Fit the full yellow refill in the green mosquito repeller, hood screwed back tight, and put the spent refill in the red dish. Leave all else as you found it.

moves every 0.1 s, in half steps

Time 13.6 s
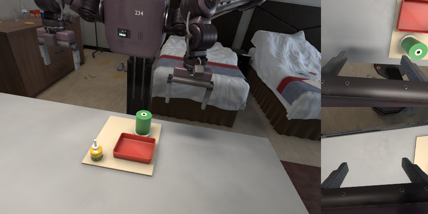C533 R413572412500600500599500485110e360490463 L529577376500600500401500515110e575493434

R500498502 L500498502
R500494502 L500494502
R500484502e503484496 L500482502e497484495
R500468502e501468496 L500468502e497468495
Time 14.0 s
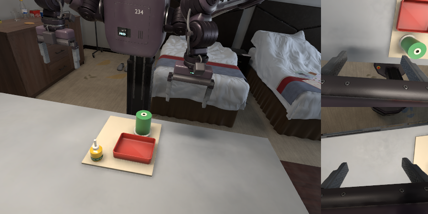C533 R413569412500600500599500485110e360489463 L529575376500600500401500515110e575492434

R499456504e503458496 L499456504e497458495
R499448504e502456498 L499448504e494454497
R500448502e502456498 L500448502e494456497
R500456502e503460496 L500456502e495460495
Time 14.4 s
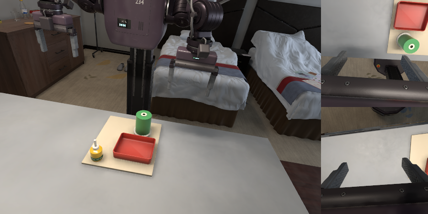C533 R413558412500600500599500485110e360479464 L529564376500600500401500515110e575482434

R500462502e503462494 L500462502e497462495
R500462502e503460496 L500460502e497460495
R500460502e503460496 L499460504e496460497
R501462504e503462496 L499462504e497460495
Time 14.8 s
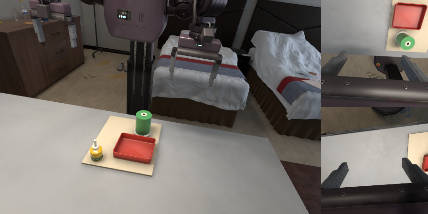C533 R413549412500600500599500485110e361470464 L529555376500600500401500515110e575473434

R501462504e501462496 L501460504e497460495
R500466502e501462494 L502464502e497462493
R500478502e501470494 L500478502e495470493
R500492502
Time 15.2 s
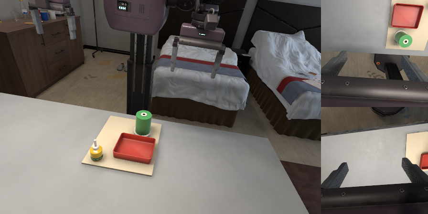C533 R413544412500600500599500485110e360462463 L529549377500600500401500514110e575465434

hold
hold
hold
hold
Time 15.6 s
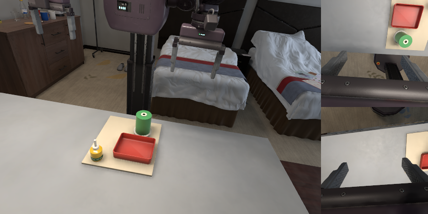C533 R413544412500600500599500485110e360462463 L529549376500600500401500515110e575465434

B499503500
B494512500
B486524500
B482533499
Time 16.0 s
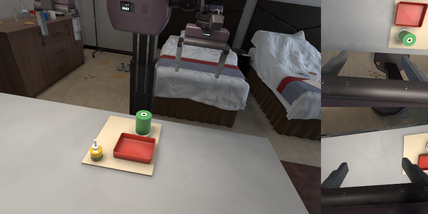C533 R417544414501600501599499485110e366462466 L533549378501600500401501515110e581465436

B483532500
B488522500
hold
hold
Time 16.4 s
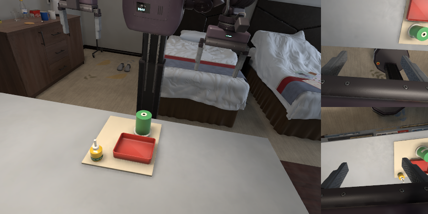C533 R432543419499600500599501486110e377462469 L547550383499600500401499514110e591465439

hold
hold
hold
hold
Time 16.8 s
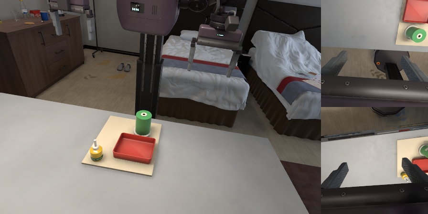C533 R428544418500600500599500485110e376462469 L543549382500600500401500515110e590465439

hold
hold
hold
hold
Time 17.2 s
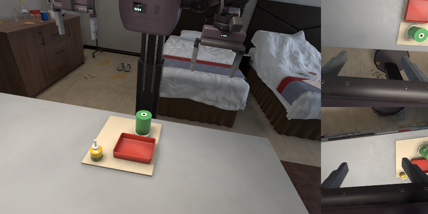C533 R429544418500600500599500485110e376462469 L545550382500600500401500515110e590465439

R506506499498488498478e507494497 L494500501500512500470
R523514494495474493500 L496504501500528498500
R539524486491456491500 L494510497498546498500
R548534479490442486500e506510477 L487514492498562498500
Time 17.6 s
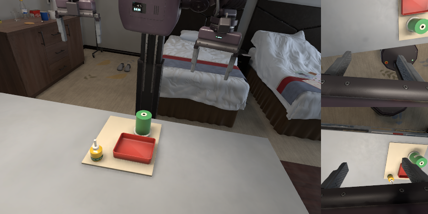C533 R435548415506600497599495511105e377463468 L543551381501600500409501541086e589465438

R553538474490436484500 L483516491499570496500
R555538474488434484500 L483516491501572494500e468488483
R556538477484432483500 L483516493501572496500e468488485
R560538481481434483500 L483514495501572496500e481504481
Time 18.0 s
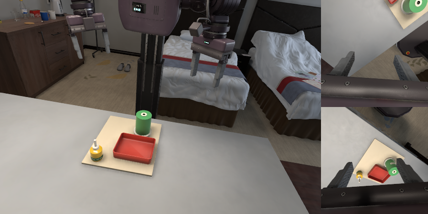C533 R447557409520598494580487559088e379466462 L539555378504600499444503583080e583462435

R563536486477436482500 L484514499501574496500e483510479
R565534488475436482500 L486516500503574496500e482506483
R562534490475436482500 L486514500503574496500e488512484
R560532489473436481500 L488510502502574498500
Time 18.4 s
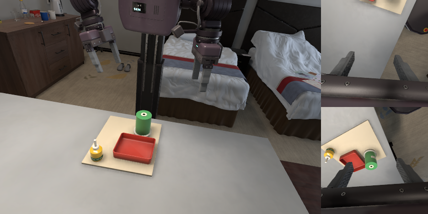C533 R462565406537592491540493592088e380471456 L536559378506600498498503600080e581464431

R561530498466438482500 L491510505502572498500
R560526508460442483500e500524486 L489510504503572496500e492510489
R557524513456446483500e496528489 L489512508503574496500e490510486
R556524515456446483500e492542489 L488514510505574497500e489504490
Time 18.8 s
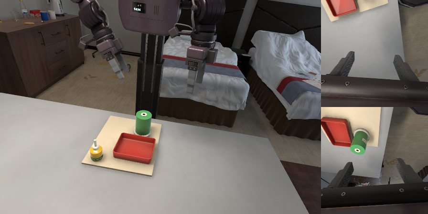C533 R475571407554583485497520598088e380477453 L534562379506600497553499585080e580466430

R554524517454448484500e487556490 L489512508504572499500e492512489
R550520514450452486500e487560492 L487514508504572499500e492510489
R548518516445458489500e486564496 L484516510504574499500e490508488
R546516517441460490500e488566498 L482516509504574499500e490516484
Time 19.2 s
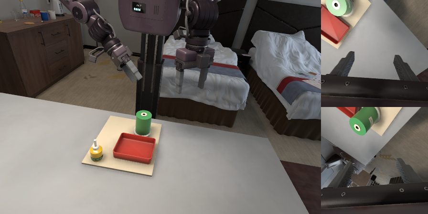C533 R485576410566572478470552580088e377489451 L531565380506600497587496550080e579467428

R542516515438464492500e490568500 L480516511504572499500
R539518512436468496500e494570501 L478518511504572499500e484510485
R533518509435474500500e497574504 L474522508504574499500e485520481
R528518504433478503500e501574504 L470524507504574499500e481520481
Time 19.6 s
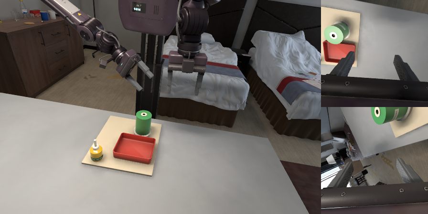C533 R495580412576554463456584531088e376505451 L525570382506600497599494488080e576470425

R521520497432484509500e507574505 L466526509504574501500e479522478
R516526490433490516500e514574502 L466526509504572501500e477518480
R511528483432494521500e522578503 L462528508504572501500e471518479
R507532481433498526500e528578502 L456532507504574501500e467526477
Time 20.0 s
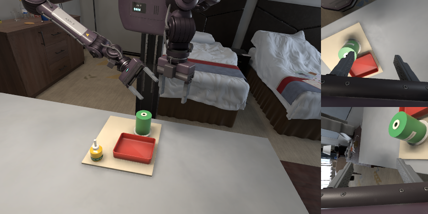C533 R498585410574541447446583489088e379521452 L518576383504600498582495442080e572474421

R496542473439504537500e535566496 L452534507504574501500
R487550466446508546500e539564498 L450534506504572503500
R484556463453510551500e545558495 L448536506504574503500e453518478
R479562464459510556500 L444538507502574502500e455532477
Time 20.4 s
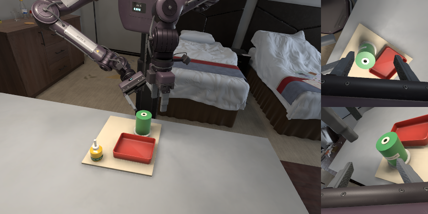C533 R495598401556538426419545462088e387535451 L505585384502600499530498405080e562478416

R477564466466510559500e550544490 L442538507502570502500
R476562470476510559500e545544499 L446538506504566503500
R479548480484508546500e537530498 L459528505502552502500
R486530488489504531500 L471516505501534504500
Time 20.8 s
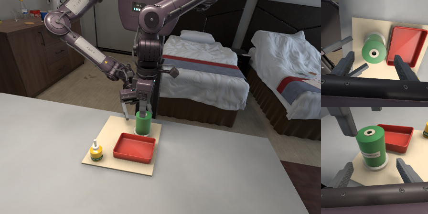C533 R490610395536542417407504463088e397543450 L495592385501600500486501401080e552482413

R494516497495502515500 L488508502500516502500
R500504500
R500498502500500502500 L502498502500500500500
R500498502
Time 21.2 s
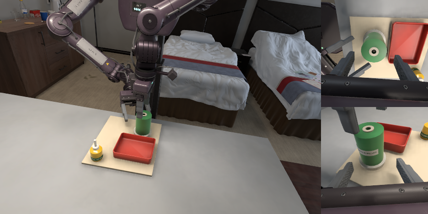C533 R490612394533543416407499463088e399544449 L494593385500600501482501402080e550483413

hold
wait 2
R501498504 L501498504
R503498505
L501498504
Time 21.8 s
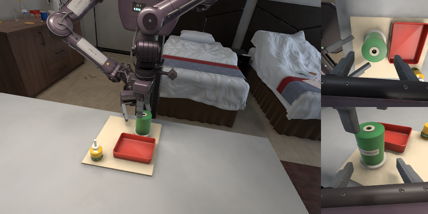C533 R490612395533543416407499463088e400544449 L494593385500600501482501402080e550482413

hold
hold
hold
R503500496500500500497 L502502502500514500500e500510498
R506504489500500500497 L504508503500532500500e505516497
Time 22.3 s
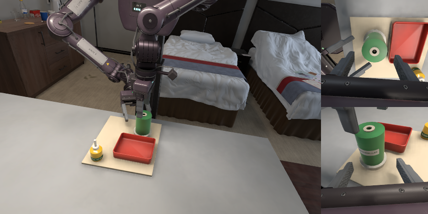C533 R490612394533543416407499463088e400544449 L494593385500600501478501402080e551483413

R511510480 L504518501500552500500e499518496
R517514472 L504524501500570502494e497520495
R517516468 L504526503500584502500e490512496
R517516468500500498500 L504526503498588500500e482504497
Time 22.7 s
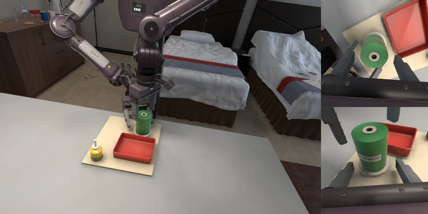C533 R494615388533543416407499463085e403546448 L495598385500600501433500426080e551486412

R512514476 L500524502498586500500e474498498
R506510485 L500522502500578500500e472494500
R503506492 L500516502500560500500e476494500
R502504498500500500472 L499510504500540500471e471484503
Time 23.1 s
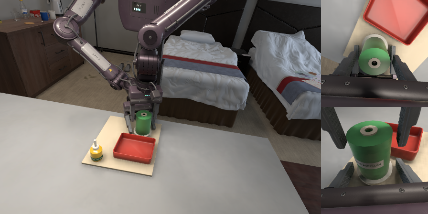C533 R496618384533542416407500463085e406547448 L495604385500600500403500475074e546485412

L500502502500520500500e475484504
R500498502
hold
hold
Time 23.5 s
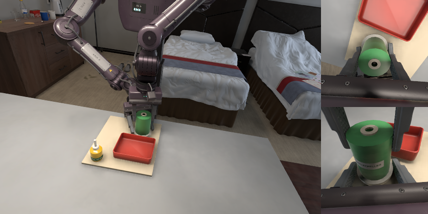C533 R496618383533542416407500463071e406547448 L495604385500600500401500483058e543482412

hold
hold
hold
L500498502500452500500
L500498502500406500500
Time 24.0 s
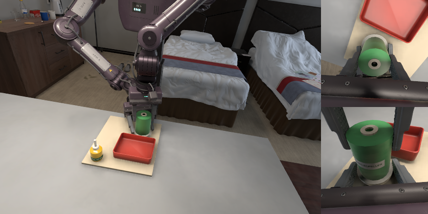C533 R496618383534542416407500463070e406547448 L495604385500600500405500469058e544483412

L500498502500390500500e536546492
L502498502500388500500
L502498502500388500500
L502498502500388500500
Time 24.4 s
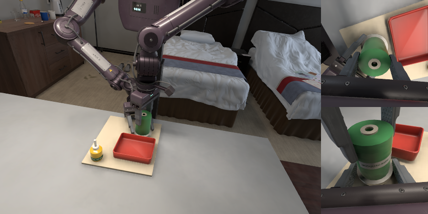C533 R496618383533543416407500463070e407547448 L495604385500600500451500413058e551492411

L499498504500388500500
L499498504500390500500
L500498502500390500500
Re500500500 L502498502500390500500e506522501
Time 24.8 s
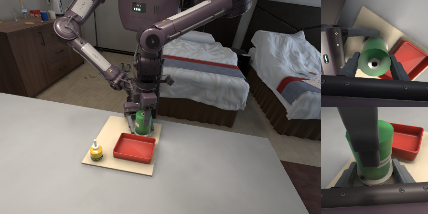C533 R496618383533543416407500463070e407547448 L495604385500600500544500410058e555499411

L502498502500390500500
L500498502500390498500
L499498504500390498500
L499498504500388500500e502522500
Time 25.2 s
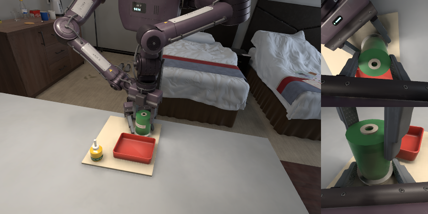C533 R496618383533542416407500463070e407547448 L495604385500600500596500473058e557505411

L502498502500388500500
L500498502500390500500
L500498502500390498500e496518501
L500498502500390498500e496508501
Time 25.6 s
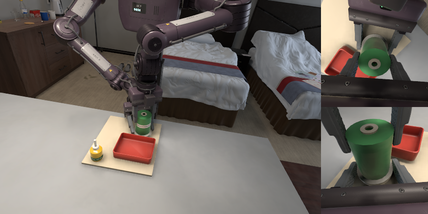C533 R496618383533543416407500463070e406547448 L495604385500600500589500546058e558509412

L499498504500390500500e496500499
L501498504500390500500e496502499
L502498502500388500500e496502499
L500498502500388500500e494502499
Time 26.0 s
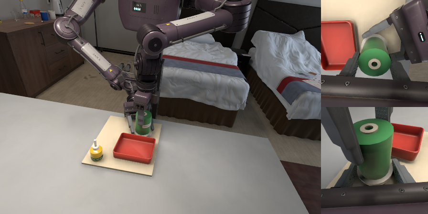C533 R496618383533543416407500463070e407547448 L495604385500600500513501599058e559509412

L500498502500390500500e490498496
L500498502502390500500e496502499
L500498502500388500500e496498499
L500498502500388500500e496498499
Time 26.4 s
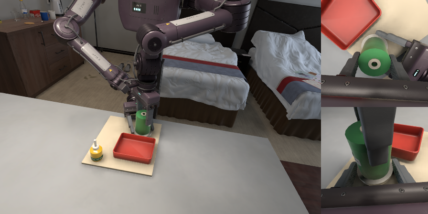C533 R496618383533543416407500463070e407547448 L495603385500600500434500575058e558509412

L501498504500390500500e498498500
L501498504500390500500
L500498502500392500500
L500498502500398500511e503538507
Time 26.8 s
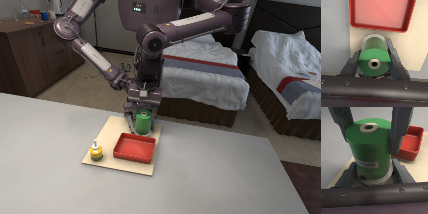C533 R496618383533542416407500463070e407547448 L495603385500600500400500501058e559511412

L500498502500434500500
L502498502500476500500
hold
L499500504
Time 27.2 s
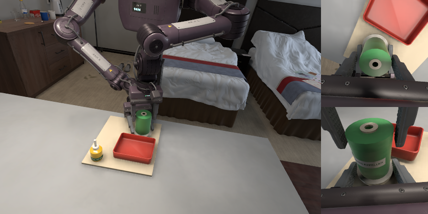C533 R496618383533542416407500463070e407547448 L495603385500600500404500471069e559515413

hold
hold
hold
L498498502500550500500e491478494
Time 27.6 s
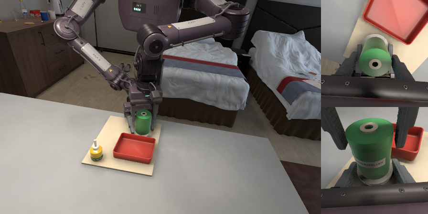C533 R496618383533542416407500463070e407547448 L495604385500600500403500477069e559515413

L500498502500600500500
L500496502500616500500e491470494
L500498502500616500500
L500498502500618500500
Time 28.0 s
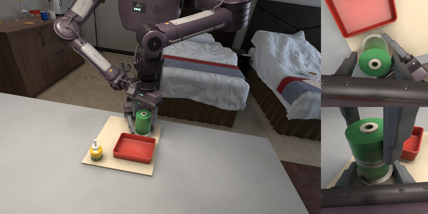C533 R496618383533542416407500463070e407547448 L495603385500600500420500560069e558508412

L499498504500618500500e488472496
L500498502500616500500
L500498502500616500500
L502498502500618500500
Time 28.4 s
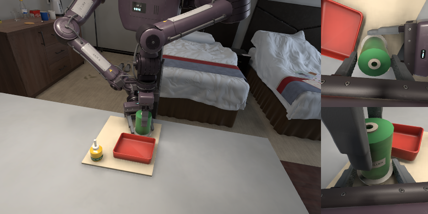C533 R496618383533542416407500463070e407547448 L495603385500600500498500600069e556502411

L500498502500618500500
L500498502500616500500
L500498502500616500500
L500498502500616502500e484470499
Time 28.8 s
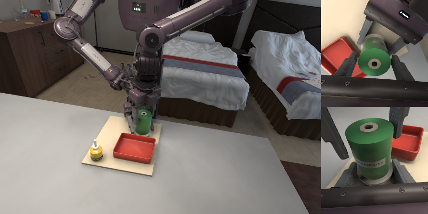C533 R496618383533542416407500463070e407547448 L495603385500600500577500564069e554497411

L499498504500616502500
L500498502500618500500
L502498502500618500500
L500498502500616500500e490490500
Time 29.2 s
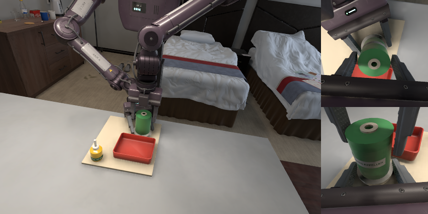C533 R496618383533542416407500463070e407547448 L495603385500600500598500479069e550490411

L500498502500616500500
L500500502500616502500e496500499
L500498502500616502500e504510499
L502498502500616500500e504512499
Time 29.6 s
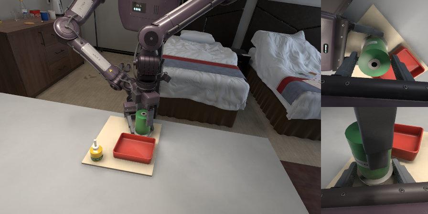C533 R496618383533542416407500463070e407547448 L495603385500600500554500416069e550490411

L500498502500616500500e494502499
L500500502500618500500e494500499
L500498502500618500500e496502499
L499498504500616500500
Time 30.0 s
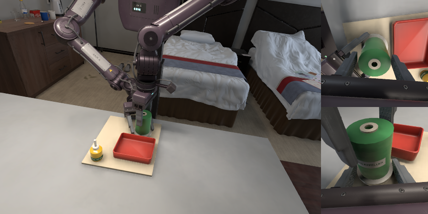C533 R496618383533542416407500463070e407547448 L495603385500600500468500405069e550490411

L500498502500616500500
L500498502500616502500
L502498502500608500476
L502498502500568500500
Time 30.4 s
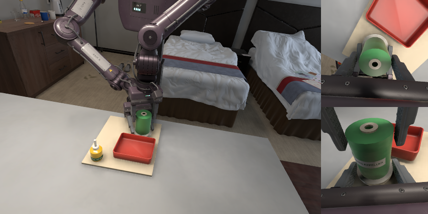C533 R496618383533542416407500463070e407547448 L495603385500600500405500469069e545483412

hold
L500500502500502500500
hold
hold
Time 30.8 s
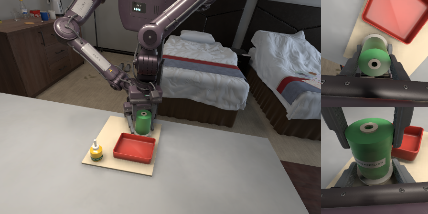C533 R496618383533542416407500463070e407547448 L495603385500600500404500473058e544483412

L502498502500492500500
L502498502500450500500
L500498502500404500500
L500498502500386500500e532550493
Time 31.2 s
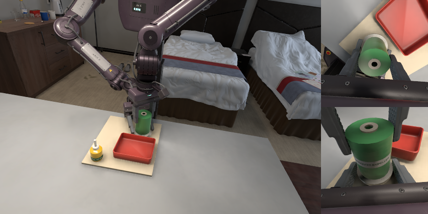C533 R496618383533543416407500463070e407547448 L495603385500600500428500431058e547486412

L501498504500384500500
L502498502500384500500
L500498502500384500500
L500498502500384500500
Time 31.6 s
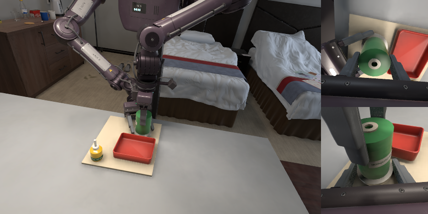C533 R496618383533543416407500463070e406547448 L495603385500600500498500400058e553495411

L499500504500384500500
L500498502500382500500e508526499
L500498502500382500500
L500498502500384500500
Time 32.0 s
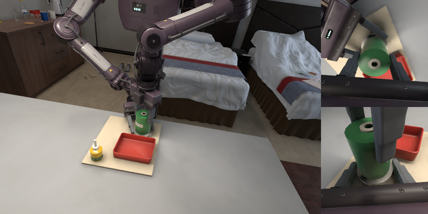C533 R496618383533543416407500463070e407547448 L495603385500600500577500436058e556501411

L499500504500384500500
L500498502500384500500e500524500
L500498502500382500500
L500498502500382500500
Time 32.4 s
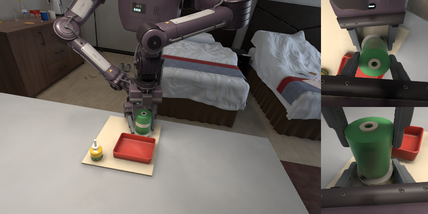C533 R496618383533543416407500463070e406548448 L495603385500600500595500531058e558507412

L500498502500384500500e494510499
L502500502500384500500e494494499
L500500502500384500500e494500499
L500500502500382500500e496500499
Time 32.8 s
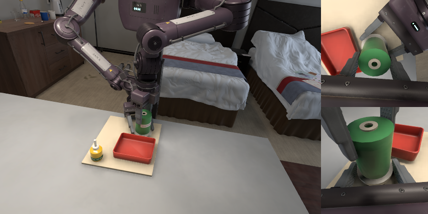C533 R496618383533543416407500463070e407547448 L495603385500600500545500589058e558508412

L501500504500382500500e492498497
L501498504500384500500e498502500
L502498502500384500500e496502499
L500500502500382500500e494502499
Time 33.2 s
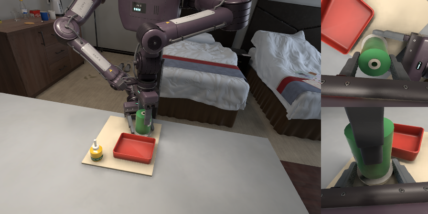C533 R496618383533542416407500463070e407547448 L495603385500600500458500591058e558508412

L500500502500384500500e496498499
L500498502500384500500e496504499
L500498502500384500500
L500500502500388500500
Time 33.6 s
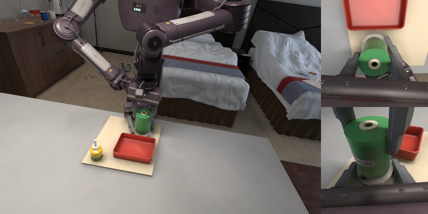C533 R496618383533542416407500463070e407547448 L495603385500600500401500514058e559509412

L501500504500396500511
L501500504500430500500e503534507
L502500502500472500500
L500500502500494500500
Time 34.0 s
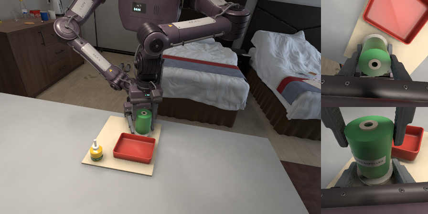C533 R496618383533542416407500463070e407547448 L495603385500600500404500472062e560515413

hold
hold
hold
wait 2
L499498504500548500500e493478495
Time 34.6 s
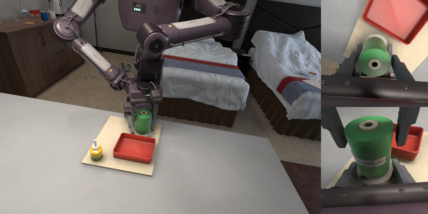C533 R496618383533542416407500463070e407547448 L495603385500600500403500477069e560515413

L500498502500594500500
L500498502500608500500e493468495
L502498502500610500500
L500496502500610500500
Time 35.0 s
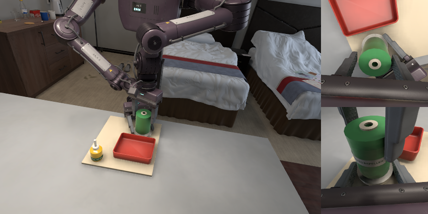C533 R496618383533542416407500463070e407547448 L495603385500600500412500547069e558508412

L499498504500610500500
L500500502500608500500e486476496
L500498502500608500500
L500498502500610500500
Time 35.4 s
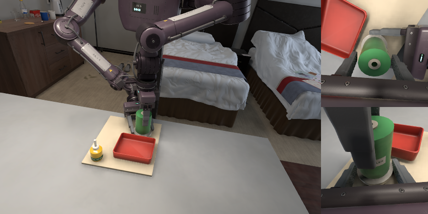C533 R496618383533542416407500463070e407547448 L495603385500600500487500599069e557503411

L502498502500610500500e488472496
L500498502500610502500
L500498502500608502500
L500498502500608500500
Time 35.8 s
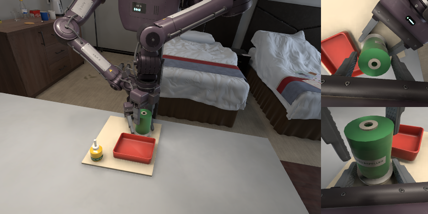C533 R496618383533542416407500463070e407547448 L495603385500600500557500582069e555497411

L500498502500610500500
L500498502498610500500
L499498504498610500500
L499498504500610500500
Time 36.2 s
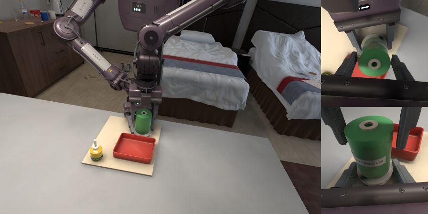C533 R496618383533542416407500463070e407547448 L495603385500600500599500512069e552492411

L500498502500608500500e488488500
L502498500500608500500e496498499
L502500502500610500500e496502499
L500500502500610500500e496502499
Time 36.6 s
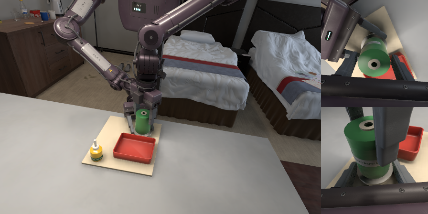C533 R496618383533542416407500463070e407547448 L495603385500600500567500426069e550490411

L500498502500608500500e496502499
L500498502502608500500e496502499
L499498504502610500500e498504500
L500498502500610502500e496502499
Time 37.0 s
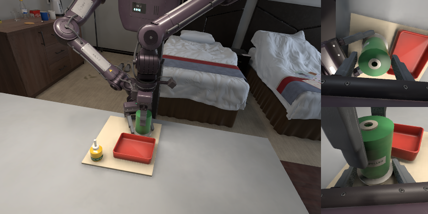C533 R496618383533542416407500463070e406547448 L495603385500600501500501400069e550490411

L502498502500610502500e496502499
L502498502500610500500
L500500502500610500500
L498498502498610500500
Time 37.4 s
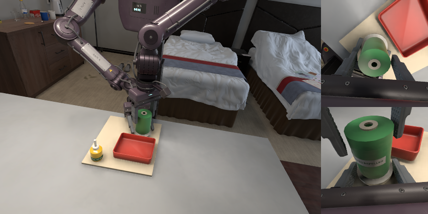C533 R496618383533542416407500463070e406547448 L495603385500600500419500442069e548487412

L499498504500602500476
L501498504500562500500
L502498500500520500500
hold
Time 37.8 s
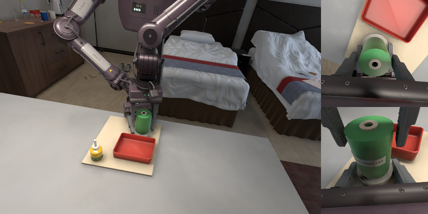C533 R496618383533542416407500463070e406547448 L495603385500600500403500477062e545483412

L500498502
hold
hold
hold
L499498504500454500500
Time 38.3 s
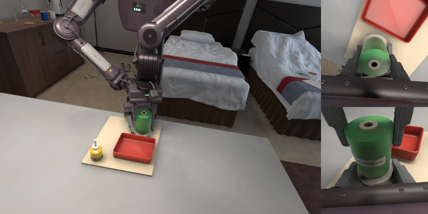C533 R496618383533542416407500463070e406547448 L495603385500600500404500472058e545483412

L499498504500406500500
L502498502500390500500
L502498502500392500500
L500498502500390500500
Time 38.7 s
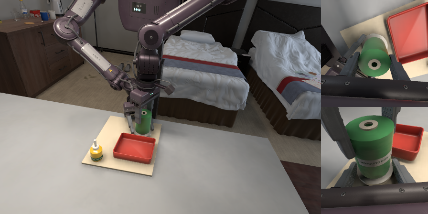C533 R496618383533542416407500463070e406547448 L495602385500600500456500410058e550489411

L500498502500390500500
L500498502500390500500
L500498502500390500500
L500498502500390500500
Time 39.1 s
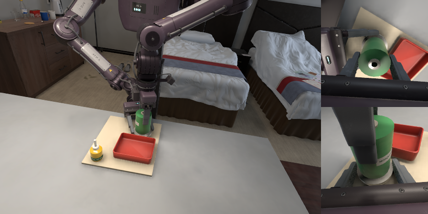C533 R496618383533543416407500463070e406547448 L495602385500600500538500408058e555497411

L500498502500392500500
L500498502500392500500
L500498502500390500500
L500498502500390500500e502524500
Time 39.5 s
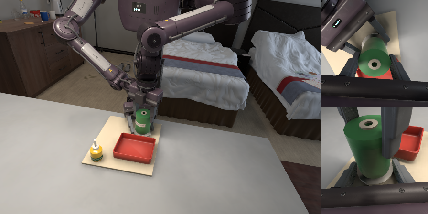C533 R496618383533543416407500463070e406547448 L495602385500600500590500457058e557503411

L500498502500390498500
L500498502500390498500
L501498504500390500500e498518500
L502498502500390500500e498504500
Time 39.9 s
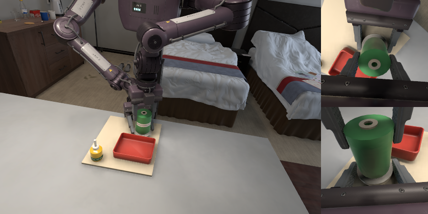C533 R496618383533543416407500463070e406547448 L495602385500600500587501549058e559508412

L502498502500390500500e496504499
L500498502500390498500e492498499
L500498502500390500500e494500499
L500498502500392500500e496498499
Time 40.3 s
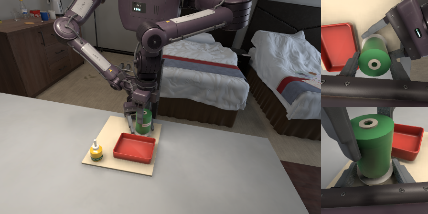C533 R496618383533543416407500463070e407547448 L495602385500600499521501598058e559508412

L502498502500392500500e496502499
L502498502500390500500e496502499
L502498502500390500500e496502499
L502498502500390500500e492498497
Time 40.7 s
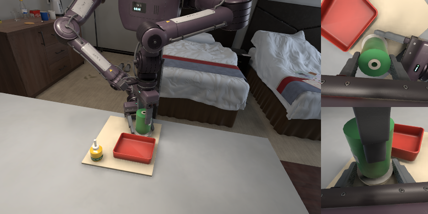C533 R496618383533542416407500463070e407547448 L495602385500600500442500581058e559508412

L499498504500390500500e496500499
L499498504500390500500e496498499
L502498502500394500500
L502498502500416500500
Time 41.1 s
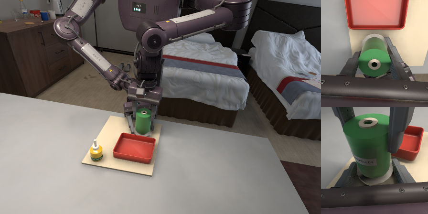C533 R496618383533542416407500463070e407547448 L495602385500600500401500514058e559508412

L500496502500440500500
L499494504500450500500
L499494504500452500500e501526504
R500500502 L499494504500464500500e501538506
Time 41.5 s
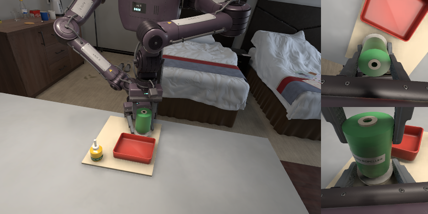C533 R496618383533542416407500463070e407547448 L495601385500600500403500476058e559512413

L502496502500482500500
hold
hold
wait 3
L497498504
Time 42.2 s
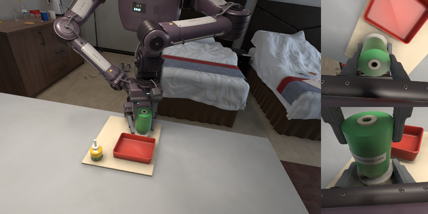C533 R496618383533542416407500463070e407547448 L495601385500600500404500472058e560515413

hold
hold
hold
R500498502500500500510 L500488502500504500500
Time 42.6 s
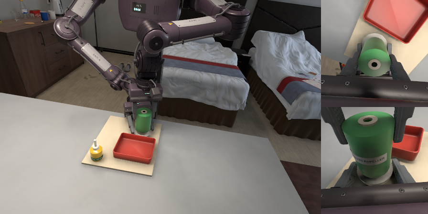C533 R496618383533542416407500463070e407547448 L495601385500600500404500472058e560515413

L500476502500510500500
L500462502500516500500e497466493
L499450504500520500500e499452494
L500442502500524500500e495442493
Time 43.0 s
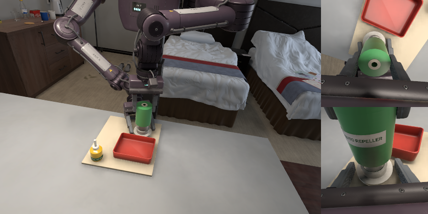C533 R496618383533542416407500464080e407547448 L495592385500600500401500485058e560509412

L502444502502526500500e497432495
R500494502502500502500 L514448500500528500500e508438501
R500486500506500503500 L533454495500528500500e519446507
R502476498512500504500 L559474487500528500500e536444516
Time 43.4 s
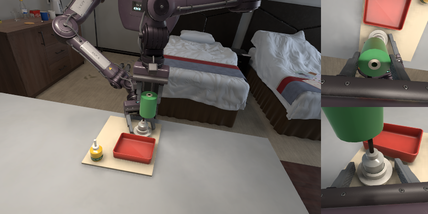C533 R496617383533545417407500464080e406546448 L498582384500600500400500504058e563495413

R502470498514500504500 L580494482500530500500e541448521
R500474500512500504500 L586502481500528500500e545470521
R500480500508500503476 L580500482500524500500e542488519
L563500488500520500500e532496515
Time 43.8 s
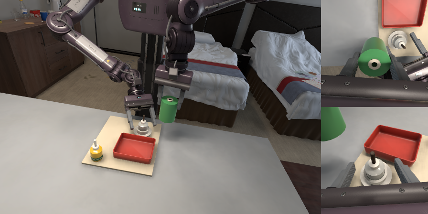C533 R496611382531553421407500464080e402543447 L518582379500600500404500527058e574487418

L540500492500514500500
R498498502 L518500499
hold
hold
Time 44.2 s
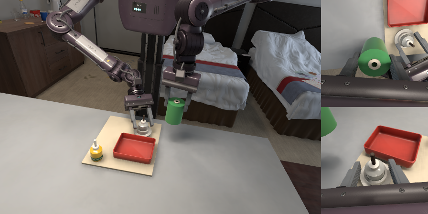C533 R496611382531553421407500464056e401543447 L522583378500600500405500531058e577487420

hold
hold
hold
R500498502500500500468
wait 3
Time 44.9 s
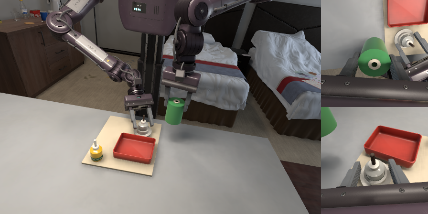C533 R496611382531553421407500464052e401543447 L522582378500600500405500531058e577487420

hold
hold
hold
hold
R497494504
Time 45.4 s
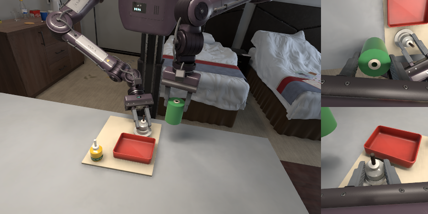C533 R496611382531553421407500464037e401543447 L522582378500600500405500531058e577487420

R497486504
R498472502
R500458502
R496456485
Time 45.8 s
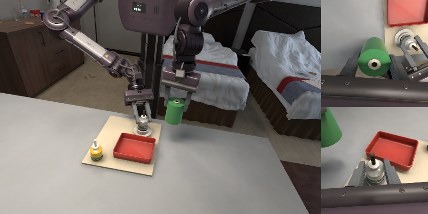C533 R496604382531553421407500463037e399541447 L522582378500600500405500531058e577487420

R490468452
R486484425
R484496412
R485502419
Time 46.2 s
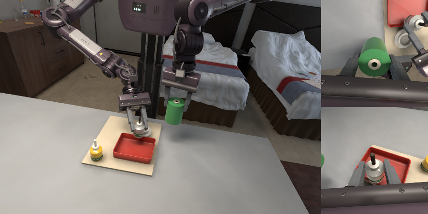C533 R494602367531553421407500464037e400539446 L522582378500600500405500531058e577487420

R489502442
R493500468
R496496489
hold
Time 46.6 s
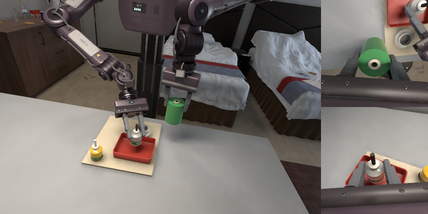C533 R492602358531553421407500464037e402539444 L522582378500600500405500531058e578487420

hold
hold
R498500502
hold
R500506502
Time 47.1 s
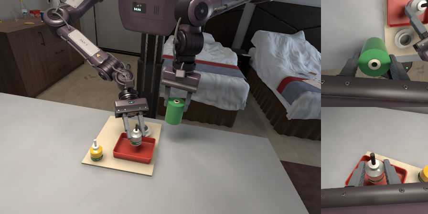C533 R492602358531553421407500464037e402539444 L522582378500600500405500531058e577487420

R500512502
R499524504
R497534504
R498532502
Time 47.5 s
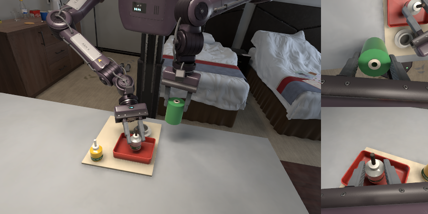C533 R492609358531553421407500464037e404541444 L522582378500600500405500531058e577487420

R500522502
R499512504
R497508504500500502518
hold
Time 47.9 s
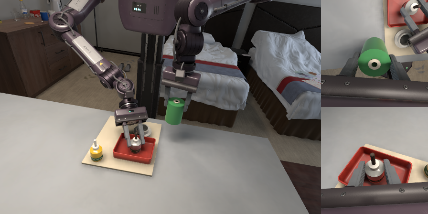C533 R492612358531553421407500464037e406542444 L522582378500600500405500531058e577487420

hold
hold
hold
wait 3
R498496502
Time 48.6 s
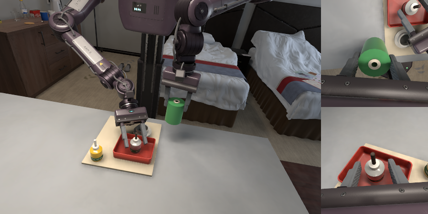C533 R492612358531553421407499463055e406542444 L522582378500600500405500531058e577487420

R496496501
hold
hold
hold
R496492514
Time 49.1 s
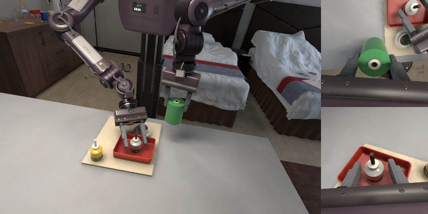C533 R492612358531553421407499463055e406542444 L522582378500600500405500531058e577487420

R490486525
R482476538
R471466544500500500506
R450464522
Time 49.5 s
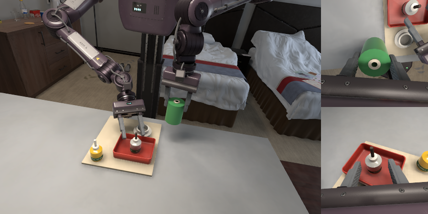C533 R489608364531553421407499463055e398540447 L522583378500600500405500531058e577487420

R430468493
R421470475
R419470465
R421474463
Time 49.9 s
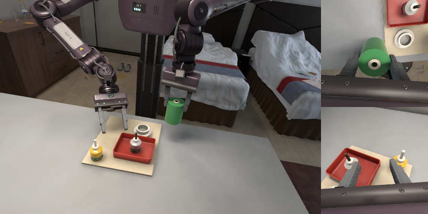C533 R471600361531553421407499463061e386534451 L522582378500600500405500531058e577487420

R428476466
R447482477
R466486486
R483492493
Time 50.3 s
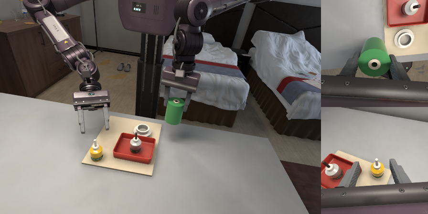C533 R460597355531553421407500463061e381529454 L522582378500600500405500531058e577487420

hold
hold
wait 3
R502500502
hold
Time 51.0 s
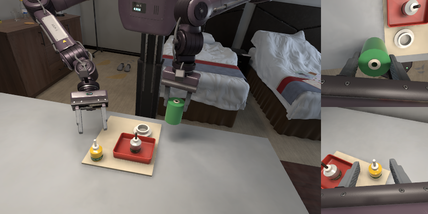C533 R459596354531553421407500463061e381529454 L522582378500600500405500531058e577487420

hold
hold
R502510498
R505526495
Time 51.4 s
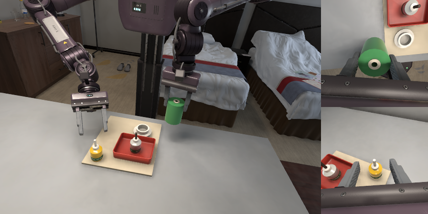C533 R459597354531553421407499464061e382530454 L522582378500600500405500531058e577487420

R506546487 L500498502
R509556479498498498500
R509552479
R507538481500500500500
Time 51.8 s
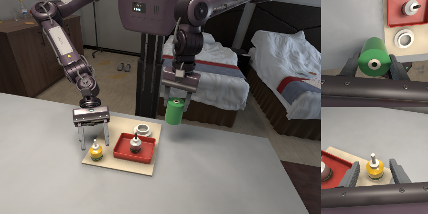C533 R461610349532553421407500463061e389536451 L522582378500600500405500531058e577487420

R506524487
R505514495
R500506498
hold
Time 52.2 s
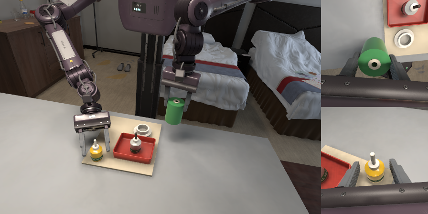C533 R462613347532553421407500463061e392538449 L522582378500600500405500531058e577487420

hold
R500498502500500500464
hold
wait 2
R499498504
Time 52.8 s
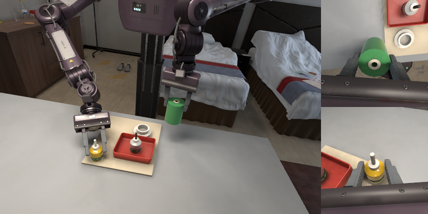C533 R462613347532553421407500463038e393538449 L522582378500600500405500531058e577487420

hold
hold
hold
R500484502
R501470504
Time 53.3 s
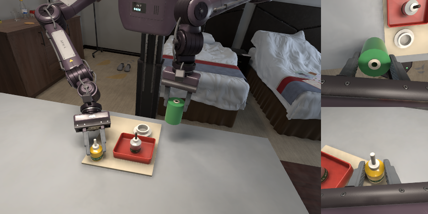C533 R462612347532553421407500463036e392537449 L522582378500600500405500531058e577487420

R510452512
R522444526
R545462548e492488499
R566486567
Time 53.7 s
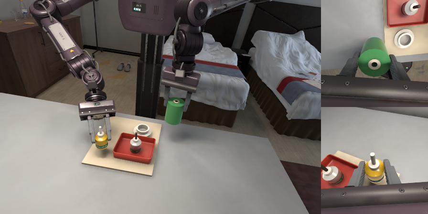C533 R467603353531553421407500463036e388534450 L522582378500600500405500531058e577487420

R575496577
R574498579
R574498579
R574500579
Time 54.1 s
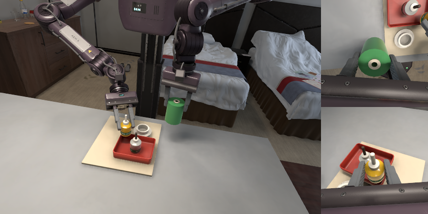C533 R482602368531553421407500463036e392538450 L522582378500600500405500531058e577487420

R567504572
R557510562
R533512536
R510512514
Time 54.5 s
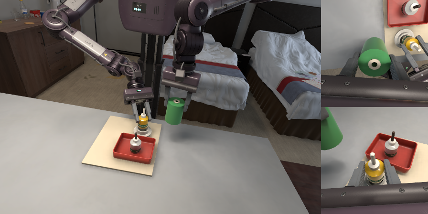C533 R496604382531553421407500463036e398542448 L522582378500600500405500531058e577487420

hold
hold
hold
R500498502
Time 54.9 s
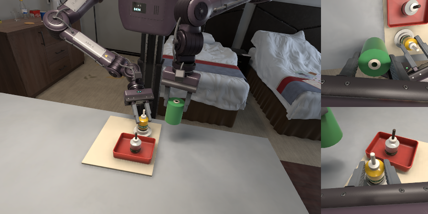C533 R496605382531553421407500463036e399542448 L522582378500600500405500531058e577487420

hold
R500500502
R500504502
R500510502
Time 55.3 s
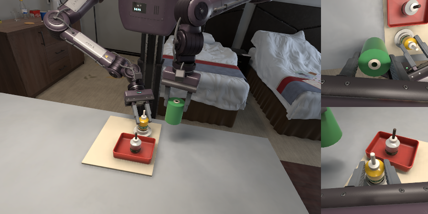C533 R496606382531553421407500463036e399542448 L522582378500600500405500531058e577487420

R500514502
R500518502
R498518502
R499514504
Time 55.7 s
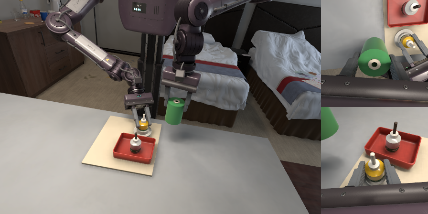C533 R496610382531553421407500463036e401544448 L522582378500600500405500531058e577487420

R499510504
hold
R498500502
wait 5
R498498502
hold
hold
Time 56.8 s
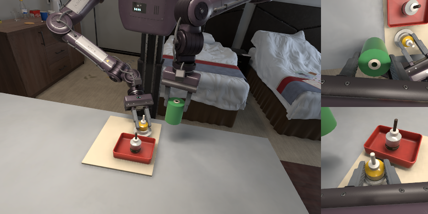C533 R496611382531553421407500463036e401544448 L522582378500600500405500531058e577487420

hold
R497498504500500500540
R497498504500500500540
R500498502500500500540
R500498502500500500540
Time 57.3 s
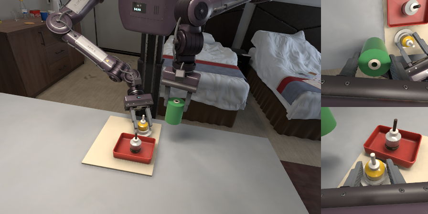C533 R496611382531553421407500463055e401544448 L522582378500600500405500531058e577487420

R500498502500500500538
hold
hold
hold
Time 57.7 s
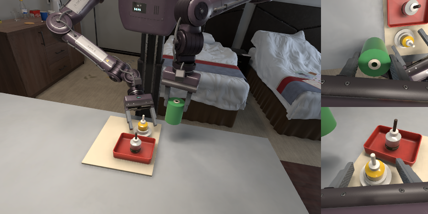C533 R496611382531553421407500463086e401544448 L522582378500600500405500531058e577487420

hold
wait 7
R497502504498500500500
R497508504494500497500
R499516504490500496500 L489498504500498500500
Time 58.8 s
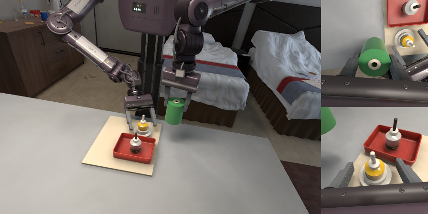C533 R496612382532552421407500463086e401544448 L522582378500600500405500531058e577487420

R497524504486500496500 L470498509500492500500
R497524504487500494500 L445498515500482498500
R497518504488500496500 L419498523500474498500
R497510504492502497472 L403500525498470500500e431508473
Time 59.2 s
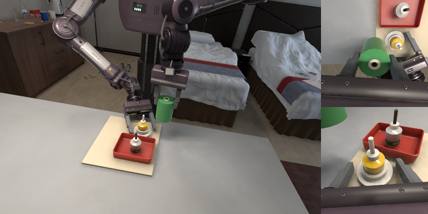C533 R496617382533543416407500463086e406548449 L511582381500600501402500518058e570488416

L401504527498468500500e427508476
R499498504500500500500 L424522522500468500500
L464550512500470502500
L493564503500472502500
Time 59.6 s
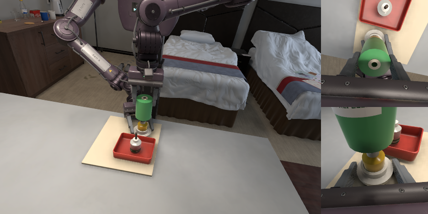C533 R496618383533542416407500463070e406549449 L495586385501600500400501497058e558493412

R502498500 L504560501500476502500e499560496
Re502500500 L504544503500482500500e502566498
L502526502500490500500e500548500
L499512504498496500500e502526502
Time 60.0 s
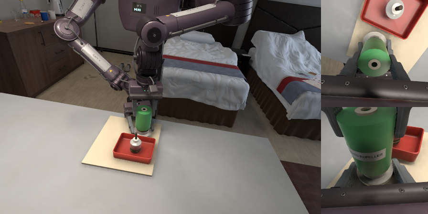C533 R496618383533542416407500463070e406548449 L495599385500600501402500480058e558505412

L499502504498498500500
hold
hold
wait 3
R500496502
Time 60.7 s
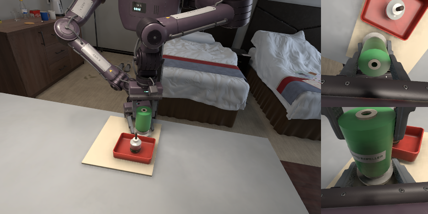C533 R496618383533542416407500463070e406548449 L495599385500600500402500479058e559506412

hold
hold
hold
L500500500
L502502498
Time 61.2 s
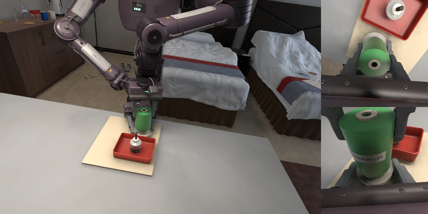C533 R496618383533542416407500463070e406548449 L495599385500600500402500479058e559506412

L502506500500496500500e494516499
L500510500500490500500e496530501
L500510502500490500500e499538504
L500510502500492500500e501540506
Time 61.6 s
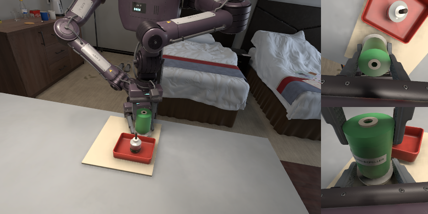C533 R496618383533542416407500463070e406548449 L495601384500600500403500475058e559511412

L500506502500500500500e497524504
R502496502 L502506502500512500500
L502506502500526500500
L502506502500544500500e494490497
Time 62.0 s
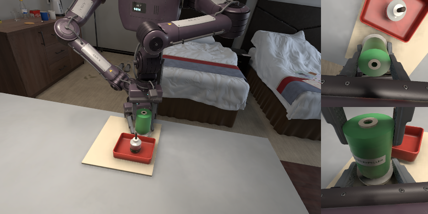C533 R496618383533543416407500464070e406548449 L495602384500600500402500483058e559514413

L500506502500574500500e491470494
L502506502500602500500
L502504502500614500500e487470494
L502502502500616500500
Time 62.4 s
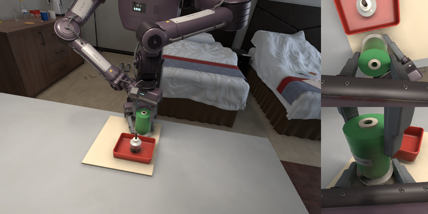C533 R496618383533543416407500464070e407548449 L495602384500600500413500550058e558507412

L502502502500616500500
L502502502500616500500e485474495
L502502502498616500500
L502502502498616500500
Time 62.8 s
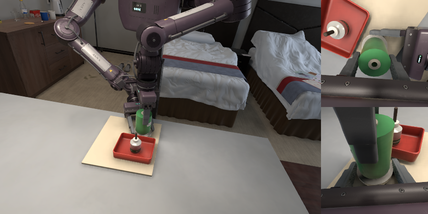C533 R496618382533543416407500463070e407548449 L495602384500600500483500599058e556501411

L500502502498616500500
L500502502498616500500
L500502502498616500500
L500502502498616500500
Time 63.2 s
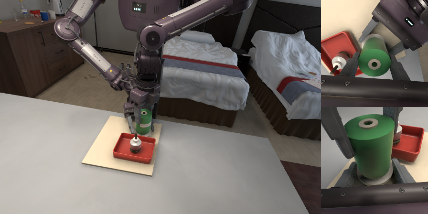C533 R496618382533542416407500463070e407548449 L495602384500600500557500582058e554496411

L500502502498616500500e474470500
L500502500498618500500
L500502500498616500500e486488500
L500502500498616500500e492502499
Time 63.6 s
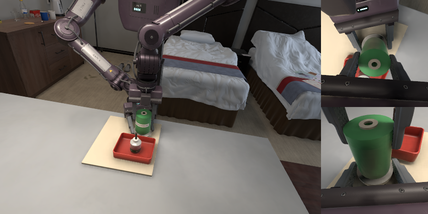C533 R496618382533542416407500464070e406548449 L495602384500600500600500508058e551490411

L502502500500616500500e494504499
L502502502498616500500e494504499
L502502502498616500500e494502499
L500502502500616500500e492504499
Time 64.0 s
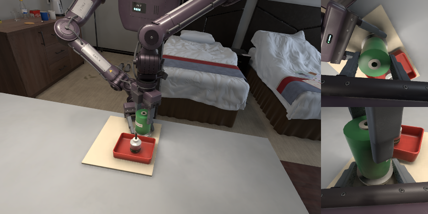C533 R496618382533542416407501464070e406549449 L495602384500600500562500421058e551490411

L500502500500616500500e492504499
L500502502498616500500e494502499
L500502502498616500500e494502499
L500502502500616500500e494504499
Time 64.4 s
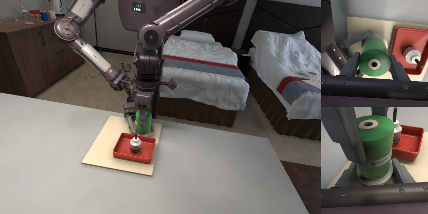C533 R496618382533542416407500463070e406549449 L495602384500600500478500402058e550490411

L500502502500616500500
L500502502500616500500
L500502502500616500500
L500502502500608502500e463464506
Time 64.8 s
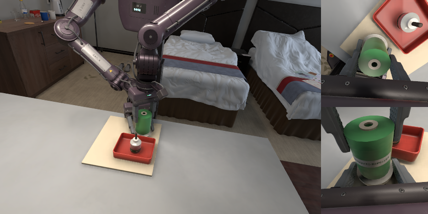C533 R496618383533543416407500463070e406549449 L495603384500600501411500454058e547486412

L500502502498568500500
L500502502498524500500
hold
hold
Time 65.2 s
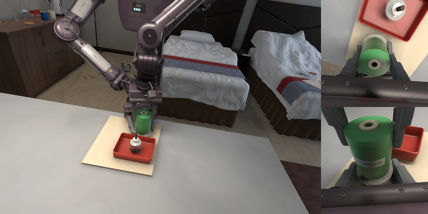C533 R496618383533542416407500463070e406549449 L495603384500600500402500483058e544482413

L500498502
hold
hold
L500500502500500500500
L500498502
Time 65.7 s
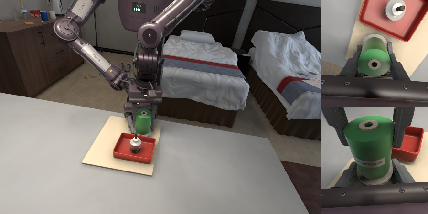C533 R496618383533542416407500463070e406548449 L495602384500600500402501482058e543481413

hold
hold
hold
L500498502500500500512
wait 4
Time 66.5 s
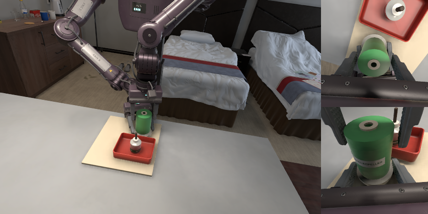C533 R496618383533542416407500463070e406548449 L495602384500600500402500482070e543481413

hold
L502500502500490500500
L502502502500450500500
L502504502498408500500
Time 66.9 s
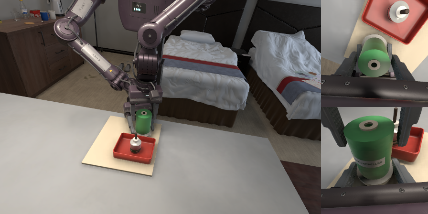C533 R496618383533542416407500463070e406548449 L495603384500600501406500466070e545483412

L502502502498392500500e534550491
L501500504500390500500
L502498502500390500500
L500498502500390500500
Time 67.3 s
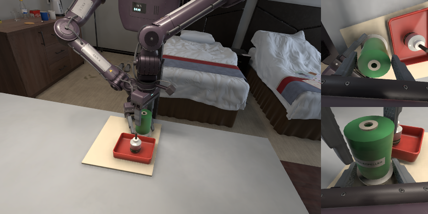C533 R496618383533542416407500463070e406548449 L495603384500600500453500412070e552492411

L500498502500388500500
L500498502500390500500
L500500502498390500500
Re500500500 L500500502498390500500e504522501
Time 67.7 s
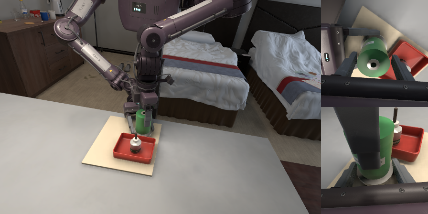C533 R496618383533542416407500463070e406548449 L495603384500600500545500411070e556499411

L499498504500390500500
L499498504500390500500
L500500502500390500500
L500498502500390500500
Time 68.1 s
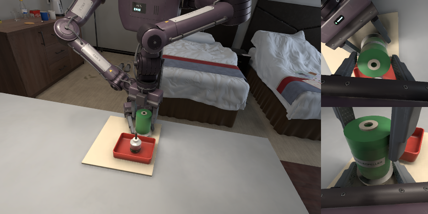C533 R496618383533542416407500463070e406548449 L495603384500600500597500475070e558505412

L499498504500390498500e500520502
L500498502500390498500
L500500502500388500500e500516502
L500498502500388500500e496498499
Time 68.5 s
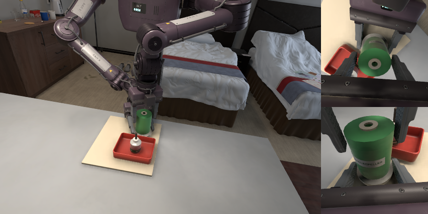C533 R496618383533542416407500463070e406548449 L495603384500600500582500557070e559509412

L499498504500390500500
L499498504500390500500e496502499
L500500502500390500500e494500499
L498498502500390500500e494498499
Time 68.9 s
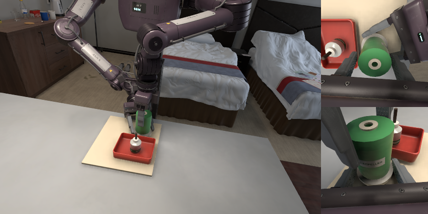C533 R496618382533542416407500463070e406548449 L495603384500600500512500599070e559509412

L499498504500390500500e496500499
L500496502500390498500e494496499
L500498502500390498500e492502499
L500500502500388500500e496500499
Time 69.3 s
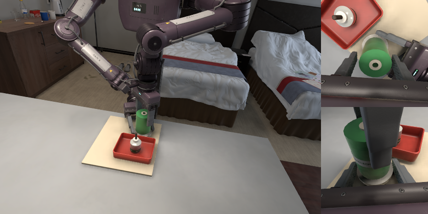C533 R496618383533542416407500463070e406549449 L495603384500600500433500574070e558508412

L499500504500388500500e496502499
L499498504500390500500
L499498504500390500500
L502498502500400500476
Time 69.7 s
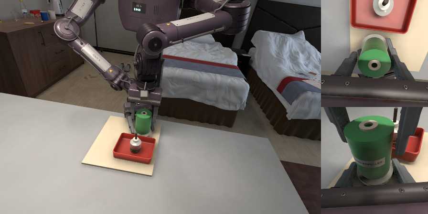C533 R496618383533542416407500463070e406549449 L495603384500600500400500498070e559511412

L502500502500442500500
L502500502500482500500
hold
hold
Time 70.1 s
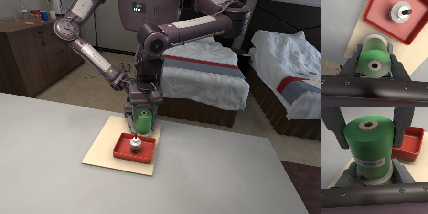C533 R496618383533542416407500463070e406549449 L495603384500600500404500472059e560513413

L500498502
hold
hold
L500498502500548500500
L500498502500594500500
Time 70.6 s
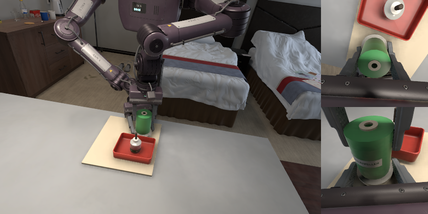C533 R496618383533543416407500463070e406549449 L495603384500600501400500498058e559513413

L500498502498608500500
L502498502498610500500e491472494
L502498502500612500500
L502498502500610500500
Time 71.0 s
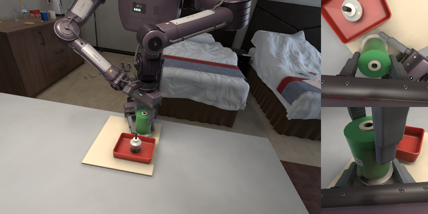C533 R496618383533543416407500463070e406549449 L495603384500600500425499566058e558507412

L500498502498610500500
L500498502498610500500e483474493
L502498502498612500500
L502498502500612500500
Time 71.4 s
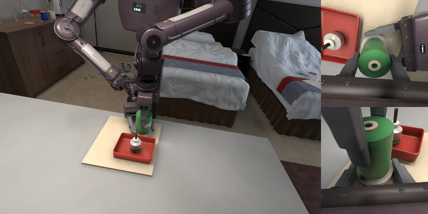C533 R496618382533543416407500463070e406548449 L495603384500600500511500599058e556502411

L502498502500610500500e484474497
L500498502498610500500
L500498502498610500500
L502498502498610500500e476470500
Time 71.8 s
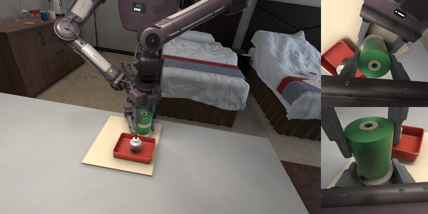C533 R496618382533542416407500463070e406548449 L495604384500600500582500558058e554496411

L502498500498610500500
L500496500498610500500
L500496500498612500500e484486499
L500498502498612500500e496504497
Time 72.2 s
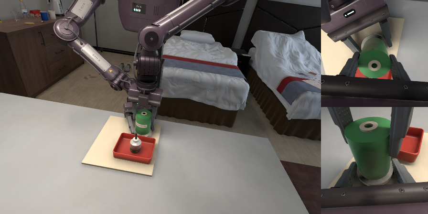C533 R496618382533542416407500463070e406549449 L495603384500600500597500476058e550490411

L502500502500610500500e500508498
L502500502500610500500e494502499
L500498500498610500500e496504499
L500496502498610500500e496504499
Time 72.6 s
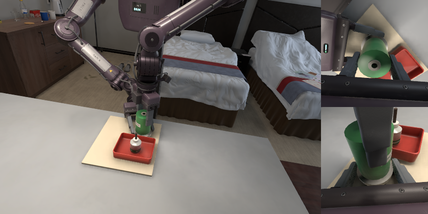C533 R496618382533542416407500463070e406548449 L495604384499600500547501412058e551491411

L500498502498610500500e494502499
L500498502498612500500e492502499
L500498502500612500500e492506499
L500498502500610500500
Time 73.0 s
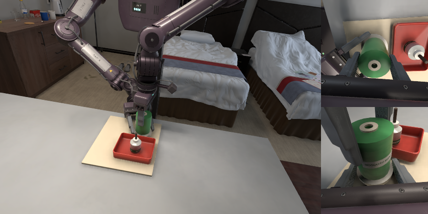C533 R496618383533542416407500463070e406549449 L495604384499600501464501407058e551491411

L500498502498610500500
L500498502498612500500
L500498502498612500500
L500498502498602500511
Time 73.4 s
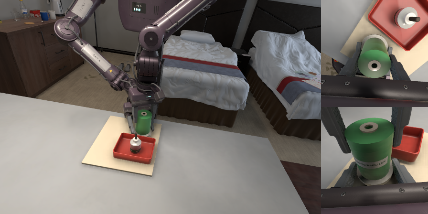C533 R496618383533542416407500463070e406549449 L495604384499600501406500465058e546485412

L502498502498562500500e469476505
L502498502498522498500
hold
hold
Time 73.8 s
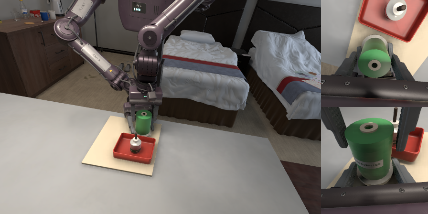C533 R496618383533542416407500463070e406548449 L495604384500600500401500483069e542481413

hold
L500498502500452500500
L500498502500404500500
L500498502500390500500e540554490
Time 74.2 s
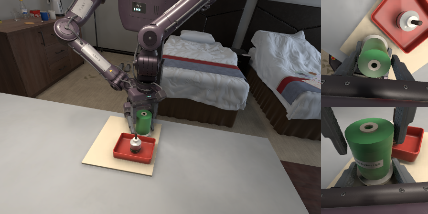C533 R496618383533542416407500463070e406548449 L495604384500600500414500449069e545484412

L502500502500390500500
L504500503500390500500
L499498504500390500500
L497498504498388500500
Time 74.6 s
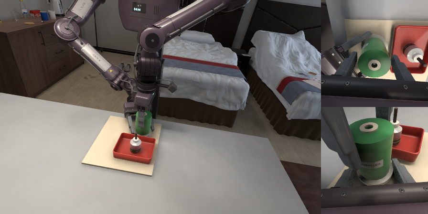C533 R496618383533542416407500463070e406548449 L495604384500600500492500400069e552494411

L500498502498388500500
L500498502500390500500
L500498502500390500500e504520499
L500500502500390500500
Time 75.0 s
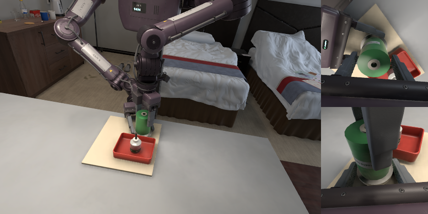C533 R496618383533542416407500463070e406548449 L495604384500600500570500428069e556500411

L499500504500390500500
L501500504500390500500
L500498502500390500500e500522500
L500498502500390498500
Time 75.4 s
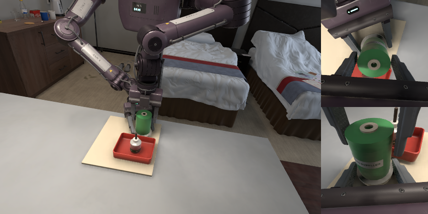C533 R496618383533542416407500463070e406549449 L495604384500600500600500495069e558506412

L498498502500390498500
L499498504500388500500
L502498502500390500500e496508499
L502498502500390500500e490494496
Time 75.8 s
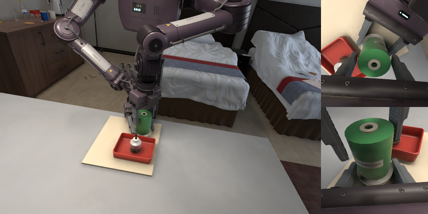C533 R496618383533542416407500463070e406548449 L495604384500600500570500572069e559510412

L500498502498390500500e496498499
L497498504500390500500e496498499
L500498502500390500500e494502499
L500498502500390500500e490500496
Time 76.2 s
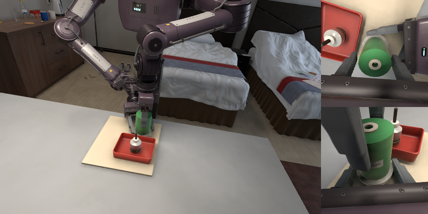C533 R496618383533542416407500463070e406548449 L495604384500600500482500598069e559509412

L499500504500388500500e496500499
L500498502500388500500e496498499
L501498504500390500500e496502499
L499498504500390500500e496504499
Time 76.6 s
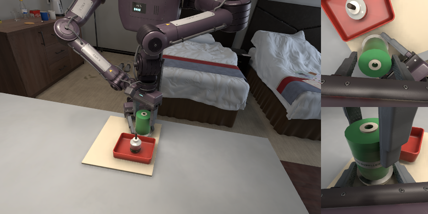C533 R496618383533542416407500463070e406548449 L495604384500600500420500559069e558509412

L499500504502390500500
L500498502500388500500e498518502
L502498502500396500476e501530504
L500498502500436500500
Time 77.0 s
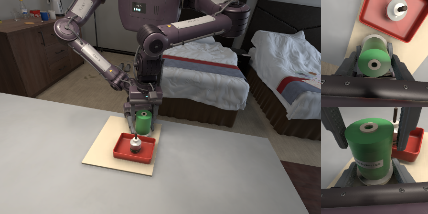C533 R496618383533542416407500463070e406548449 L495604384500600500403500475069e559513413

L502500502
hold
hold
hold
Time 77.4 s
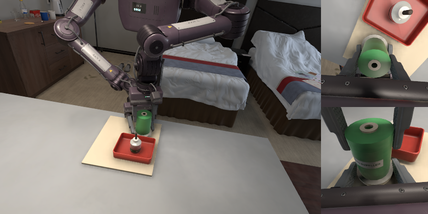C533 R496618383533542416407500463070e406549449 L495604384500600500404500472058e559514413

hold
hold
L500498502500548500500
L500498502500596500500
L500498502500612500500e485462492
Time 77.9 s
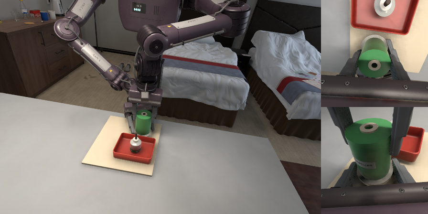C533 R496618383533543416407500463070e406549449 L495604384500600500400500508058e559513413

L500498502500614500500
L500498502500614500500e483468493
L501498504498612500500
L502498502498612500500
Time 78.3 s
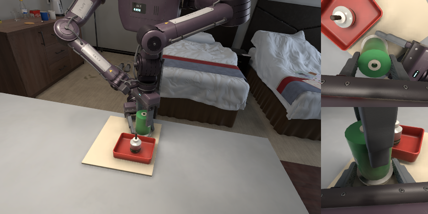C533 R496618383533542416407500463070e406549449 L495604384499600500451500587058e557505411

L502498502500614498500e481474495
L502498502498614498500
L500498502498612500500
L502498502498612500500
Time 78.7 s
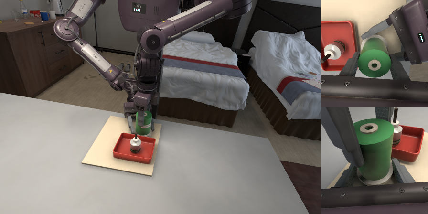C533 R496618383533542416407500463070e406549449 L495604384499600500524500597058e555499411

L502498502498614498500
L502500502498614498500
L500500500498614500500e472468500
L500498500498612500500
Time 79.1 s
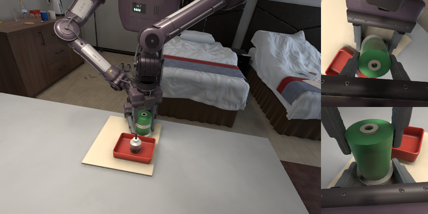C533 R496618382533542416407500463070e406549449 L495604384499600500590501543058e552493411

L502498502498612500500e486490500
L502498502498614500500e494504499
L502498500498614500500e494504499
L502498500498614500500e494504499
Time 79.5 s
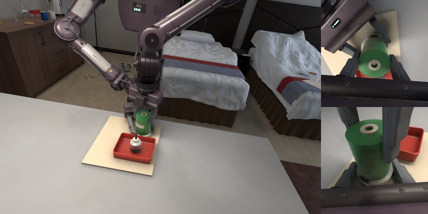C533 R496618382533542416407500463070e406549449 L495604384499600501591501459058e550491411

L500498502498612500500e494504499
L500498502498612500500e494504499
L500498502498614500500e494504499
L500498502498614500500e494504499
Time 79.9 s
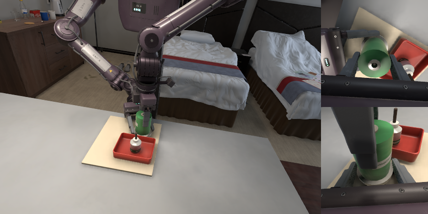C533 R496618382533542416407500463070e406549449 L495604384500600501528501404058e550491411

L500498502498614500500e494502499
L500498502500612500500e492504499
L500500502500610500500
L500498502498594500500
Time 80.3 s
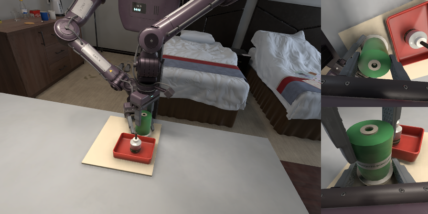C533 R496618383533542416407500463070e406549449 L495605384500600501445501416058e549490411

L500498502498574500500
L500498502500554500500
L502498502500538500500
L502498502498528500500
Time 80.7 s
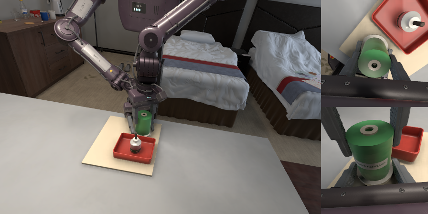C533 R496618383533542415407500464070e407549449 L495605384500600501414500450058e547487411

L502498502498522500500
L500498502500520500500
L500498502500518500500
L500498502498514500500
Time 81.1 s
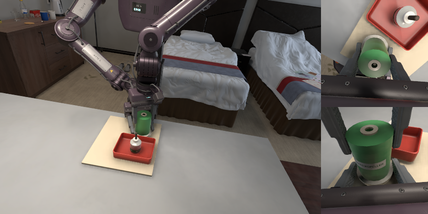C533 R496618382531542415406500466070e407549449 L495605384500600500409500460058e546486412

L502498502498514500500
R500498502500498500500 L500498502500498500500
hold
hold
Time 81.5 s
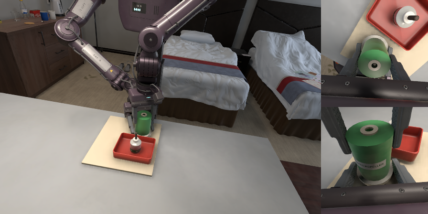C533 R496618382532543415406500465070e407549449 L495605384500600500408500460058e546486412

hold
hold
R500498502500502500520 L501498504500498500522
hold
hold
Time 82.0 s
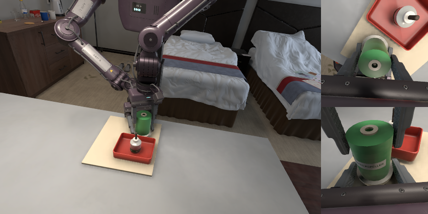C533 R496618383532543415406500465070e407549449 L495605384500600500409500460064e546486412

L500498502
hold
hold
R499496508 L500492502500498500500
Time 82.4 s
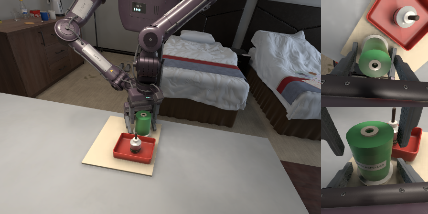C533 R496618383531543415406500466090e407549449 L495604384500600500409500459080e546486412

R495494515 L500484502500494500500
R490488527 L502468502500488500500
R484482538 L502452502500482500500
R480472551 L518444503500474500500
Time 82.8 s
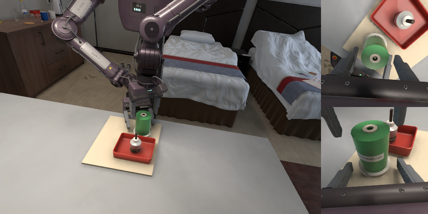C533 R494616388531543415406500465090e404548450 L495598384500600500413500451080e548482413

R476460563498500500500 L546448503500468500500
R475452567 L568454505500464500500
R477452565e467496519 L574460504500466500500e576492520
R481458554e470504525 L566468503500472500500e568504519
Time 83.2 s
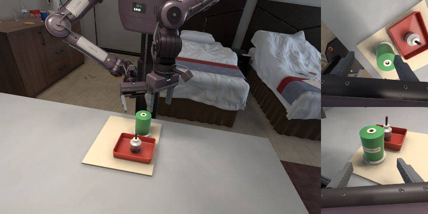C533 R487605403531543415406500465090e396546452 L510587385499600500430499429080e563477417

R486470538e481502517 L548478504500480500500e546504514
R491482521e491500507 L526486502500488500500
L508494501
R499498504
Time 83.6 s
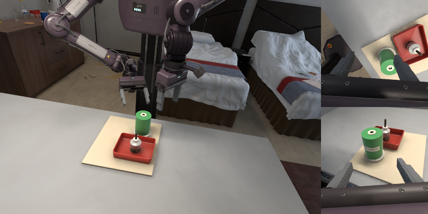C533 R486602407531542415406500465090e394546455 L515584385499600500436499423080e571478419

R500498502
hold
hold
hold
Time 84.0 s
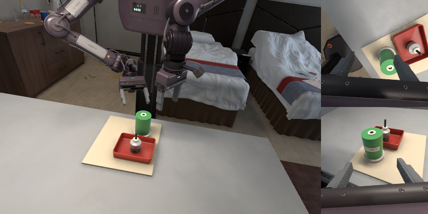C533 R486601407531542415406500465090e394546455 L515584385499600500436499423080e571478419

hold
hold
hold
hold
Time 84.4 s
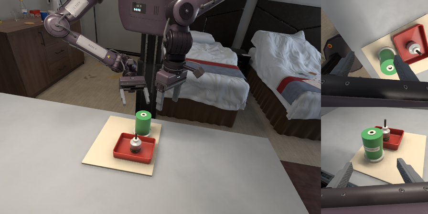C533 R486602407531542415406500465090e394546455 L515585385499600500436499423080e571478419

done
